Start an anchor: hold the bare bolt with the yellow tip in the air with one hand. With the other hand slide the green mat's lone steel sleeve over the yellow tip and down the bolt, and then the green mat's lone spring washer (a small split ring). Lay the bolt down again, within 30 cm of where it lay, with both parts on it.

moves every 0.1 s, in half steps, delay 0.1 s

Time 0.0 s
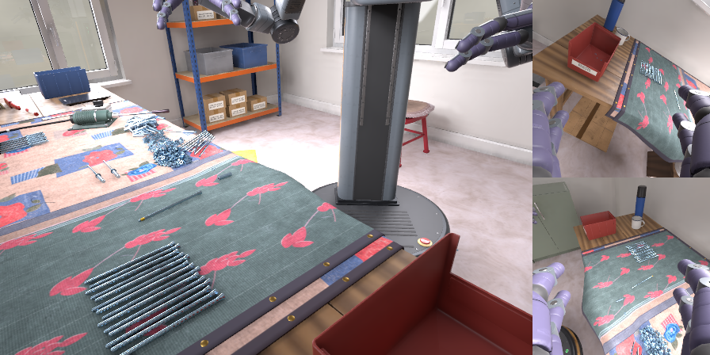C527 R462500464517552416402498479151t522413676i522587676m478587676r478413676e515515588 L591530377429550451430457558151t522588676i522412676m478412676r478588676e680534502

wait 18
R500502497t500501500i500499500m500499500r500501500 L499500502498502499500t500499500i500501500m500501500r500499500
R496516486504506498500t500509500i500491500m500491500r500509500 L490502503492508497500t500491500i500509500m500509500r500491500
R491532470508514496500t500512500i500488500m500488500r500512500 L478504503482514494500t500488500i500512500m500512500r500488500
R487552452511524493500t500511500i500489500m500489500r500511500 L466506504472524491500t500489500i500511500m500511500r500489500
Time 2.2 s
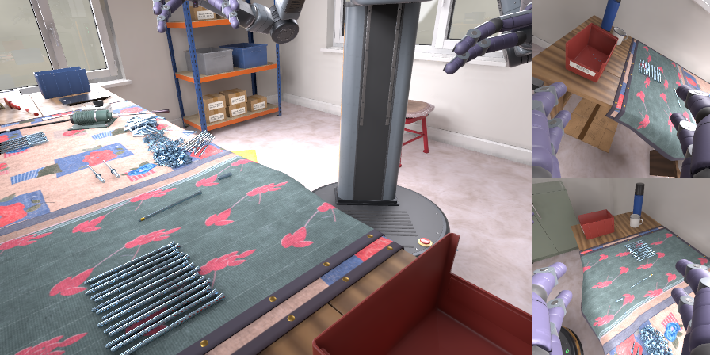C527 R461503462515553417402499482144t522418676i522582677m478582677r478418677e515515588 L589530378428549451432461562145t522582676i522418676m478418676r478582676e681534502

R483566438513530493500t500508499i500490499m500490499r500510499 L457508507464532487500t500492500i500511500m500511500r500489500
R480574431513532493500t500505500i500489500m500489500r500511500 L451510507458536485500t500495500i500511500m500511500r500489500
R479576430515534491500t500505500i500489500m500489500r500511500 L450510509458536485500t500495500i500511500m500511500r500489500
R479576430516534492500t500506500i500488500m500488500r500512500e456514463 L450510509458536485500t500494500i500511500m500511500r500489500
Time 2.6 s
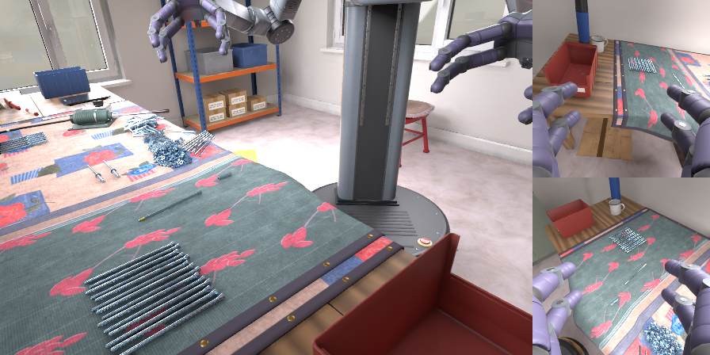C527 R457518448500561421400506504120t522429676i522568676m478568676r478432676e510516586 L579531379421544457447489584120t522571676i522432676m478432676r478568676e685531498

R477576429516534492500t500508500i500489500m500489500r500511500e453518450 L448508508458538485500t500493500i500511500m500511500r500489500
R477576429516534492500t500508500i500489500m500489500r500511500e453520440 L448510508457538487500t500492500i500511500m500511500r500489500
R479576427516534492500t500508500i500488500m500488500r500512500e456522430 L450512509454536487500t500492500i500512500m500512500r500488500
R479576427516534492500t500509500i500488498m500488498r500512498e461526421 L450516509453534488500t500491500i500512499m500512499r500488499
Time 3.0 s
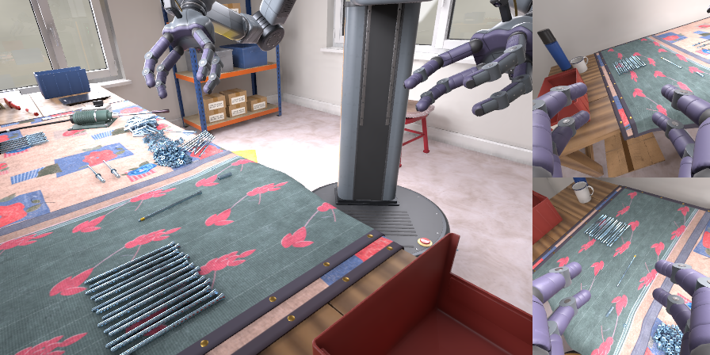C527 R452533435487569429404510527100t522437676i522556676m478556676r478444676e499519575 L569533381416541465470519593101t522564676i522444676m478443676r478556676e688528490

R477576429516534492500t500509500i500488492m500488492r500512492e465526412 L450514509453534491500t500491500i500512493m500512493r500488493
R477576429516534492500t500509500i500488485m500488485r500512485e472524404 L448516508454534494500t500491500i500512486m500512486r500488486
R477576426517534491500t500509500i500488482m500488482r500512482e478522396 L448520508452532496500t500491500i500512482m500512482r500488482
R479578427520532488500t500512492i500490487m500490487r500510487e462504393 L450520509450532496500t500489493i500511487m500511487r500489487
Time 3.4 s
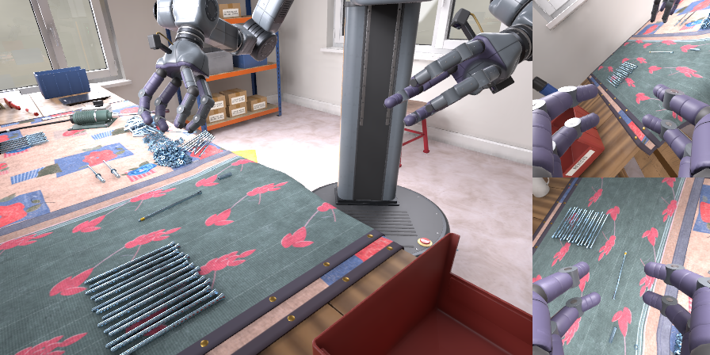C527 R446553417475579445417511554069t522449676i522537665m478537665r478463665e492525556 L556537383410535475499557582070t522551676i522462666m478462666r478538666e687525482

R479578433524528486500t500512487i500490494m500490494r500510494e434478397 L450518509452530496500t500488488i500510493m500510493r500490493
R478572447529518482500t500512483i500490499m500490499r500510499e424458402 L455516508457528497500t500488483i500510498m500510498r500490498
R477564461532510479500t500511487i500490500m500490500r500510500e436454404 L461514507462524496500t500488486i500506499m500506499r500494499
R479556468532508479500t500509492i500495500m500495500r500505500e453454402 L465512506467522497500t500491491i500506499m500506499r500494499
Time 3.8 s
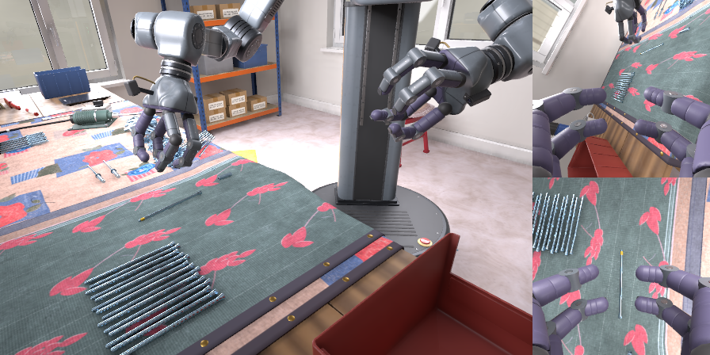C527 R442570404477591467429507570041t522465661i522525656m478525656r478475656e480521533 L545541385406530483516582556042t522536662i522474656m478474656r478526656e682524476

R480550474530504478500t500507497i500496500m500496500r500504500e470460402 L468514505468520498500t500493497i500505500m500505500r500495500
R482546478529502477500t500507499 L469510504468520498500t500495499
R486544482527500478500t500506500 L471510505472518496500t500495500
R492536484524498483500t500505500e504470414 L476508504477514497500t500493500
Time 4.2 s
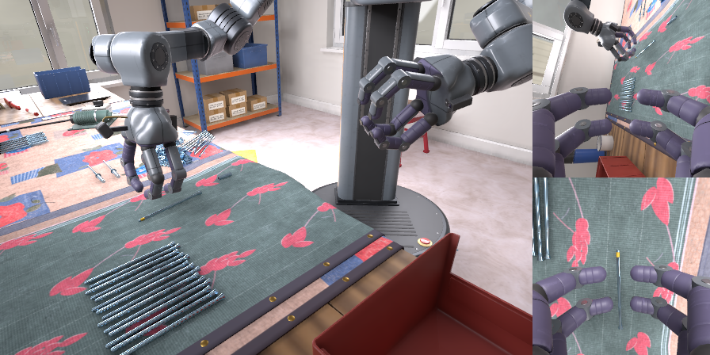C527 R438582400492599490432502573026t522475656i522520656m478520656r478480656e473513511 L537543387405529491525592531028t522526656i522480656m478480656r478520656e677524471

R493524489517500488500t500500499i500499500m500499500r500501500e497468436 L485506503484510498500t500496499i500504498m500504498r500496498
R495510496t500502499i500495498m500495498r500505498e496480469 L493500502493506499500t500499500i500501500m500501500r500499500
Rt500501500i500499500m500499500r500501500 L499500502t500499499i500503499m500503499r500497499
Rt500503501i500501500m500501500r500499500 Lt500498501i500498501m500498501r500502501
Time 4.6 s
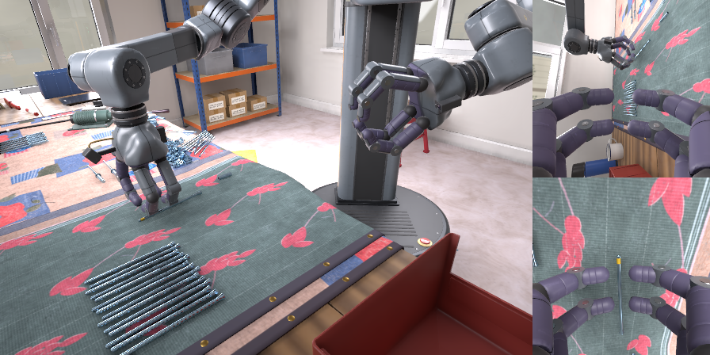C527 R437587398500600501432500573022t522477655i522519656m478519656r478481656e474507497 L534545387405529494528594520021t522522655i522482655m478482655r478518655e673524469

hold
R501502498
R503506500 Li500499500m500499500r500501500
R504510501
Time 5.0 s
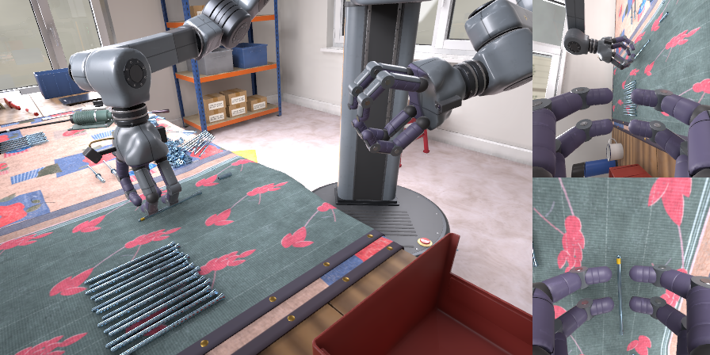C527 R437587398500600500432500573020t522480656i522519656m478519656r478481656e474507497 L534545387405529494528594520020t522520656i522480656m478480656r478520656e673524469

R503510502
R502510501
R503510500
R503510500500502500500
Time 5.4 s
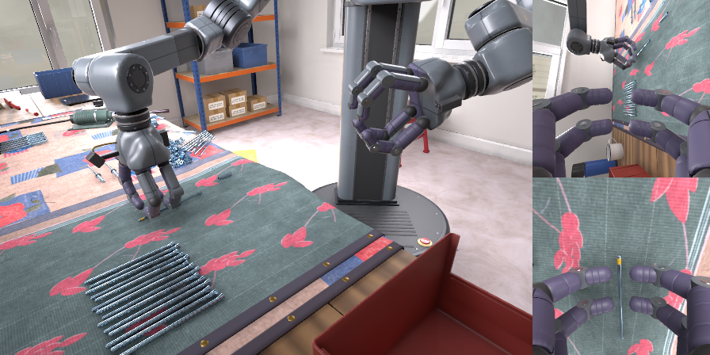C527 R437589398500600500432500573020t522480656i522520656m478520656r478480656e474507497 L534545387405529494528594520020t522520656i522480656m478480656r478520656e673524469

R503512500
R502512501
R500510500
R500510500
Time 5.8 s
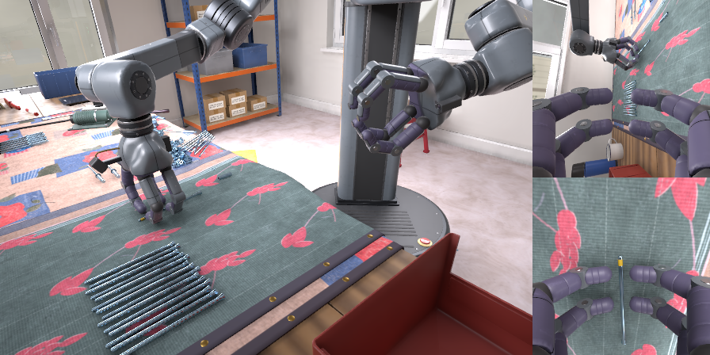C527 R438592398500600500432500574020t522480656i522520656m478520656r478480656e475508497 L534545387405529494528594520020t522520656i522480656m478480656r478520656e673524469

R500510500
R500510500
R500500500
hold
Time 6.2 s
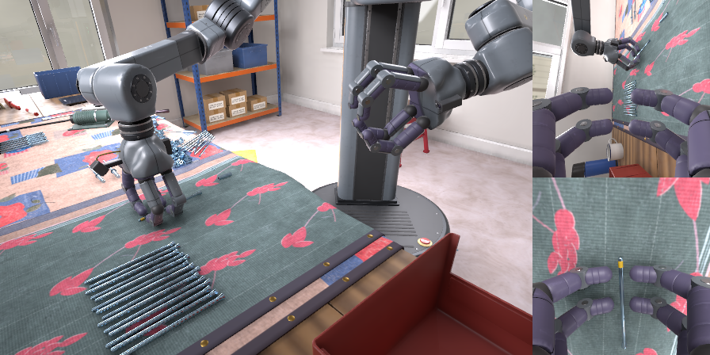C527 R438593398500600500432500574020t522481656i522520656m478520656r478481656e475508496 L535545388405529494528594520020t522520656i522480656m478480656r478520656e673524469

hold
hold
hold
hold
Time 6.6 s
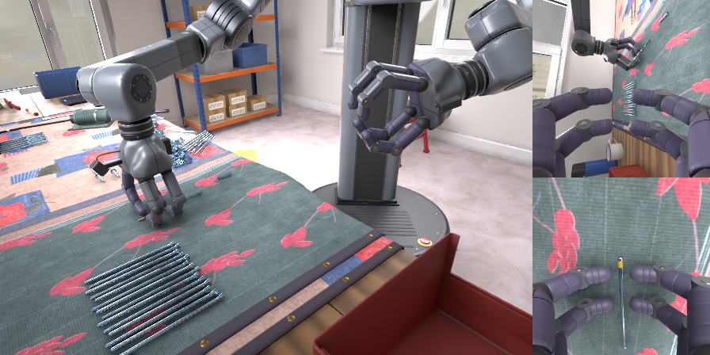C527 R438593398500600500432500574020t522480656i522520656m478520656r478481656e475508496 L534545387405529494528594520020t522520656i522480656m478480656r478520656e673524469

Rt500505500i500495500m500495500r500505500
R499500502
Ri500495500m500495500r500505500
Rt500503500i500495500m500495500r500505500
Rt500503500i500495500m500495500r500505500
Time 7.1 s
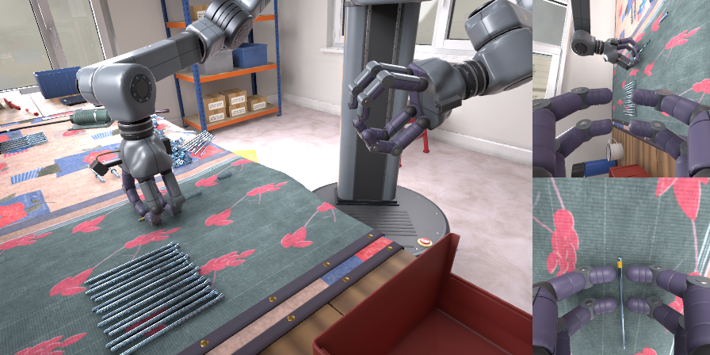C527 R438593398500600500432500574010t522485656i522515656m478515656r478485656e475508496 L534545387405529494528594520020t522520656i522480656m478480656r478520656e673524469

Rt500503500i500495500m500495500r500505500
Rt500504500i500495500m500495500r500505500
Rt500504500i500495500m500495500r500505500
Rt500504500m500501500r500499500
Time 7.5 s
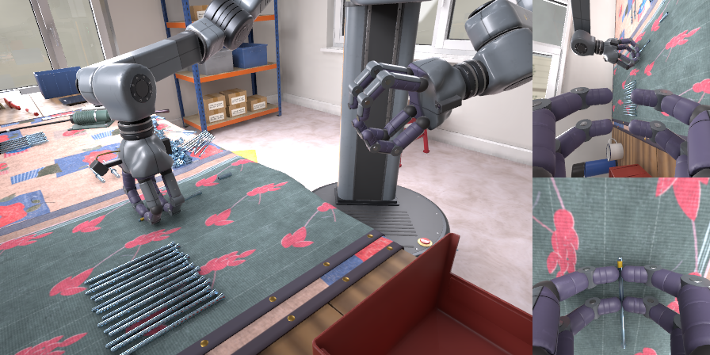C527 R438593398500600500432500574001t522489656i522509656m478510656r478490656e475508496 L534545387405529494528594520020t522520656i522480656m478480656r478520656e673524469

Rt500501498i500496497m500496497r500504497
Rt500502497i500495496m500494496r500506496
Rt500501498r500505497
Rt500502499i500495497r500506498
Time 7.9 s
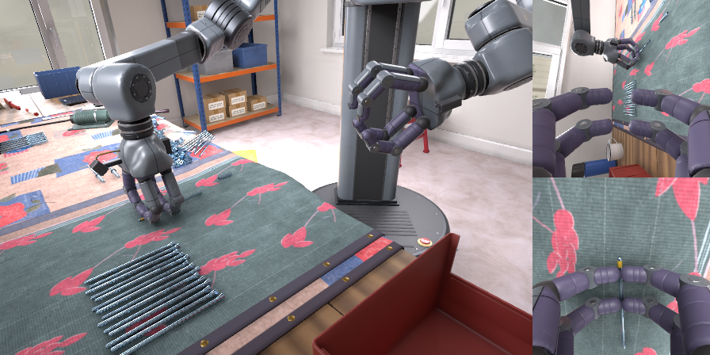C527 R438593398500600500432500574000t522490655i522509656m478509655r478490656e475508496 L534545387405529494528594520020t522520656i522480656m478480656r478520656e673524469

Rt500503498i500494496m500494497r500507497
Ri500493496m500493497
R501498498t500504498r500508496
R503486500i500492495m500492496r500509496 L493504502493504502500
R507470498497498500500t500505497i500491494m500491495r500510494 L486508502485508503500
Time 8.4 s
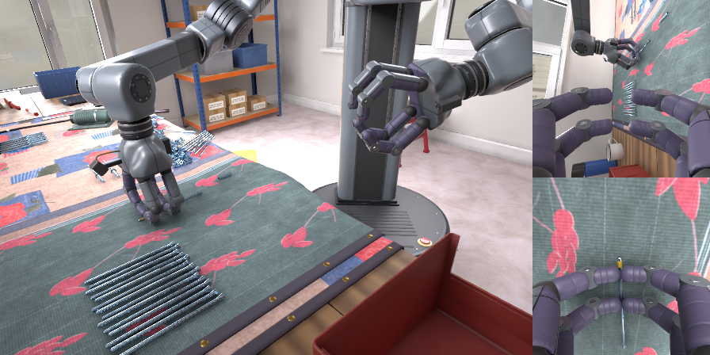C527 R438593398500600500432500574000t522490655i522509656m478509656r478490656e475508496 L534545387405529494528594520020t522520656i522480656m478480656r478520656e673524469

R521454493492494501500i500490494m500490494 L479512504479510504500
R537446488485488503500i500489493r500511493 L473516505473512505500
R554446484481482505500t500506496m500489493r500512493 L469518506471514505500
R567448479475480506500e499520553 L471518505469516504500
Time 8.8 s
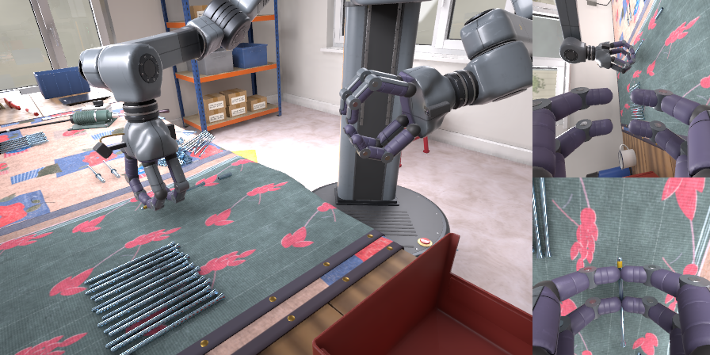C527 R442584396498600494429503570000t522490655i522509656m478509656r478490656e472509503 L530547388403526497525597504020t522520656i522480656m478480656r478520656e668525469

R571452477472480506500t500507496i500487492m500487492r500513492 L471518505469516504500
R571454477472478506500i500487491r500514491 L469518504468514505500
R570456476473478505500 L468518505468514505500
R570456476473478505500t500508495i500485490m500485491r500516490e504512537 L468518505469516504500
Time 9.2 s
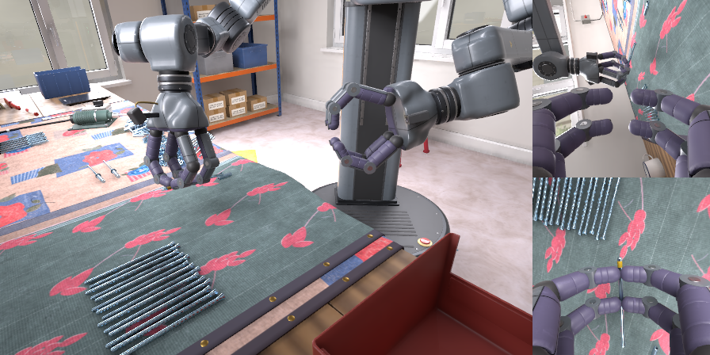C527 R458573391495596473418512556000t522490655i522509656m478509656r478490656e472512514 L523551390402522503521595477020t522520656i522480656m478480656r478520656e660526467

R570456476473478505500e507514533 L471520505469516504500
R571456477472478506500t500509494i500484489m500484490r500517489e506512531 L471520505469514504500
R571456477472480506500 L468516505471514505500
R569456478472480506500t500510494i500482488m500483489r500518488 L468516505471516505500
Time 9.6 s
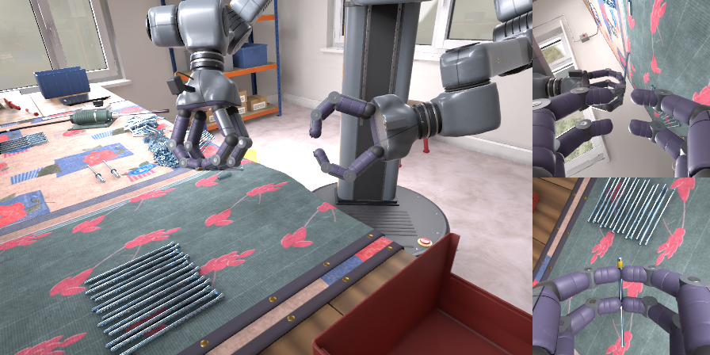C527 R471564386497590456410517541000t522490655i522509656m478509656r478490656e473514522 L517555391402520509514589456020t522520656i522480656m478480656r478520656e651525465

R563458478473480505500 L472518503472514503500
R558464482476480504500e508508516 L470516502476510504500t500499500i500501500m500501500r500499500
R545472485482486504500t500510493i500482487m500482488r500519487 L462512506486506502500
R529482489489492501500 L455508508
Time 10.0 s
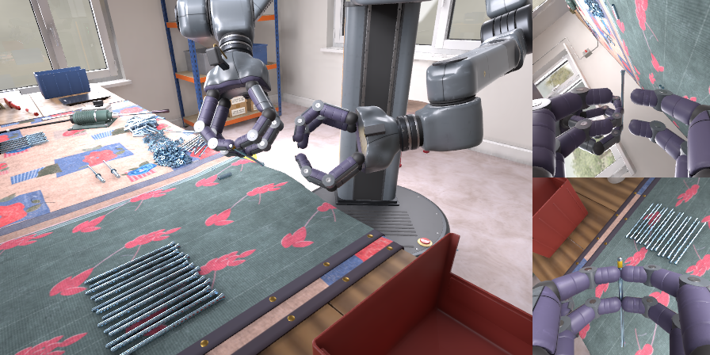C527 R488553380502578437404519521000t522491655i522509656m478509656r478490656e474516526 L509559392403518516504576435020t522520656i522480656m478480656r478520656e641523462

R511490496 L453510508498500499500
R503498500498498499500 L453510508
L459506506
L468506505
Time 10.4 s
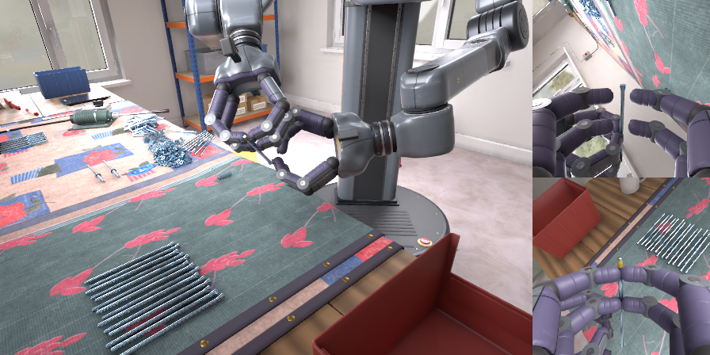C527 R492551378504574433403519516000t522491655i522509656m478509656r478490656e474516527 L499561394403519517503575433019t522519656i522481656m478481656r478519656e632520461

hold
L497500500
hold
L500500500
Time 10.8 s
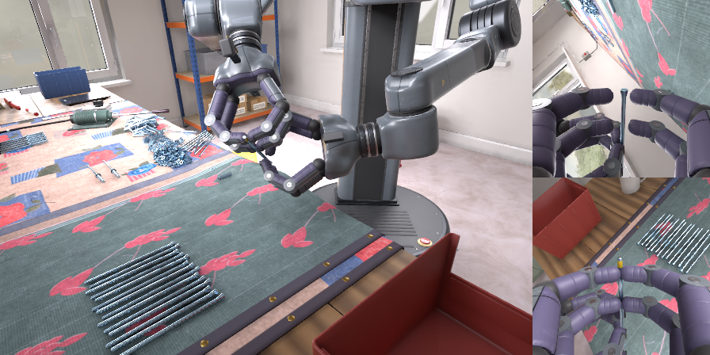C527 R492551378504574433403519516000t522491655i522509656m478509656r478490656e474516527 L494562395403519517503575433018t522519656i522481656m478481656r478519656e628519461

hold
L500500497
L501502496t500495499i500505500m500505500r500495500
hold
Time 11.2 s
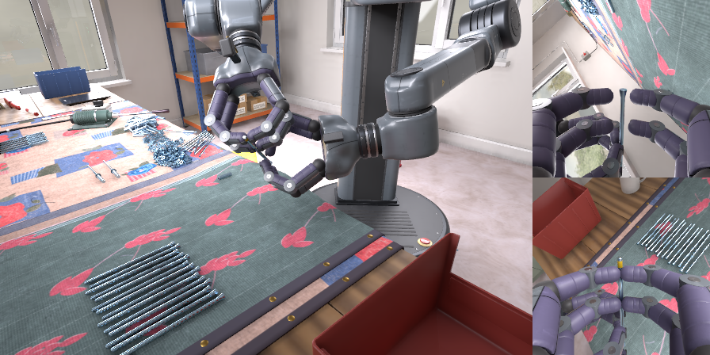C527 R491551378504574433403519516000t522491655i522509656m478509656r478490656e474516527 L494562394403519516503575433018t522519656i522481656m478481656r478519656e628519461

Li500505500m500505500r500495500
L500498500t500497500i500505500m500505500r500495500
Lt500497500i500505500m500505500r500495500
Lt500497500i500505500m500505500r500495500
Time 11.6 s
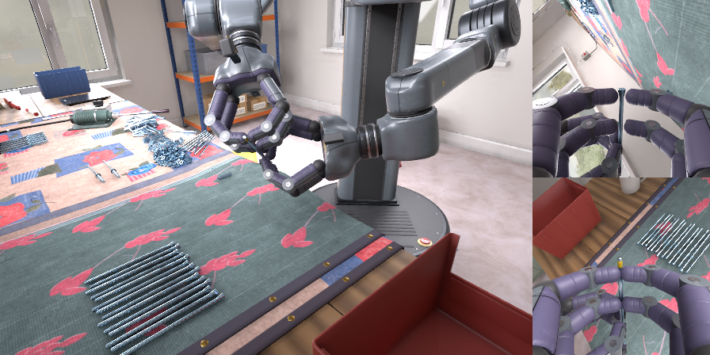C527 R491551378504574433403519516000t522491655i522509656m478509656r478490656e474516527 L494563394403519516503575433006t522513656i522487656m478487656r478513656e628518461

Lt500496500i500505500m500505500r500495500
Lt500496500i500500499m500500499r500500499
Lt500498499i500505497m500505497r500495497
Lt500495495i500512492m500512492r500488492
Lt500492493i500517489m500517489r500483490
Li500515491m500514492r500486492
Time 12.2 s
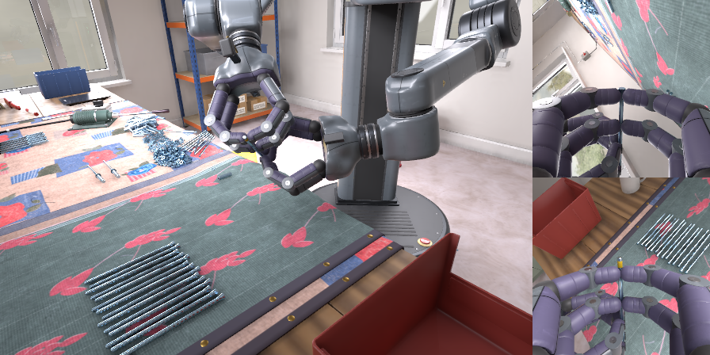C527 R491551378504574433403519516000t522490655i522509656m478509656r478490656e474516527 L494563394403519516503575433001t522510656i522490656m478490656r478510656e628518461

Rt500507496i500486491m500487492r500514491 Li500515490m500514491r500485491
Rt500502499i500496498m500496498r500504498 Li500516490m500515491
Rt500499500i500501500m500501500r500499500 Li500516489r500484490
Rt500497500i500502500m500502500r500498500 Lt500491494i500517489m500516490
Rt500496500i500504500m500504500r500496500
Rt500495500i500506500m500506500r500495500
Rt500492500i500511500m500510500r500491500
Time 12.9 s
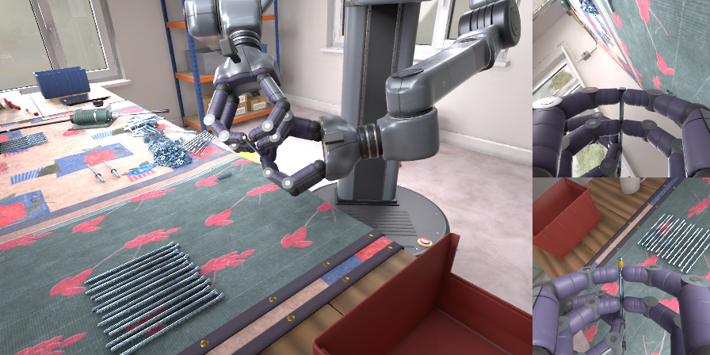C527 R492551378504574433403519516004t522488655i522511656m478511656r478489656e474516527 L494563394403519516503575434000t522510655i522491656m478491655r478509655e628519461

Ri500508500
hold
hold
hold
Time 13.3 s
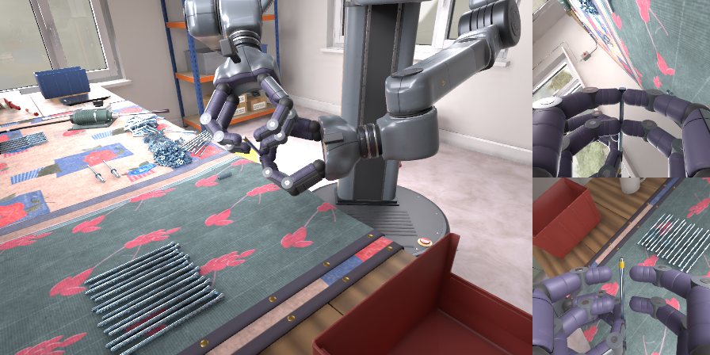C527 R492551378504574433403519516020t522481655i522520656m478520656r478481656e474516527 L494563394403519516503575433000t522510655i522491656m478491655r478509655e628518461

hold
R500496503
R500482513
R498468529
R490460551503504500500e483484540
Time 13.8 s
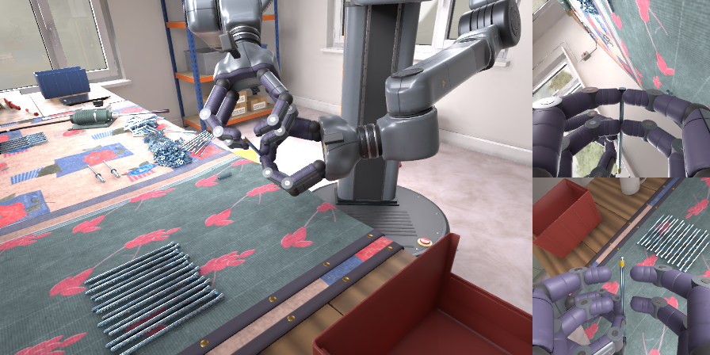C527 R491549379504574433403519516021t522480655i522520656m478521656r478480656e473516528 L494563394403519516503575434000t522510655i522491656m478491655r478509655e628518461

R484466566506508499500e483482550
R473502570511514499500e491486554
R467542568514520498500
R464560566517524498500
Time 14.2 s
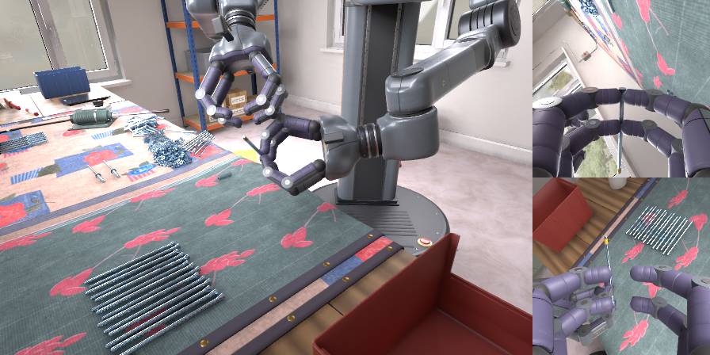C527 R488544393500577436404519523021t522480655i522520656m478521656r478480656e470512538 L494563394403519516503575433000t522510655i522491656m478491655r478509655e628518461

R461564566517524498500
R459562565517524498500
R461564566517524498500e514504537
R462564564517524498500
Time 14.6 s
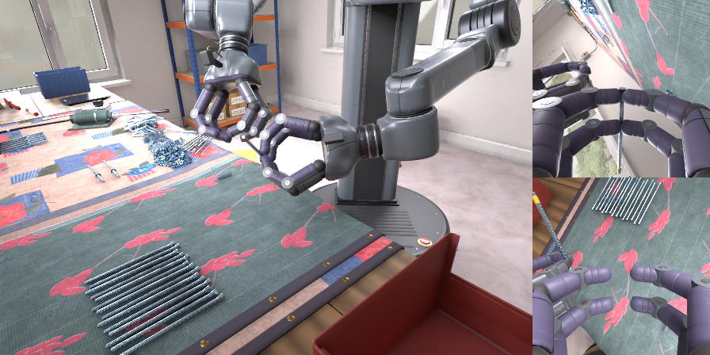C527 R477559409490585448412517544021t522480655i522520656m478521656r478480656e471511548 L494563394403519516503575433000t522510655i522491656m478491655r478509655e628518461

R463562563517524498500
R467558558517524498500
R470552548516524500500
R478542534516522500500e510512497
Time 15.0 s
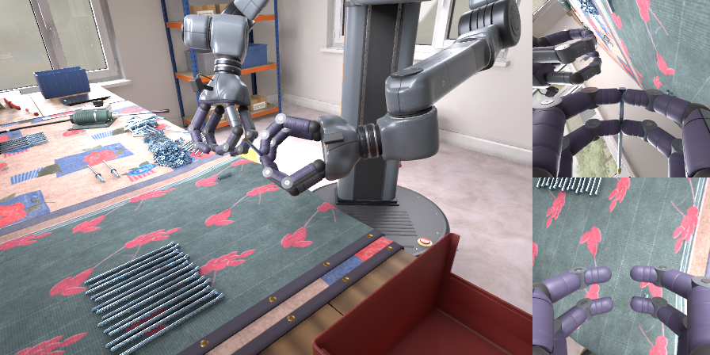C527 R470572422484590459420513559021t522480655i522520656m478521656r478480656e474512555 L494563394403519516503575433000t522510655i522491656m478491655r478509655e628518461

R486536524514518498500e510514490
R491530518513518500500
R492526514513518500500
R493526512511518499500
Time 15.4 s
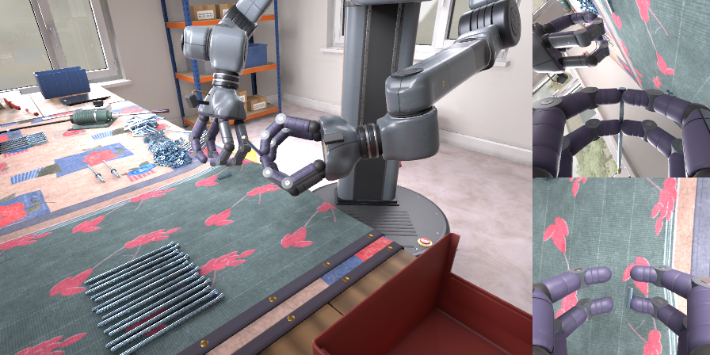C527 R466580428480594471430507572021t522480655i522520656m478521656r478480656e476514554 L494563394403519516503575433000t522510655i522491656m478491655r478509655e628518461

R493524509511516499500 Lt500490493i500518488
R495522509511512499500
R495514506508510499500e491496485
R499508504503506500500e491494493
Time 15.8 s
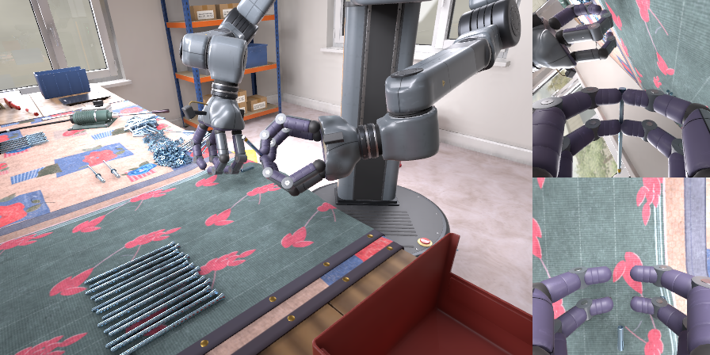C527 R464586431478596482440501580021t522480655i522520656m478521656r478480656e477516549 L494563394403519516503575433000t522510655i522491656m478491655r478509655e628518461

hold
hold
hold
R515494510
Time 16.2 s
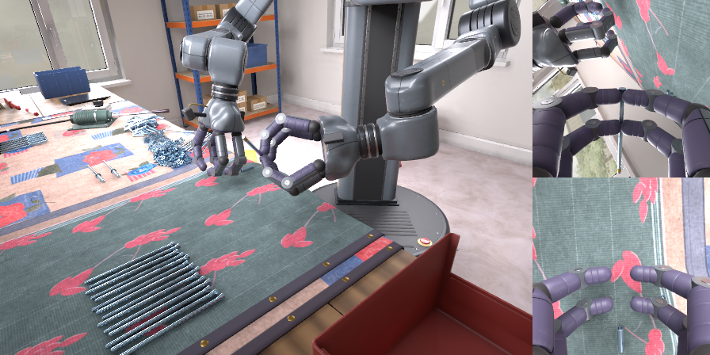C527 R464587432478596484442500581021t522480655i522520656m478521656r478480656e476515549 L494563394403519516503575433000t522510655i522491656m478491655r478509655e628519461

R532490520
R546496529
R554502532
R546506529
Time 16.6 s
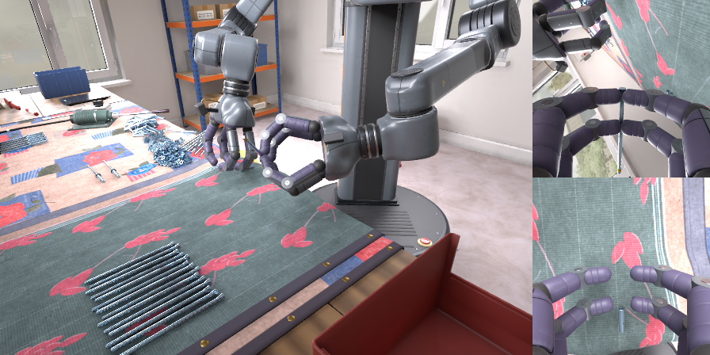C527 R472586436478596484442500581021t522480655i522520656m478521656r478480656e476515552 L494563394403519516503575433000t522510655i522491656m478491655r478509655e628519461

R531504519e497492513
R515502510e492490504
hold
R502502501
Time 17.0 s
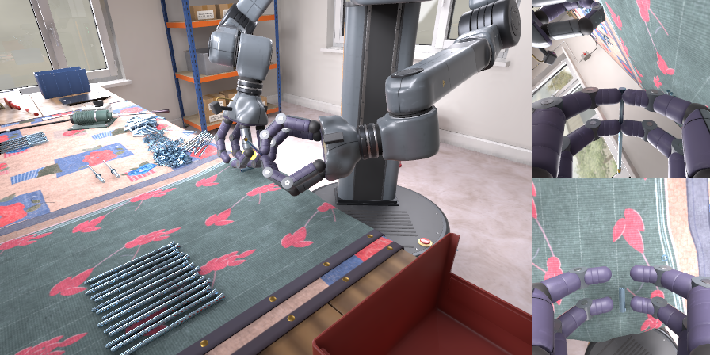C527 R478587440477596484442500581021t522480655i522520656m478521656r478480656e476513556 L494563394403519516503575433000t522510655i522491656m478491655r478509655e628518461

hold
hold
hold
R498508499500498500500
R498516499
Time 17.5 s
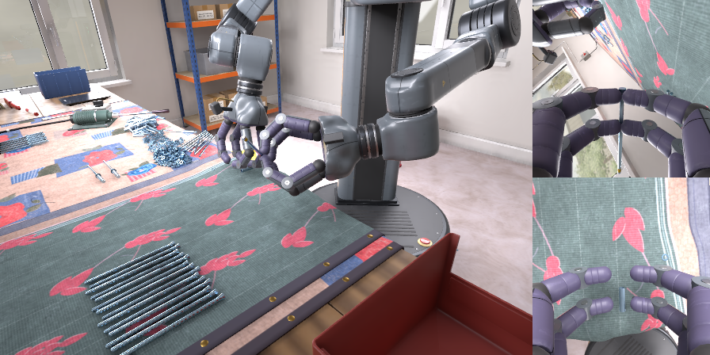C527 R478587440478596484442500581021t522480655i522520656m478521656r478480656e476513556 L494563394403519516503575433000t522510655i522491656m478491655r478509655e628518461

R500518500500498500500
R500516500
R500510500
hold
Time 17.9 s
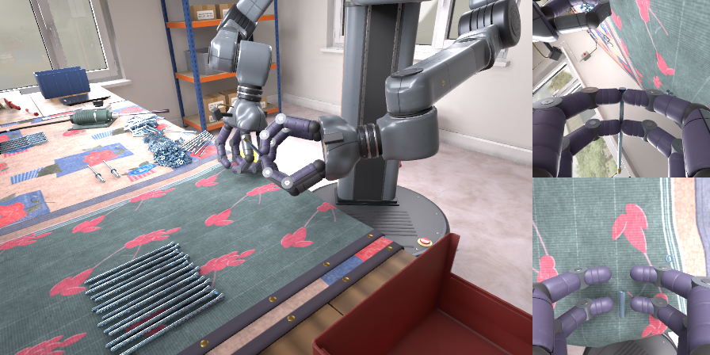C527 R478591440478596484440500580021t522480655i522520656m478521656r478480656e477513555 L494563394403519516503575433000t522510655i522491656m478491655r478509655e628518461

Rt500505501i500495500m500496500r500504500
Rm500495500r500505500
Rt500505500i500495500m500495500r500505500
Rt500504500i500495500m500495500r500505500
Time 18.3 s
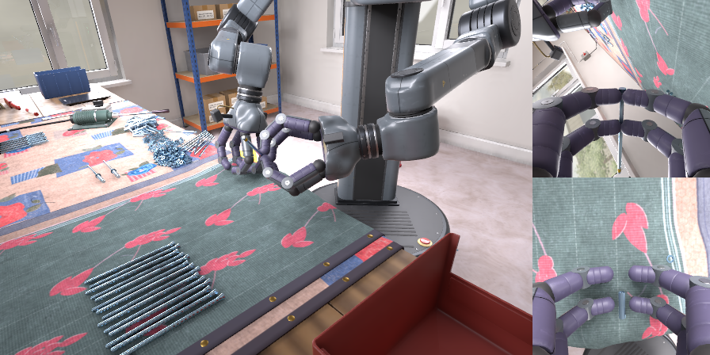C527 R478591440478596484440500580015t522483656i522517656m478518656r478482656e477513555 L494563394403519516503575433000t522510655i522491656m478491655r478509655e628518461

Ri500495500m500495500r500505500
Rt500503500i500495500m500495500r500505500
Rt500504500i500495500m500495500r500505500
Rt500504500i500495500m500499500r500501500
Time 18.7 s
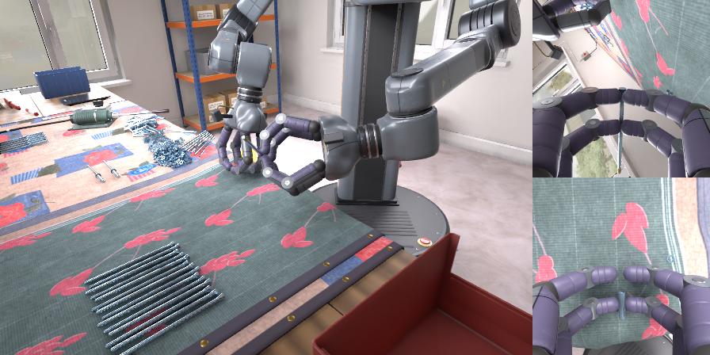C527 R478591440478596484440500580006t522487656i522512656m478513656r478487656e477513555 L494563394403519516503575433000t522510655i522491656m478491655r478509655e628518461

Rt500504500i500495500r500500499
Rt500504499m500500499
Rt500501498i500497498m500496498r500504498
Rt500500498
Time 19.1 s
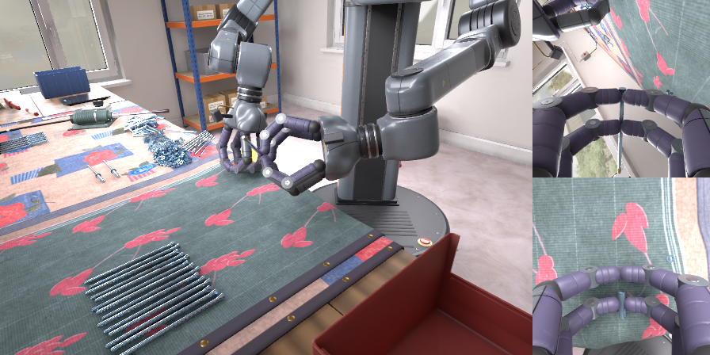C527 R478591440478596484440500580000t522491657i522508657m478512656r478488656e477513555 L494563394403519516503575433000t522510655i522491656m478491655r478509655e628518461

Rt500501498i500497497m500495498r500505498
hold
hold
R501486498
R502468491497498500500
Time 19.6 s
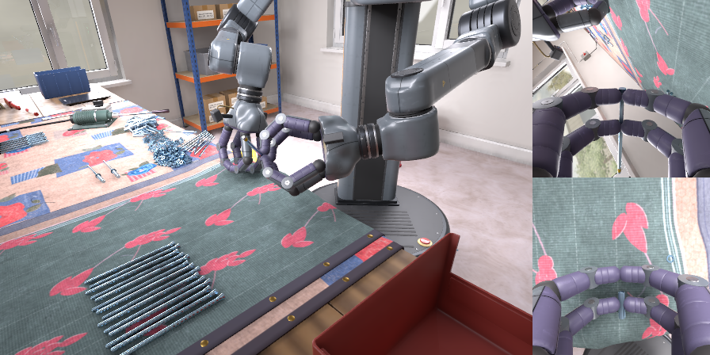C527 R478591440478596484440500580000t522491655i522507655m478512656r478489656e477513555 L494563394403519516503575433000t522510655i522491656m478491655r478509655e628518461

R501454473493492502500r500505498e493496492
R503446454489488504500
R498440435483486505500
R494438421481482505500
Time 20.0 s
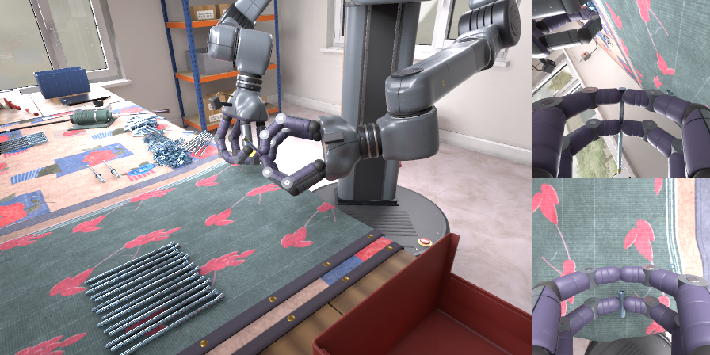C527 R478582434477595478436503577000t522491655i522507655m478512656r478489656e475513554 L494563394403519516503575433000t522510655i522491656m478491655r478509655e628518461

R490436416481480505500e487500462
R490436416481480505500e490502461 L500500500
R490436416481480505500t500501499i500498499e490498461
R490436416481480505500e490496461
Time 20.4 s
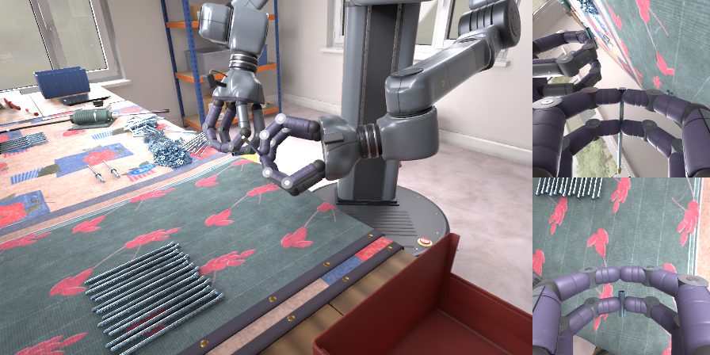C527 R476568415478590462426510566000t522491655i522507655m478512656r478489656e472512546 L494563394403519516503575433000t522510655i522491656m478491655r478509655e628519461

R490438416479482504500e491498460
R488438414479482504500e493498461
R490436416479480507500e494498459 Li500518486r500484491
R490436416479480507500e495498458
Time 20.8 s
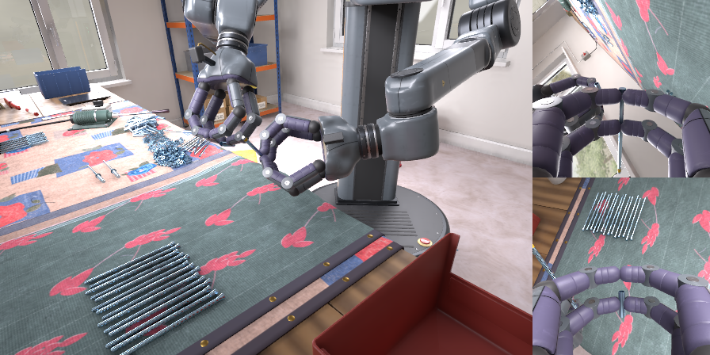C527 R474554396482582446417516553000t522491655i522507655m478512656r478489656e469511536 L494563394403519516503575433000t522510655i522491656m478491655r478509655e628518461

R489438417479480504500e496498456
R490438416479480504500e500496454
R493440415478480505500e503498451
R502444417478480505500e506500451
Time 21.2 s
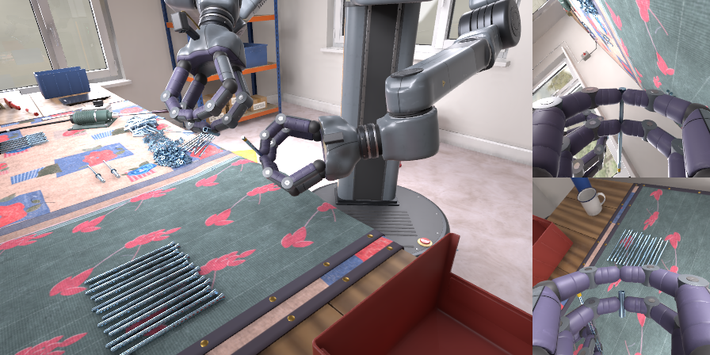C527 R472539376488573433409519537000t522491655i522507655m478512656r478489656e469511525 L494563394403519516504575433000t522510655i522491655m478491655r478509655e628518461

R532464431479482504500e513508461
R559484447481482505500e520516475
R564502471485486503500
R547512492490492503500
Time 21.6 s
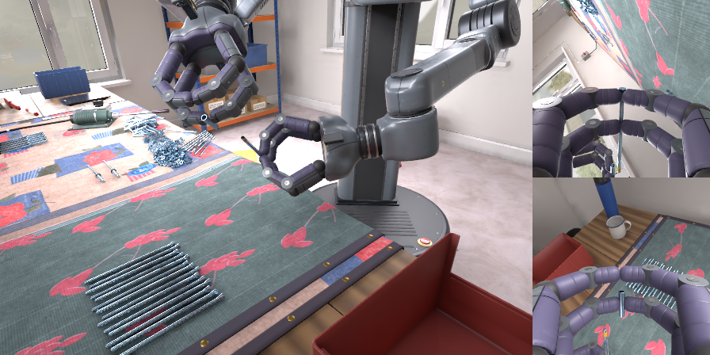C527 R478530360495562421404519521000t522491655i522507655m478512656r478489656e471512516 L494563394403519516503575433000t522510655i522491655m478491655r478509655e628518461

R529516508494496501500
R515516517
R504510511
R502504504
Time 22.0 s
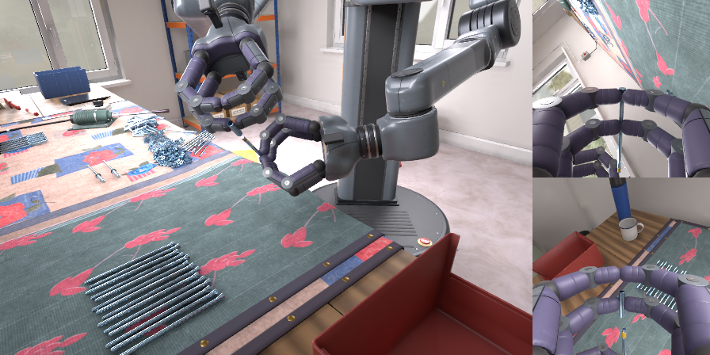C527 R485533360498558419403519516000t522491655i522507655m478512656r478489656e473514518 L494563394403519516503575433000t522510655i522491655m478491655r478509655e628518461

hold
hold
hold
R499502504
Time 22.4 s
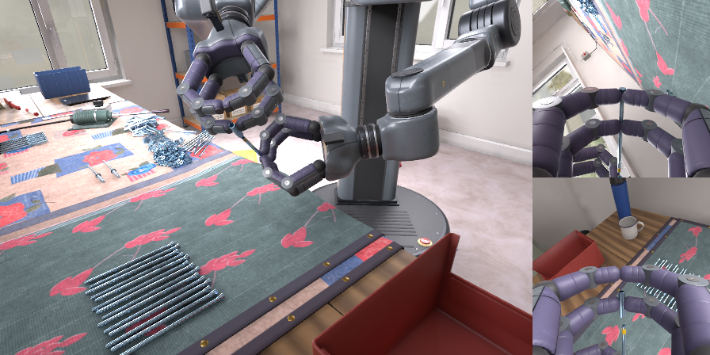C527 R485534361498558418403519516000t522491655i522507655m478512656r478489656e473514519 L494563394403519516503575433000t522510655i522491655m478491655r478509655e628518461

R500504510
R501504511
R501504508
hold
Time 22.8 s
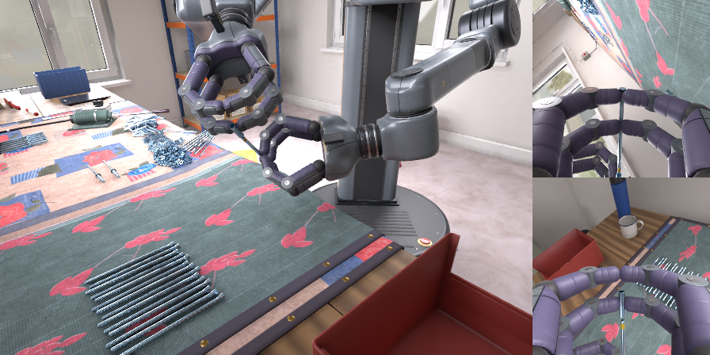C527 R485535363498558418403519516000t522491655i522507655m478512656r478489656e472514521 L494563394403519516503575433000t522510655i522491655m478491655r478509655e628518461

hold
R500500500
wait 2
R500502503
R502504504
R503506505t500501500
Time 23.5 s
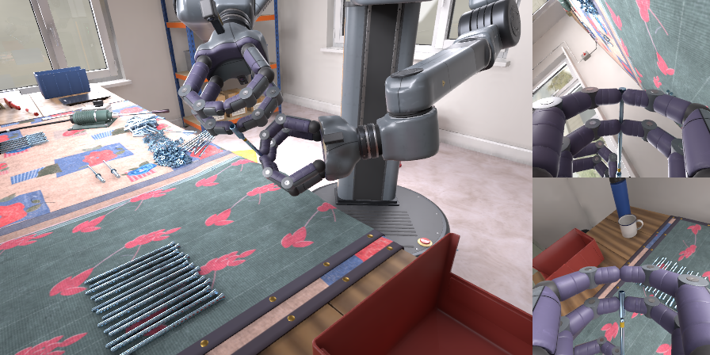C527 R485535363498558418403519516000t522491655i522507655m478512656r478489656e472514521 L494563394403519516503575433000t522510655i522491655m478491655r478509655e628518461

R504506508
R504506508
R502504507
Rt500501499
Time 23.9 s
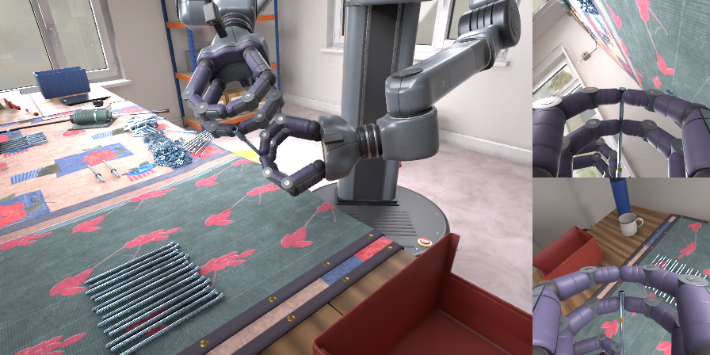C527 R486536365498558419403519516000t522491656i522507655m478512656r478489656e472514523 L494563394403519516503575433000t522510655i522491655m478491655r478509655e628518461

hold
hold
R504506508
R506514515
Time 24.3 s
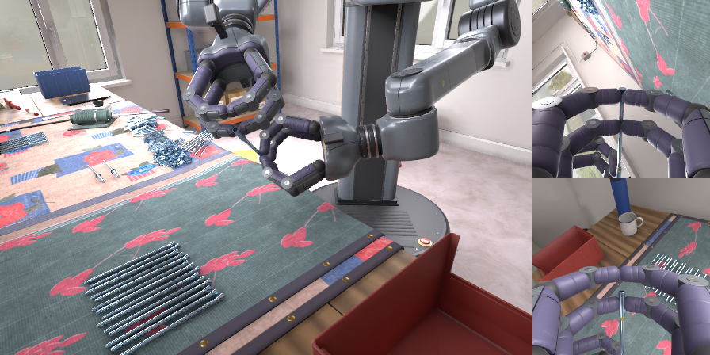C527 R486537365498558418403519516000t522491655i522507655m478512656r478489656e472514523 L494563394403519516503575433000t522510655i522491655m478491655r478509655e628518461

R507518521
R507520523
R511526529
R512528533e508506535
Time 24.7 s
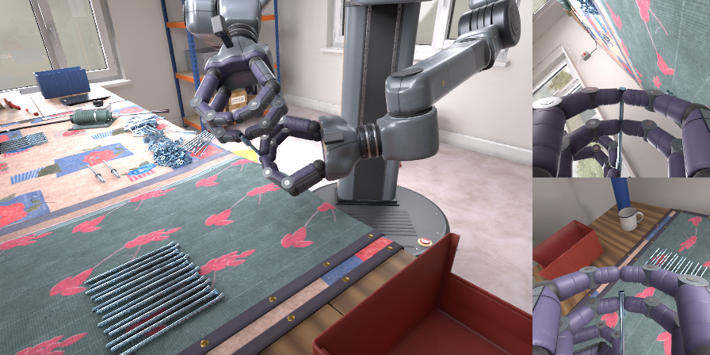C527 R488541370498558418403519516000t522491655i522507655m478512656r478489656e472515528 L494563394403519516503575433000t522510655i522491655m478491656r478509655e628518461

R511526531e508506532
R509520525e504504524
R506512512t500498500i500502500m500498499r500501499
Rt500493500i500509500m500504499r500496499
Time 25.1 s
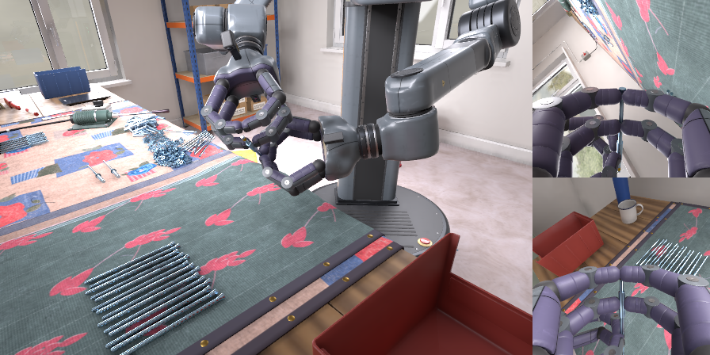C527 R490546376498558418403519516000t522491655i522507655m478512656r478489656e473516535 L494563394403519516503575433000t522510655i522491655m478491656r478509656e627518461

Rt500490502i500513501m500508500r500492500
R500498500t500492501m500508500r500492500
Rt500496500i500506500
hold
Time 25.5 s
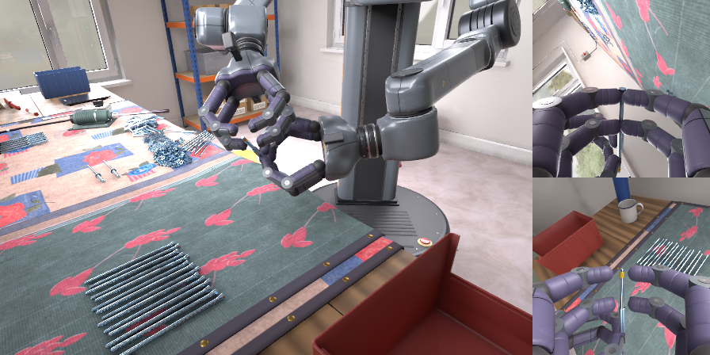C527 R490546376498558418403519516019t522481657i522519656m478518656r478482656e473516535 L494563394403519516503575433000t522510655i522491655m478491656r478509656e628519461

hold
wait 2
R501486518
R497474539502500501500t500501500
R489482563508496503500t500503499i500497499m500497499r500503499
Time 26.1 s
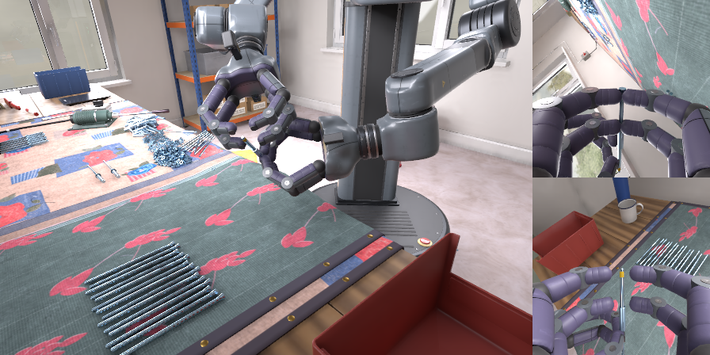C527 R490545378498558418403519516020t522480656i522520656m478520656r478481656e473515536 L494563394403519516503575434000t522510655i522491655m478491656r478509656e628519461

R479502578515492504500t500502500i500498500m500498500r500502500
R468528582522488505500t500502500i500497499m500497499r500503499e464442553 L498500503496502499500
R462548580529486505500t500504498i500494497m500494497r500506497e467442542 L493502505491504498500
R461558579531484506500t500500501i500500501m500500501r500500501e471444533 L491504505488506496500
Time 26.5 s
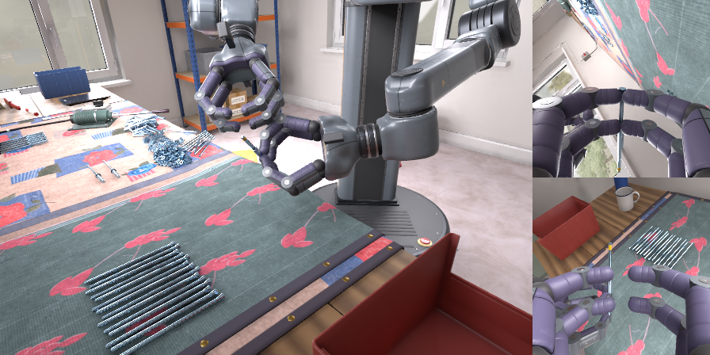C527 R487544391500564423402516514016t522482655i522518655m478518656r478482656e466505548 L494563394403519517503574433000t522510655i522491655m478491656r478509656e627518460

R461560579531484506500t500499501r500498501e476450530 L488506509485508496500
R458560579531486506500i500503502m500503502 L487506513482510494500
R458558579529486508500 L486504514479512494500
R461558579529486508500 L484502513479512494500
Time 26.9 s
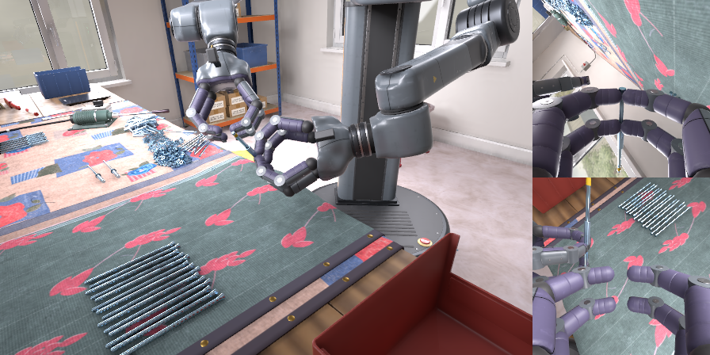C527 R478557409504579439401509505014t522483656i522517656m478517656r478483656e461494555 L492564396405524520501567426000t522510655i522491655m478491656r478509656e625516459

R461560579531486506500 L483506515479512494500
R462558574531486506500 L484508513478512493500
R465556567531486506500 L483506512478512493500
R475546551528486507500 L484506513479512494500e489484489
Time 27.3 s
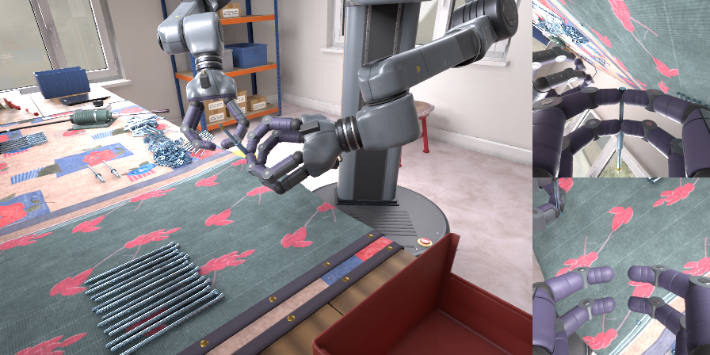C527 R468572429505592461400503494016t522483656i522517656m478517656r478482656e458487558 L488566400409533524496552415000t522510655i522491655m478491656r478509656e622514458

R483538535523488506500 L484506513479512494500i500518488m500517489
R489532524521490506500e485488468 L486506512479510494500
R491530518521490506500e486492463 L484504513481510492500
R493528515522490505500e488496460 L487504513482510494500
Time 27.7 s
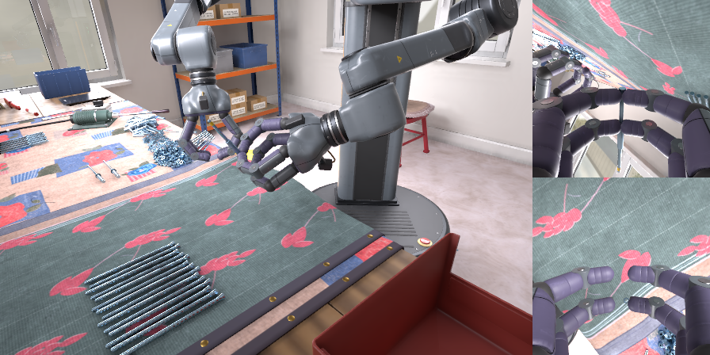C527 R464582439504598479401501485016t522483656i522517656m478517656r478482656e455483553 L485568402413541526491538408000t522510655i522491655m478491656r478509656e619511456

R493526512520490503500 L488502509485508496500
R494524511516492505500 L492504507490506497500
R495518509512494504500 L496500505494504498500
L500500503
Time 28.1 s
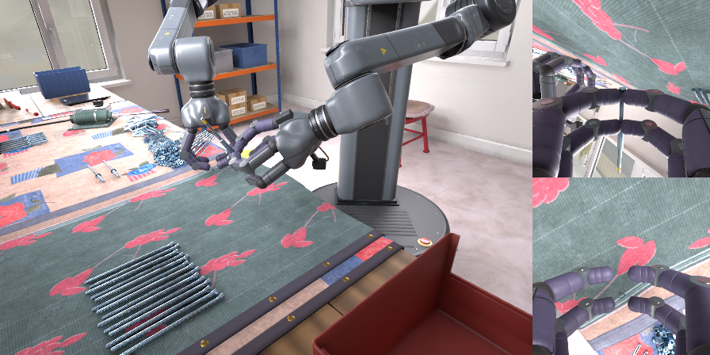C527 R462588442501600494402500478016t522483656i522517656m478517656r478482656e453483545 L482569405416547527486528405000t522510655i522491655m478491656r478509656e617509456

R500502500503500500500
L500500500
hold
hold
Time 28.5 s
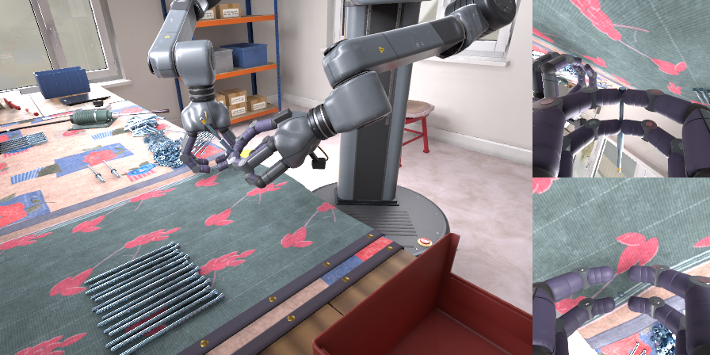C527 R462589443501600497403500477016t522483656i522517656m478517656r478482656e454485544 L482569405416548527485527405000t522510655i522491655m478491656r478509656e617509456

R502498501
R502502501
R503508500
R503512500
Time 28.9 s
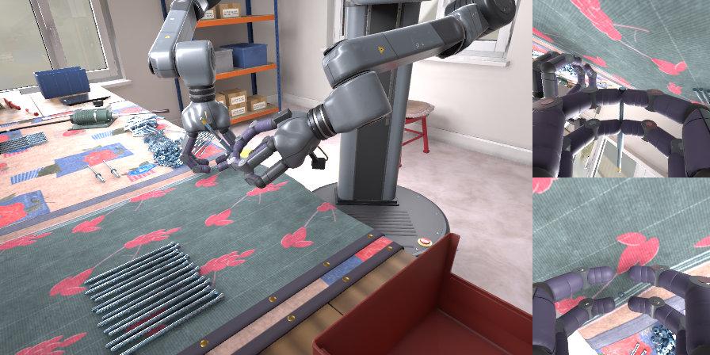C527 R462590443501600497403500477016t522483656i522517656m478517656r478482656e454485544 L482569405416548527485528405000t522510655i522491655m478491656r478509656e617509456

R502512501
R502510501
hold
hold
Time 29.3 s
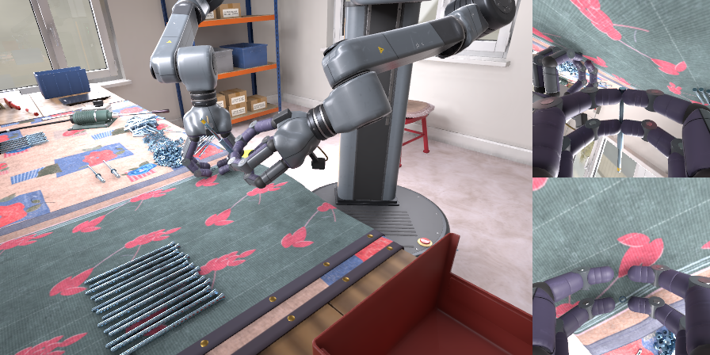C527 R462592443501600497403500477016t522483656i522517656m478517656r478482656e454487544 L482569405416548527485528405000t522510655i522491655m478491656r478509656e617509456

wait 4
R500498500
Rt500506500i500495500m500495500r500505500
hold
Ri500495500m500495500r500505500
Rt500504500i500495500m500495500r500505500
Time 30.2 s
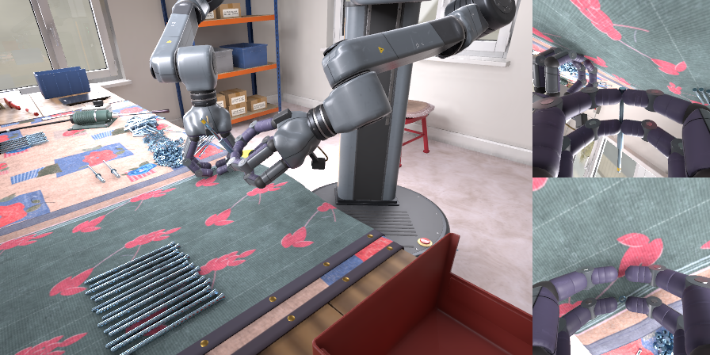C527 R462592443501600497403500477008t522487656i522514656m478514656r478485656e454487544 L482569405416548527485528405000t522510655i522491655m478491656r478509656e617509456

Rt500503500i500495500m500495500r500505500
Rt500503500i500495500m500495500r500505500
Rt500504500i500495500m500495500r500505500
Rt500501499i500498499m500497499r500502499
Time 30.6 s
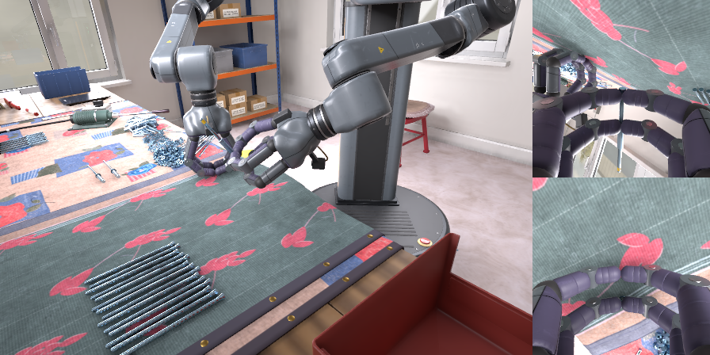C527 R462592443501600497403500477000t522491656i522509656m478509656r478491656e454487544 L482569405416548527485528405000t522510655i522491655m478491656r478509656e617509456

Rt500503498i500495497m500495497r500505497
Rt500502498i500496498r500504498
Rm500496498
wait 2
Rt500501499i500498498m500498498r500502498
Rt500497499i500503499m500503499r500497499
Rt500492501i500509500m500509500r500491500
Rt500491501i500510500m500510500r500490500
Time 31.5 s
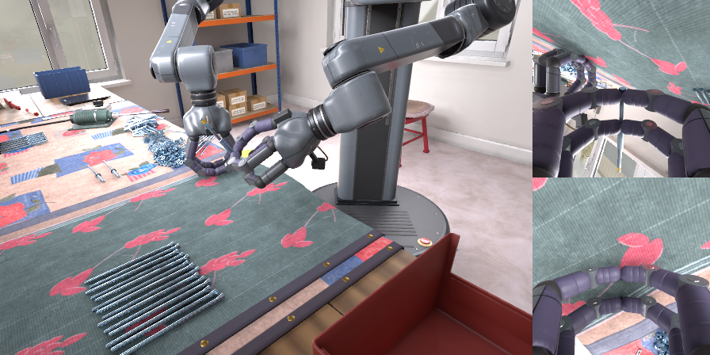C527 R462592443501600497403500477000t522491656i522508656m478508656r478491656e454487544 L482569405416548527485528405000t522510655i522491655m478491656r478509656e617509456

Rt500493500
Rt500497499r500497500 Lt500491494m499517488
Rm500501500
hold
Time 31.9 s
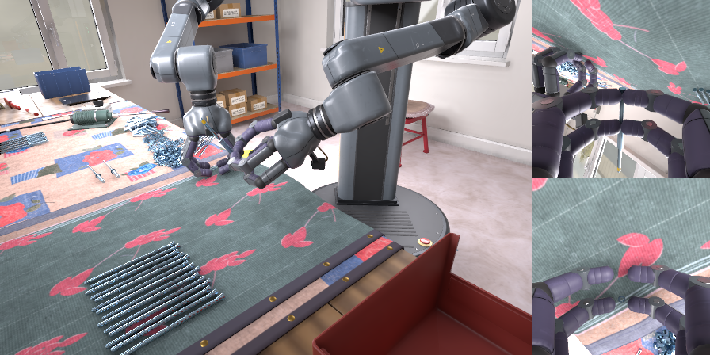C527 R462592443501600497403500477017t522482655i522518656m478518656r478482656e454487544 L482569405416548527485528405000t522510655i522491655m478491656r478509656e617509456

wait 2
R500502500
hold
R502502501
hold
R500502500
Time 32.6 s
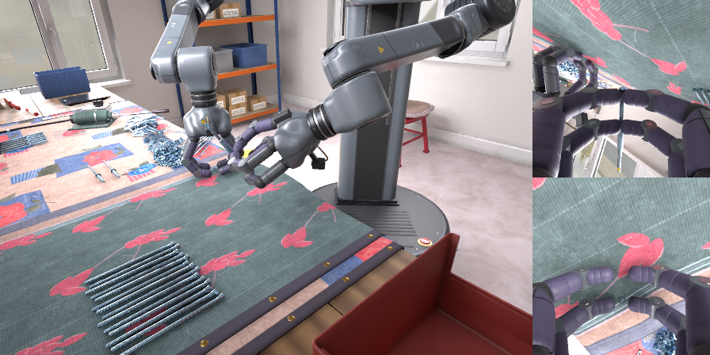C527 R462593443501600497403500477017t522482655i522518656m478518656r478482656e454487543 L482569405416548527485528405000t522510655i522491655m478491656r478509656e617509456

hold
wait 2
Rt500505500i500495500m500495500r500505500
hold
Rt500505500
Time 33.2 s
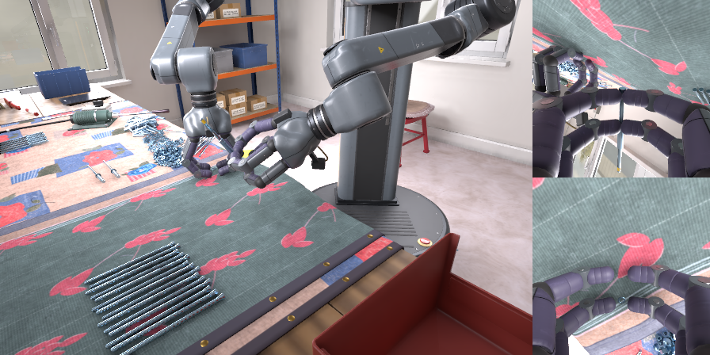C527 R462593443501600497403500477015t522483655i522517656m478517656r478483656e454487543 L482569405416548527485528405000t522510655i522491655m478491656r478509656e617509456

Rt500503500i500495500m500495500r500505500
Rt500503500i500495500m500495500r500505500
Rt500503500i500495500
Rt500504500i500495500m500501500r500500499
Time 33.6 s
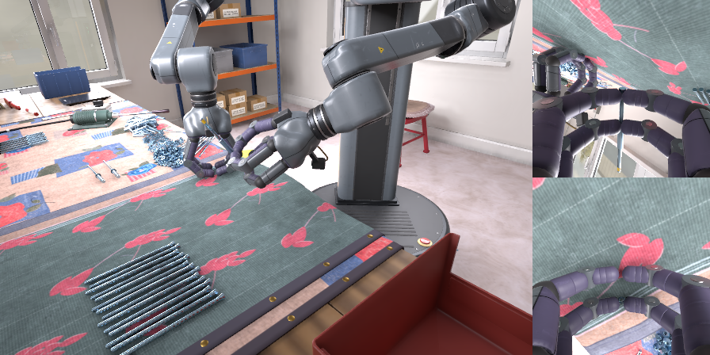C527 R462593443501600497403500477002t522489656i522510656m478512656r478488657e454487543 L482569405416548527485528405000t522510655i522491655m478491656r478509656e617509456

Rt500504500m500500499r500500499
Rt500504500
Rt500500499i500498498m500496498r500504498
Ri500497498
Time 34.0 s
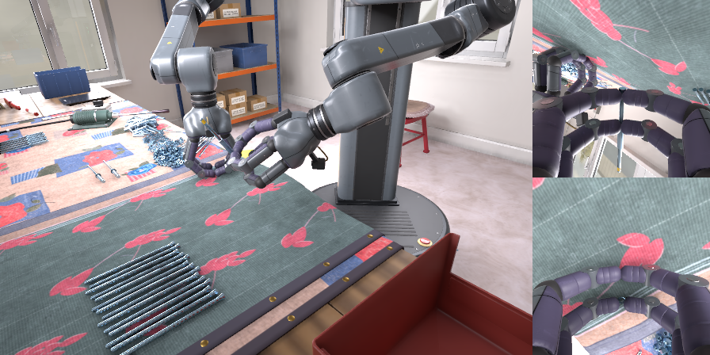C527 R462593443501600497403500477000t522491656i522508656m478512656r478488656e454487543 L482569405416548527485528405000t522510655i522491655m478491656r478509656e617509456

Rt500500499i500496498m500495499r500505499
Rt500501499
R500492500
R501482498m500495498r500505498
R500466490501502498500
R502452478503506492500
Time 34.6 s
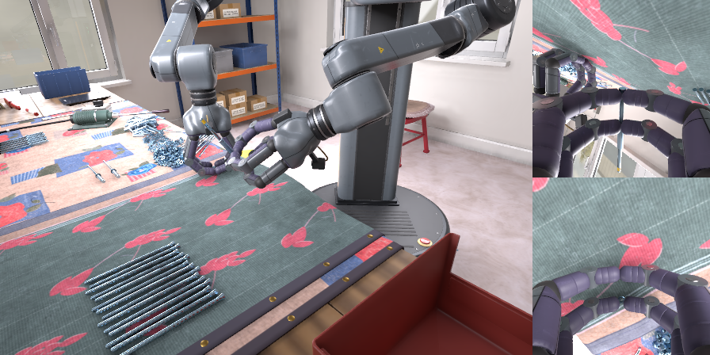C527 R462591443501600497403500477000t522491656i522507656m478512657r478488657e454486543 L482569405416548527485528405000t522510655i522491655m478491656r478509656e617509456

R498440463507510488500e504518475
R491432450511514483500e512540459
R487428442513516480500e515542443
R486428440513516480500e513534432
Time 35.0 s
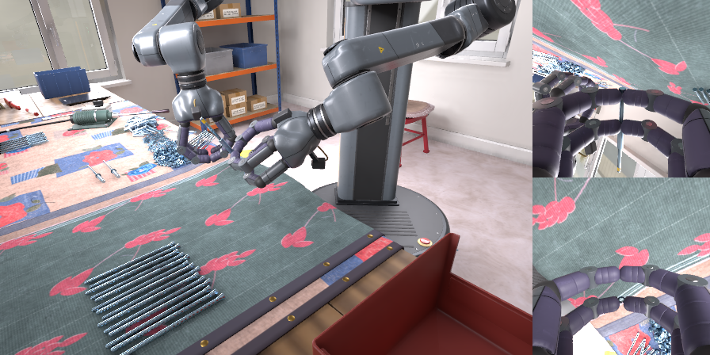C527 R462578436509600501402510484000t522491656i522507656m478512657r478488657e455489538 L482569405416548527485528405000t522510655i522491655m478491656r478509656e617509456

R486430440512518481500
R486430443512518481500
R485430442512516481500
R485430442513516480500
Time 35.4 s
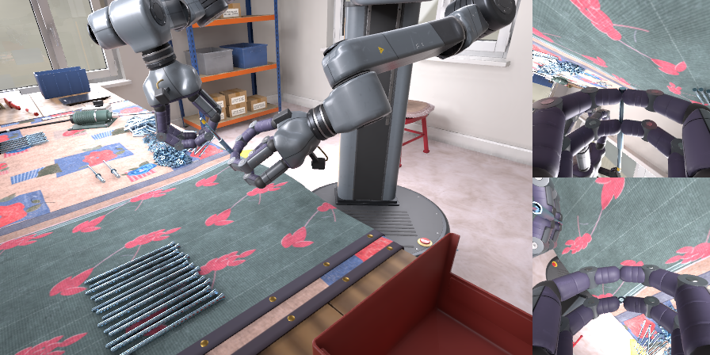C527 R459562423525596509403526499000t522491656i522507656m478512657r478488657e457495522 L482569405416548527485528405000t522510655i522491655m478491656r478509656e617509456

R486430440513518480500
R490432436512518481500 Li499517488m499518487r499484490
R499436433512516481500
R519452431510514485500
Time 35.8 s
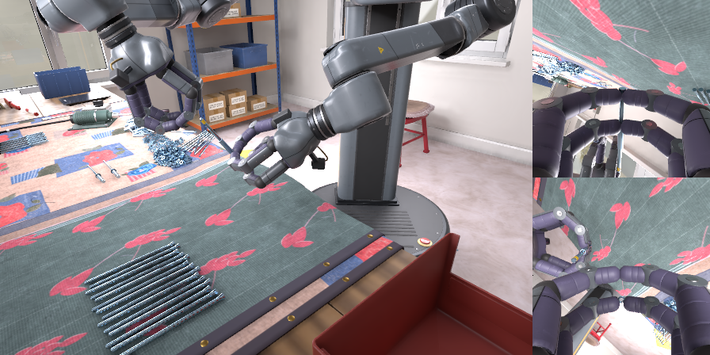C527 R456547410542590514410540515000t522491656i522507656m478512657r478488657e461493501 L482569405416548527485528405000t522510655i522491655m478491656r478509656e617509456

R536470432509512489500i500498498e527468424
R536490447505508494500e521476448
R528502468502504497500
R523512487i500498499
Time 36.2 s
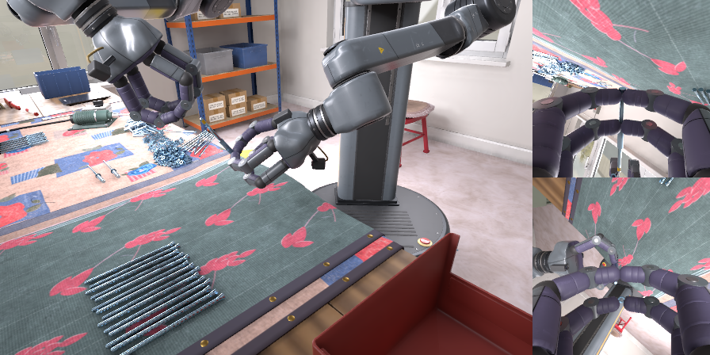C527 R463539396552584516416547525000t522491655i522507656m478512657r478488657e467487484 L482569405416548527485528405000t522510655i522491655m478491656r478509656e617509456

R517516498
R509514502
hold
R500500500498502499500
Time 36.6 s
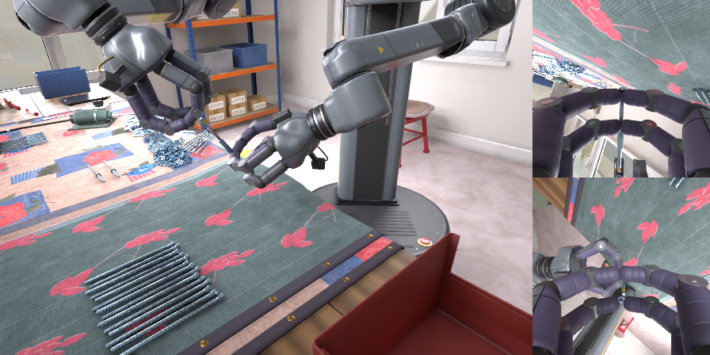C527 R466542394553584516416548526000t522491655i522507656m478512657r478488657e469488483 L482569405416548527485528405000t522510655i522491655m478491656r478509656e617509456

hold
R499498502500500500500
hold
hold
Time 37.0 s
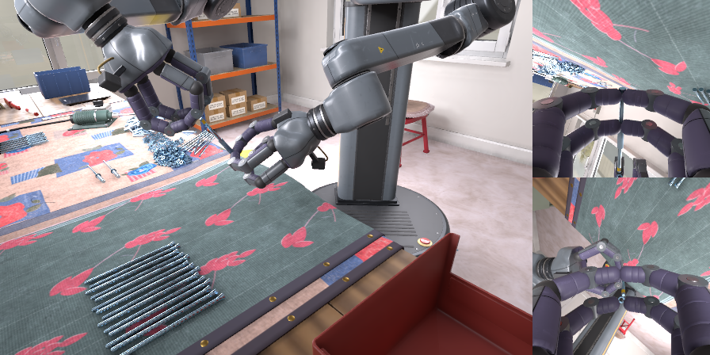C527 R466542394553583515417548526000t522491655i522507656m478512657r478488657e469488484 L482569405416548527485528405000t522510655i522491655m478491656r478509656e617509456

hold
R502506501
R502510504
R505510504
R503506502
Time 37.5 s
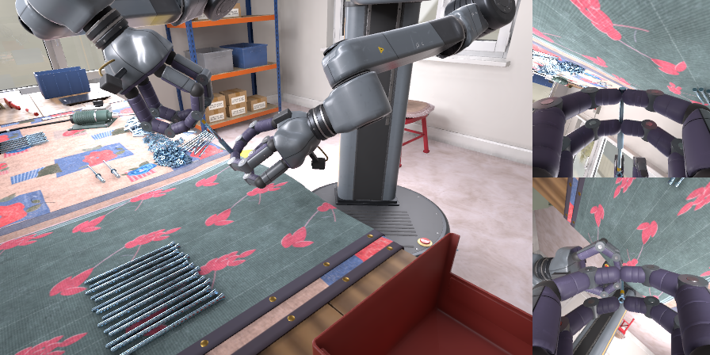C527 R466544395553583515416548526000t522491655i522507656m478512657r478488657e469489484 L482569405416548527485528405000t522510655i522491655m478491656r478509656e617509456

hold
hold
hold
R503502500t500501499
R504504501
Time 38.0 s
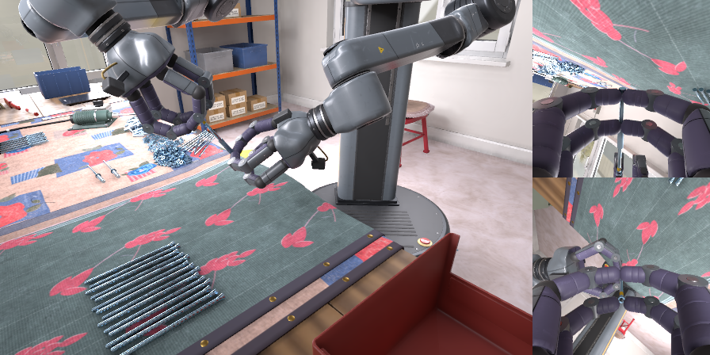C527 R467544395553583515416548526000t522491655i522507656m478512657r478488657e469489484 L482569405416548527485528405000t522510655i522491655m478491656r478509656e617509456

R504506501
R504506501
R506506502i500498499
R504506501
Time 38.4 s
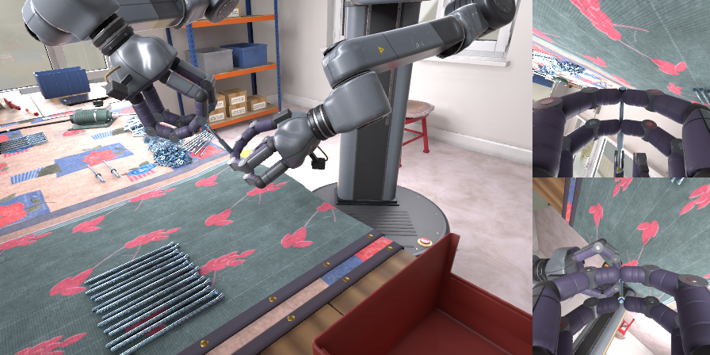C527 R467546395553583515416548526000t522491655i522507656m478512657r478488657e469490485 L482569405416548527485528405000t522510655i522491655m478491656r478509656e617509456

hold
R502500501
hold
hold
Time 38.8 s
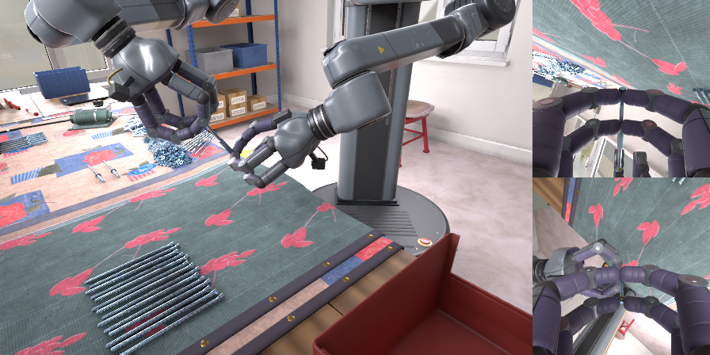C527 R468547395553583515416548526000t522491655i522507656m478512657r478488657e469491485 L482569405416548527485528405000t522510655i522491655m478491656r478509656e617509456

R506508502
R512518504
R516524505 Lt500492495i499517488m499518486r499484489
R518526504
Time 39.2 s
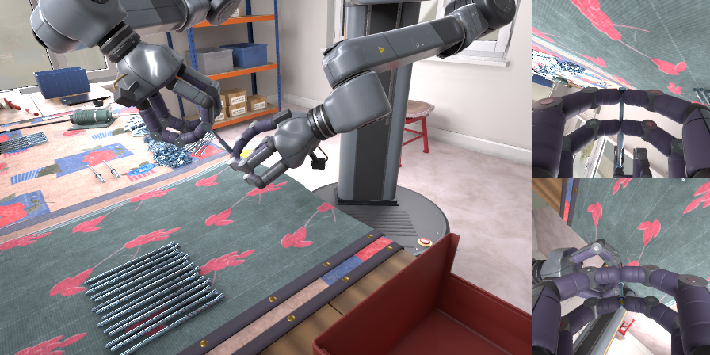C527 R470549396553583515416548527000t522491655i522507656m478512657r478488657e469492486 L482569405416548527485528405000t522510655i522491655m478491656r478509656e617509456

R519528505
R516526505
R510516503t500498500i500502499m500498498r500502498
Rt500493501i500508500m500504499r500497499
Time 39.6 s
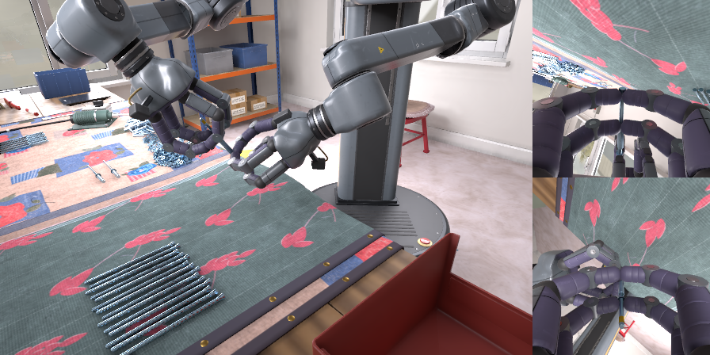C527 R473555397553583515416548526000t522491655i522507656m478512657r478488657e470495488 L482569405416548527485528405000t522510655i522491655m478491655r478509655e617509456

Rt500490502i500512501m500507499r500493499
Rt500492501m500508500r500492500
Rt500496500i500506500
Rr500498500
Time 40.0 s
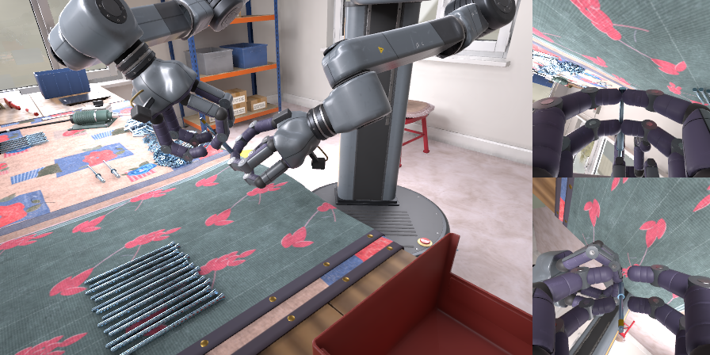C527 R473555397553583515416548526018t522481657i522518656m478518656r478482656e470495488 L482569405416548527485528405000t522510655i522491655m478491655r478509655e617509456

hold
Ri500501500
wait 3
R491490485
R478478473499500502500
R459462471492502507500
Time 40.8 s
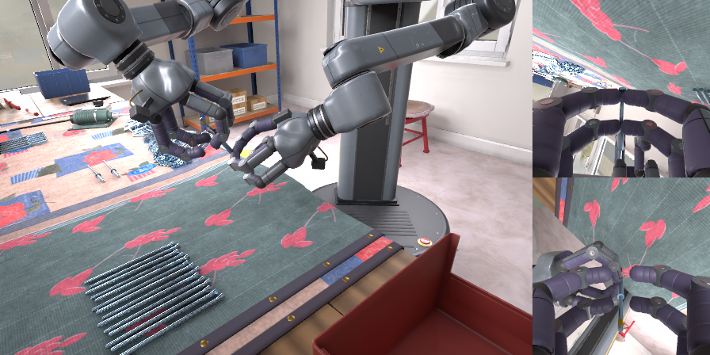C527 R473554396553583515417548526020t522480656i522520656m478520656r478480656e470494486 L482569405416548527485528405000t522510655i522491655m478491655r478509655e617509456

R449452478489504511500
R463464489491502508500 Le506494489
Le510488480
Le513484477
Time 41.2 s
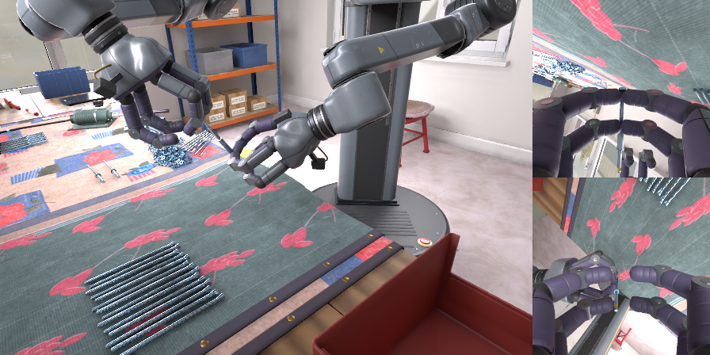C527 R464546390549587510415546525020t522480656i522520656m478520656r478480656e469488484 L482569405416548527485528405000t522510655i522491655m478491655r478509655e617508455

Le510482477
R499500502 Li499517488m499518486r499484489e509480479
R480486510493502509500 L503500500502496497500i499517488m499518486r499484489
R457470519482506519500 L506502499505490494500i499517488m499518486r499484489
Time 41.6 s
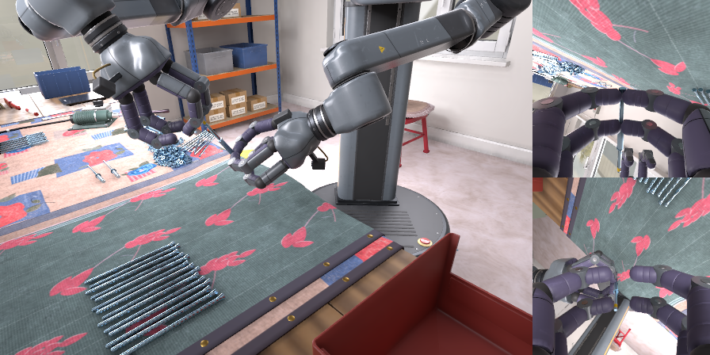C527 R464546390549587509414545525020t522480656i522520656m478520656r478480656e469489484 L482569405416548527485528405000t522510655i522491655m478491655r478509655e620505450

R451470533475508521500 L510504497507484491500i499517488m499518486r499484489
R458482546475506521500e442482615 L515506497513478487500i499517488m499518486r499484489
R468492551475506521500e440460621 L514506496516474487500i499517488m499518486r499484489
R473494547478506518500e446438613 L515506494516474487500i499517488m499518487r499484490e531496486
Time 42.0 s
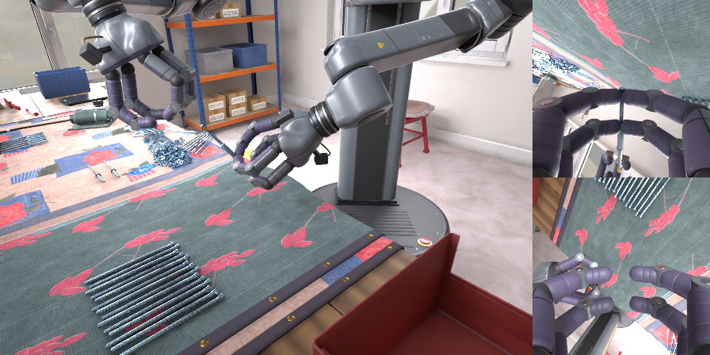C527 R453542396534594493409535522020t522480656i522520656m478520656r478480656e458487503 L484570404417553520499535406000t522510655i522491655m478491655r478509655e626506448

R474496543479504517500e459426597 L514506496513476487500e527492485
R475496539482504516500e468422582 L512506494511480489500e519494489
R477498535484504513500 L510506497511482489500
R478496534484504513500 L511506493510482490500
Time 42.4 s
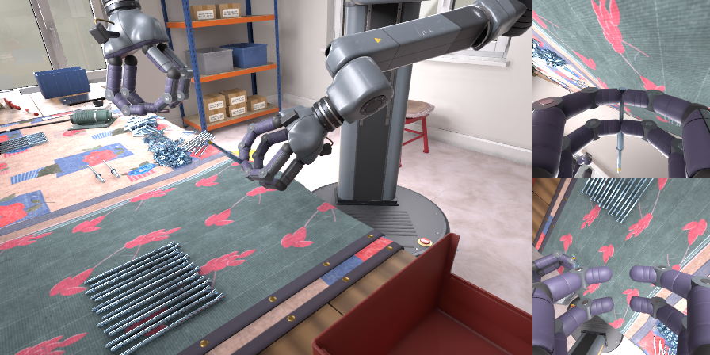C527 R447541405519595477405524521020t522480656i522520656m478520656r478480656e448472526 L487572403420559511519543412000t522510655i522491655m478491655r478509655e631505446

R482496529484504513500 L508504496510482490500
R485496529486504512500e499374527 L508504496509484492500
R483498528487502510500 L508504496509484492500
R474496533484504513500 L512508494511480489500
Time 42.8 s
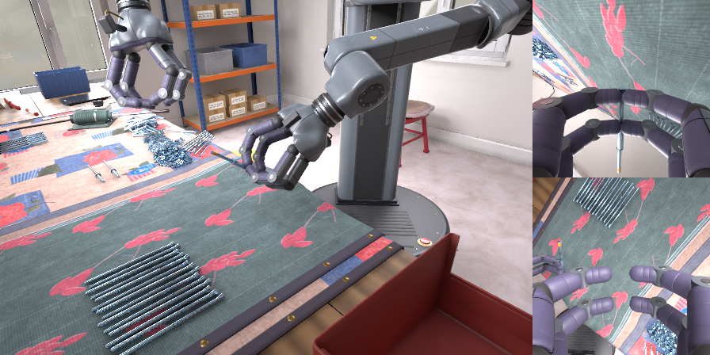C527 R443540411510594467404517522020t522480656i522520656m478520656r478480656e446447535 L488573401423564506533547418000t522510655i522491655m478491655r478509655e633504445

R470498545480506520500 L512506494513476487500i499517488m499518486r499484489
R468496551475506521500 L513506493515472484500i499517488m499518486r499484489
R469496549477506520500 L515508494518472484500i499517488m499518486r499484489
R475496539481504518500 L513508493517472485500i499517488m499518486r499484489
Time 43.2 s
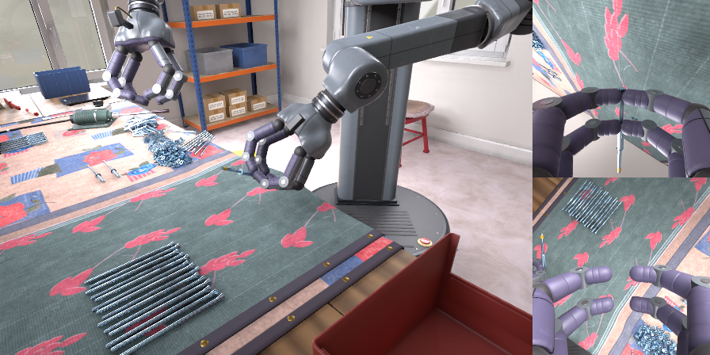C527 R436540421495588453403507524020t522480656i522520656m478520656r478480656e451425541 L492575399430571500553551432000t522510655i522491655m478491655r478509655e634504444

R482500526487504513500 L513510490515470484500i499517488m499518486r499484489
R490500513492502507500 L515510491516470482500i499517488m499518486r499484489
R496500505 L515510491516472482500i499517488m499518486r499484489
L513508493515472484500i499517488m499518486r499484489
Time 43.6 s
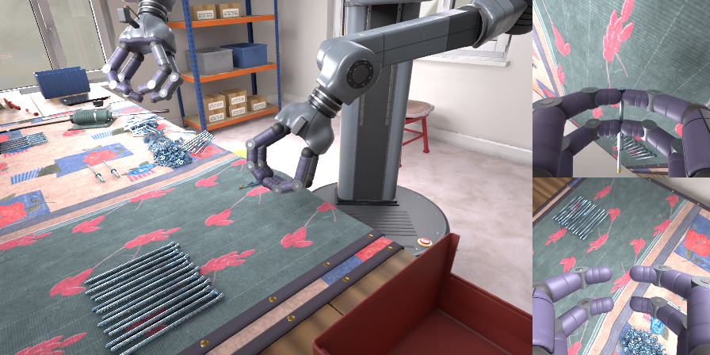C527 R432539427485581444403500526020t522480656i522520656m478520656r478480656e454417545 L495578398440580495572551453000t522510655i522491655m478491655r478509655e632504445

L513508493517472485500i499517488m499518486r499484489e478488498
L515508491518472484500i499517488m499518486r499484489
L513508490515472484500i499517488m499518486r499484489
L511512493514474486500i499517488m499518486r499484489
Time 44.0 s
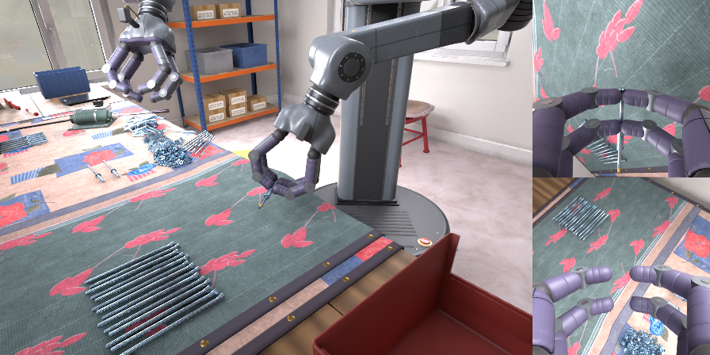C527 R431539427485581444403500526020t522480656i522520656m478520656r478480656e454417545 L499580396451587494585546476000t522510655i522491655m478491655r478509655e627501445

L505512497511480489500i499517488m499518486r499484489
L504514498509484489500i499517488m499518486r499484489
L503516500507486491500i499517488m499518486r499484490
L501520498508488493500i499517488m499518486r499484490
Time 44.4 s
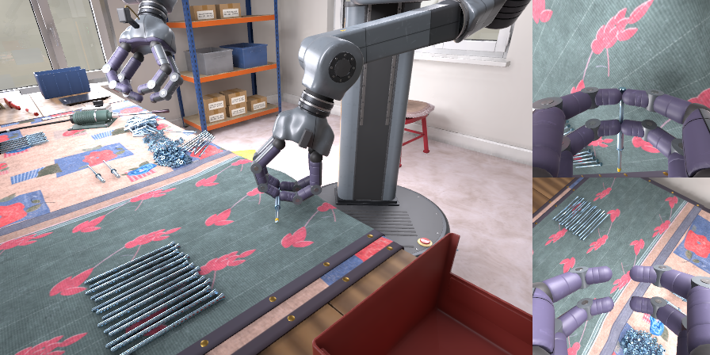C527 R431539427485581444403500526020t522480656i522520656m478520656r478480656e454417545 L501583395461592496592539495000t522510655i522491655m478491655r478509655e621500446

L501522498507490495500i499517488m499518486r499484490
L498522499505490494500i499517488m499518486r499484489
L500520500504490495500i499517488m499518486r499484489
L499516502502494497500i499517488m499518486r499484490
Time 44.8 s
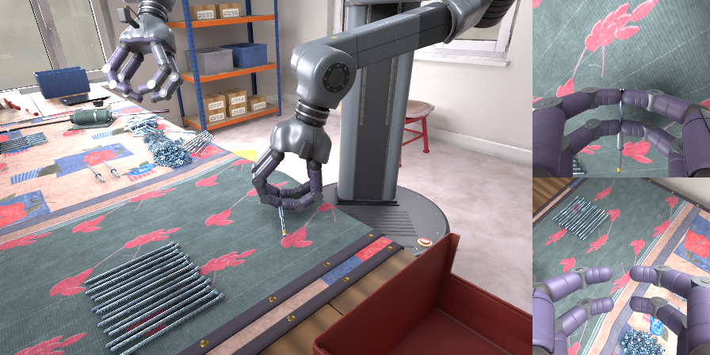C527 R431539427485581444403500526020t522480656i522520656m478520656r478480656e454417545 L501588394466594497594534505000t522510655i522491655m478491655r478509655e615499449

L500514500i499517488m499518486r499484490e490494500
L500510500i499517488m499518486r499484490e495492496
Li499517488m499518486r499484489
Lt500496498i499509495m499510494r499491496
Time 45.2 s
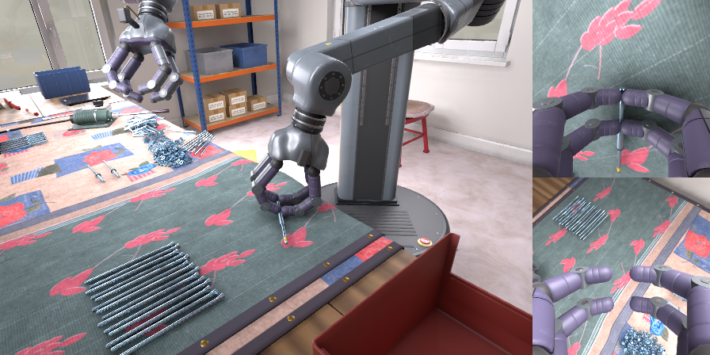C527 R431539427485581444403500526020t522480656i522520656m478520656r478480656e454418545 L501591395467594498594533508000t522510655i522491655m478491655r478509655e612498449

Lt500501500i500501500m500501500r500499500
Lt500502500i500499500m500499500r500501500
Lt500503500i500497500m500497500r500503500
Lt500504500i500495500m500496500r500505500
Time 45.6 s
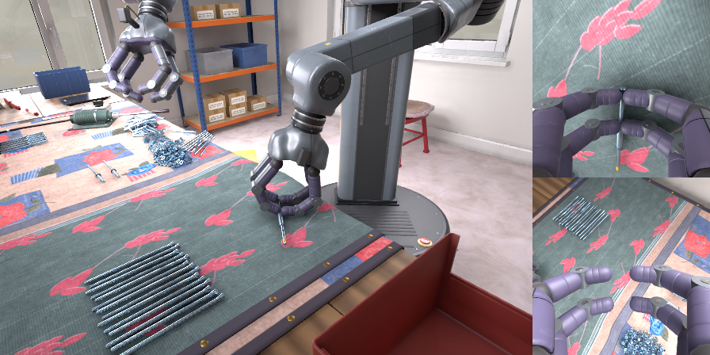C527 R431539427485581444403500526020t522480656i522520656m478520656r478480656e454418545 L501591395468595497594533508001t522511655i522491656m478490656r478509656e612498449

Lt500505500i500493500m500493499r500508500
Lm500495500r500509501
Lt500502500r500509501
Lr500508502
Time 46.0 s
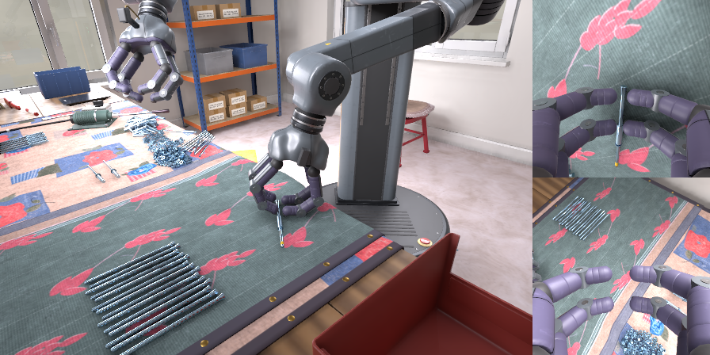C527 R431539427485581444403500526020t522480656i522520656m478520656r478480656e454418545 L501591395468595497594533508012t522516655i522485656m478484655r478513654e612498449

Lt500500501r500507502
Lt500500501r500506503
hold
Lr500505503
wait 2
L503488500r500504502
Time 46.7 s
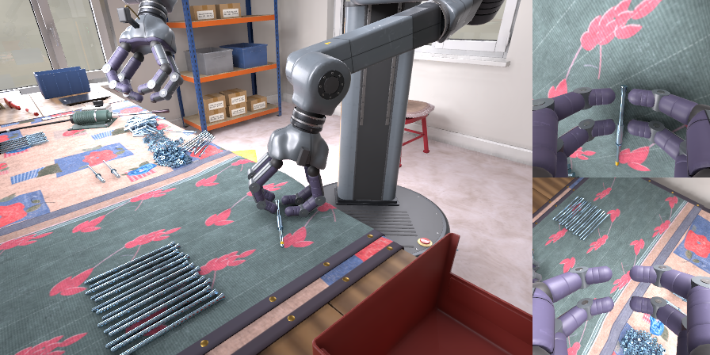C527 R431539427485581444403500526020t522480656i522520656m478520656r478480656e454418545 L501591394468595497594532508014t522517656i522483656m478484656r478518655e612498449

L504472501t500504500i500495500m500495500r500508502
L509458505495500503500t500508500i500492500m500492500r500507500
L514450514491498505500t500507500r500503499
L524446524485498506500e583530489
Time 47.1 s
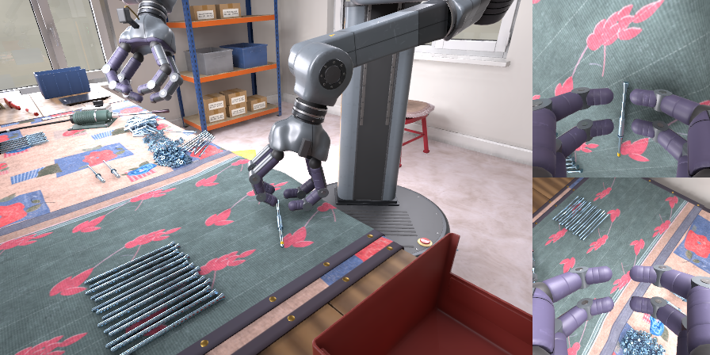C527 R431539427485581444403500526020t522480656i522520656m478520656r478480656e454418545 L501587395467595497594533508019t522519656i522481656m478481656r478523657e617498447

L532442530480498510500e587552510
L535440530479496511500r500499499e586552517
L536438528477496510500e578532511
L530448526481496508500
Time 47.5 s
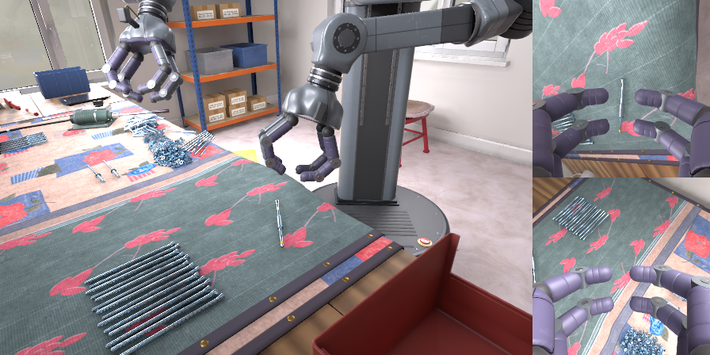C527 R431539427485581444403500526020t522480656i522520656m478520656r478480656e454418545 L508572400461590482592540505030t522525656i522475656m478476656r478525656e636507447

L519464518488498506500
R500500500 L510482510493498502500
hold
hold
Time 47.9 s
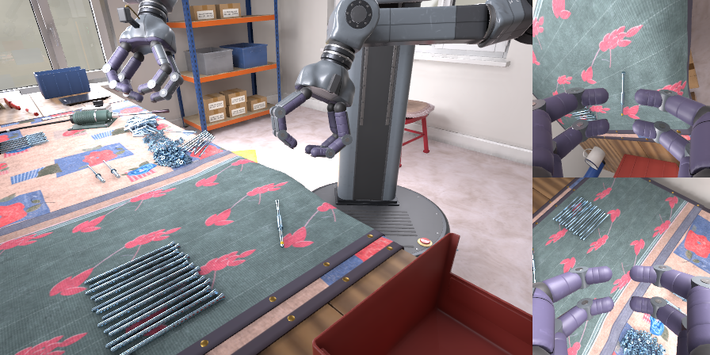C527 R432539427485581444403500526020t522480656i522520656m478520656r478480656e454418545 L513564404458586472590544502030t522525656i522475656m478476656r478525656e645510448

hold
hold
hold
hold
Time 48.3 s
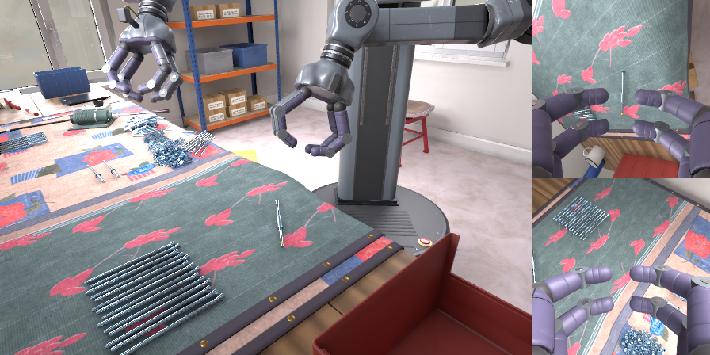C527 R432539427485581444403500526020t522480656i522520656m478520656r478480656e454418545 L513564404458586471590544502030t522525656i522475656m478476656r478525656e645510448

hold
hold
hold
hold
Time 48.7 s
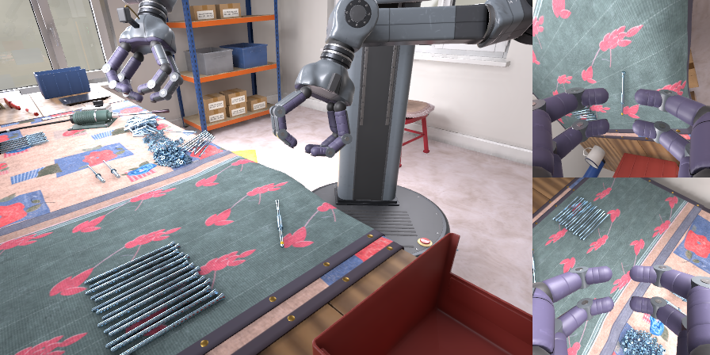C527 R431539427485581444403500526020t522480656i522520656m478520656r478480656e454417545 L512564404458586471590544502030t522525656i522475656m478476656r478525656e645510448

done
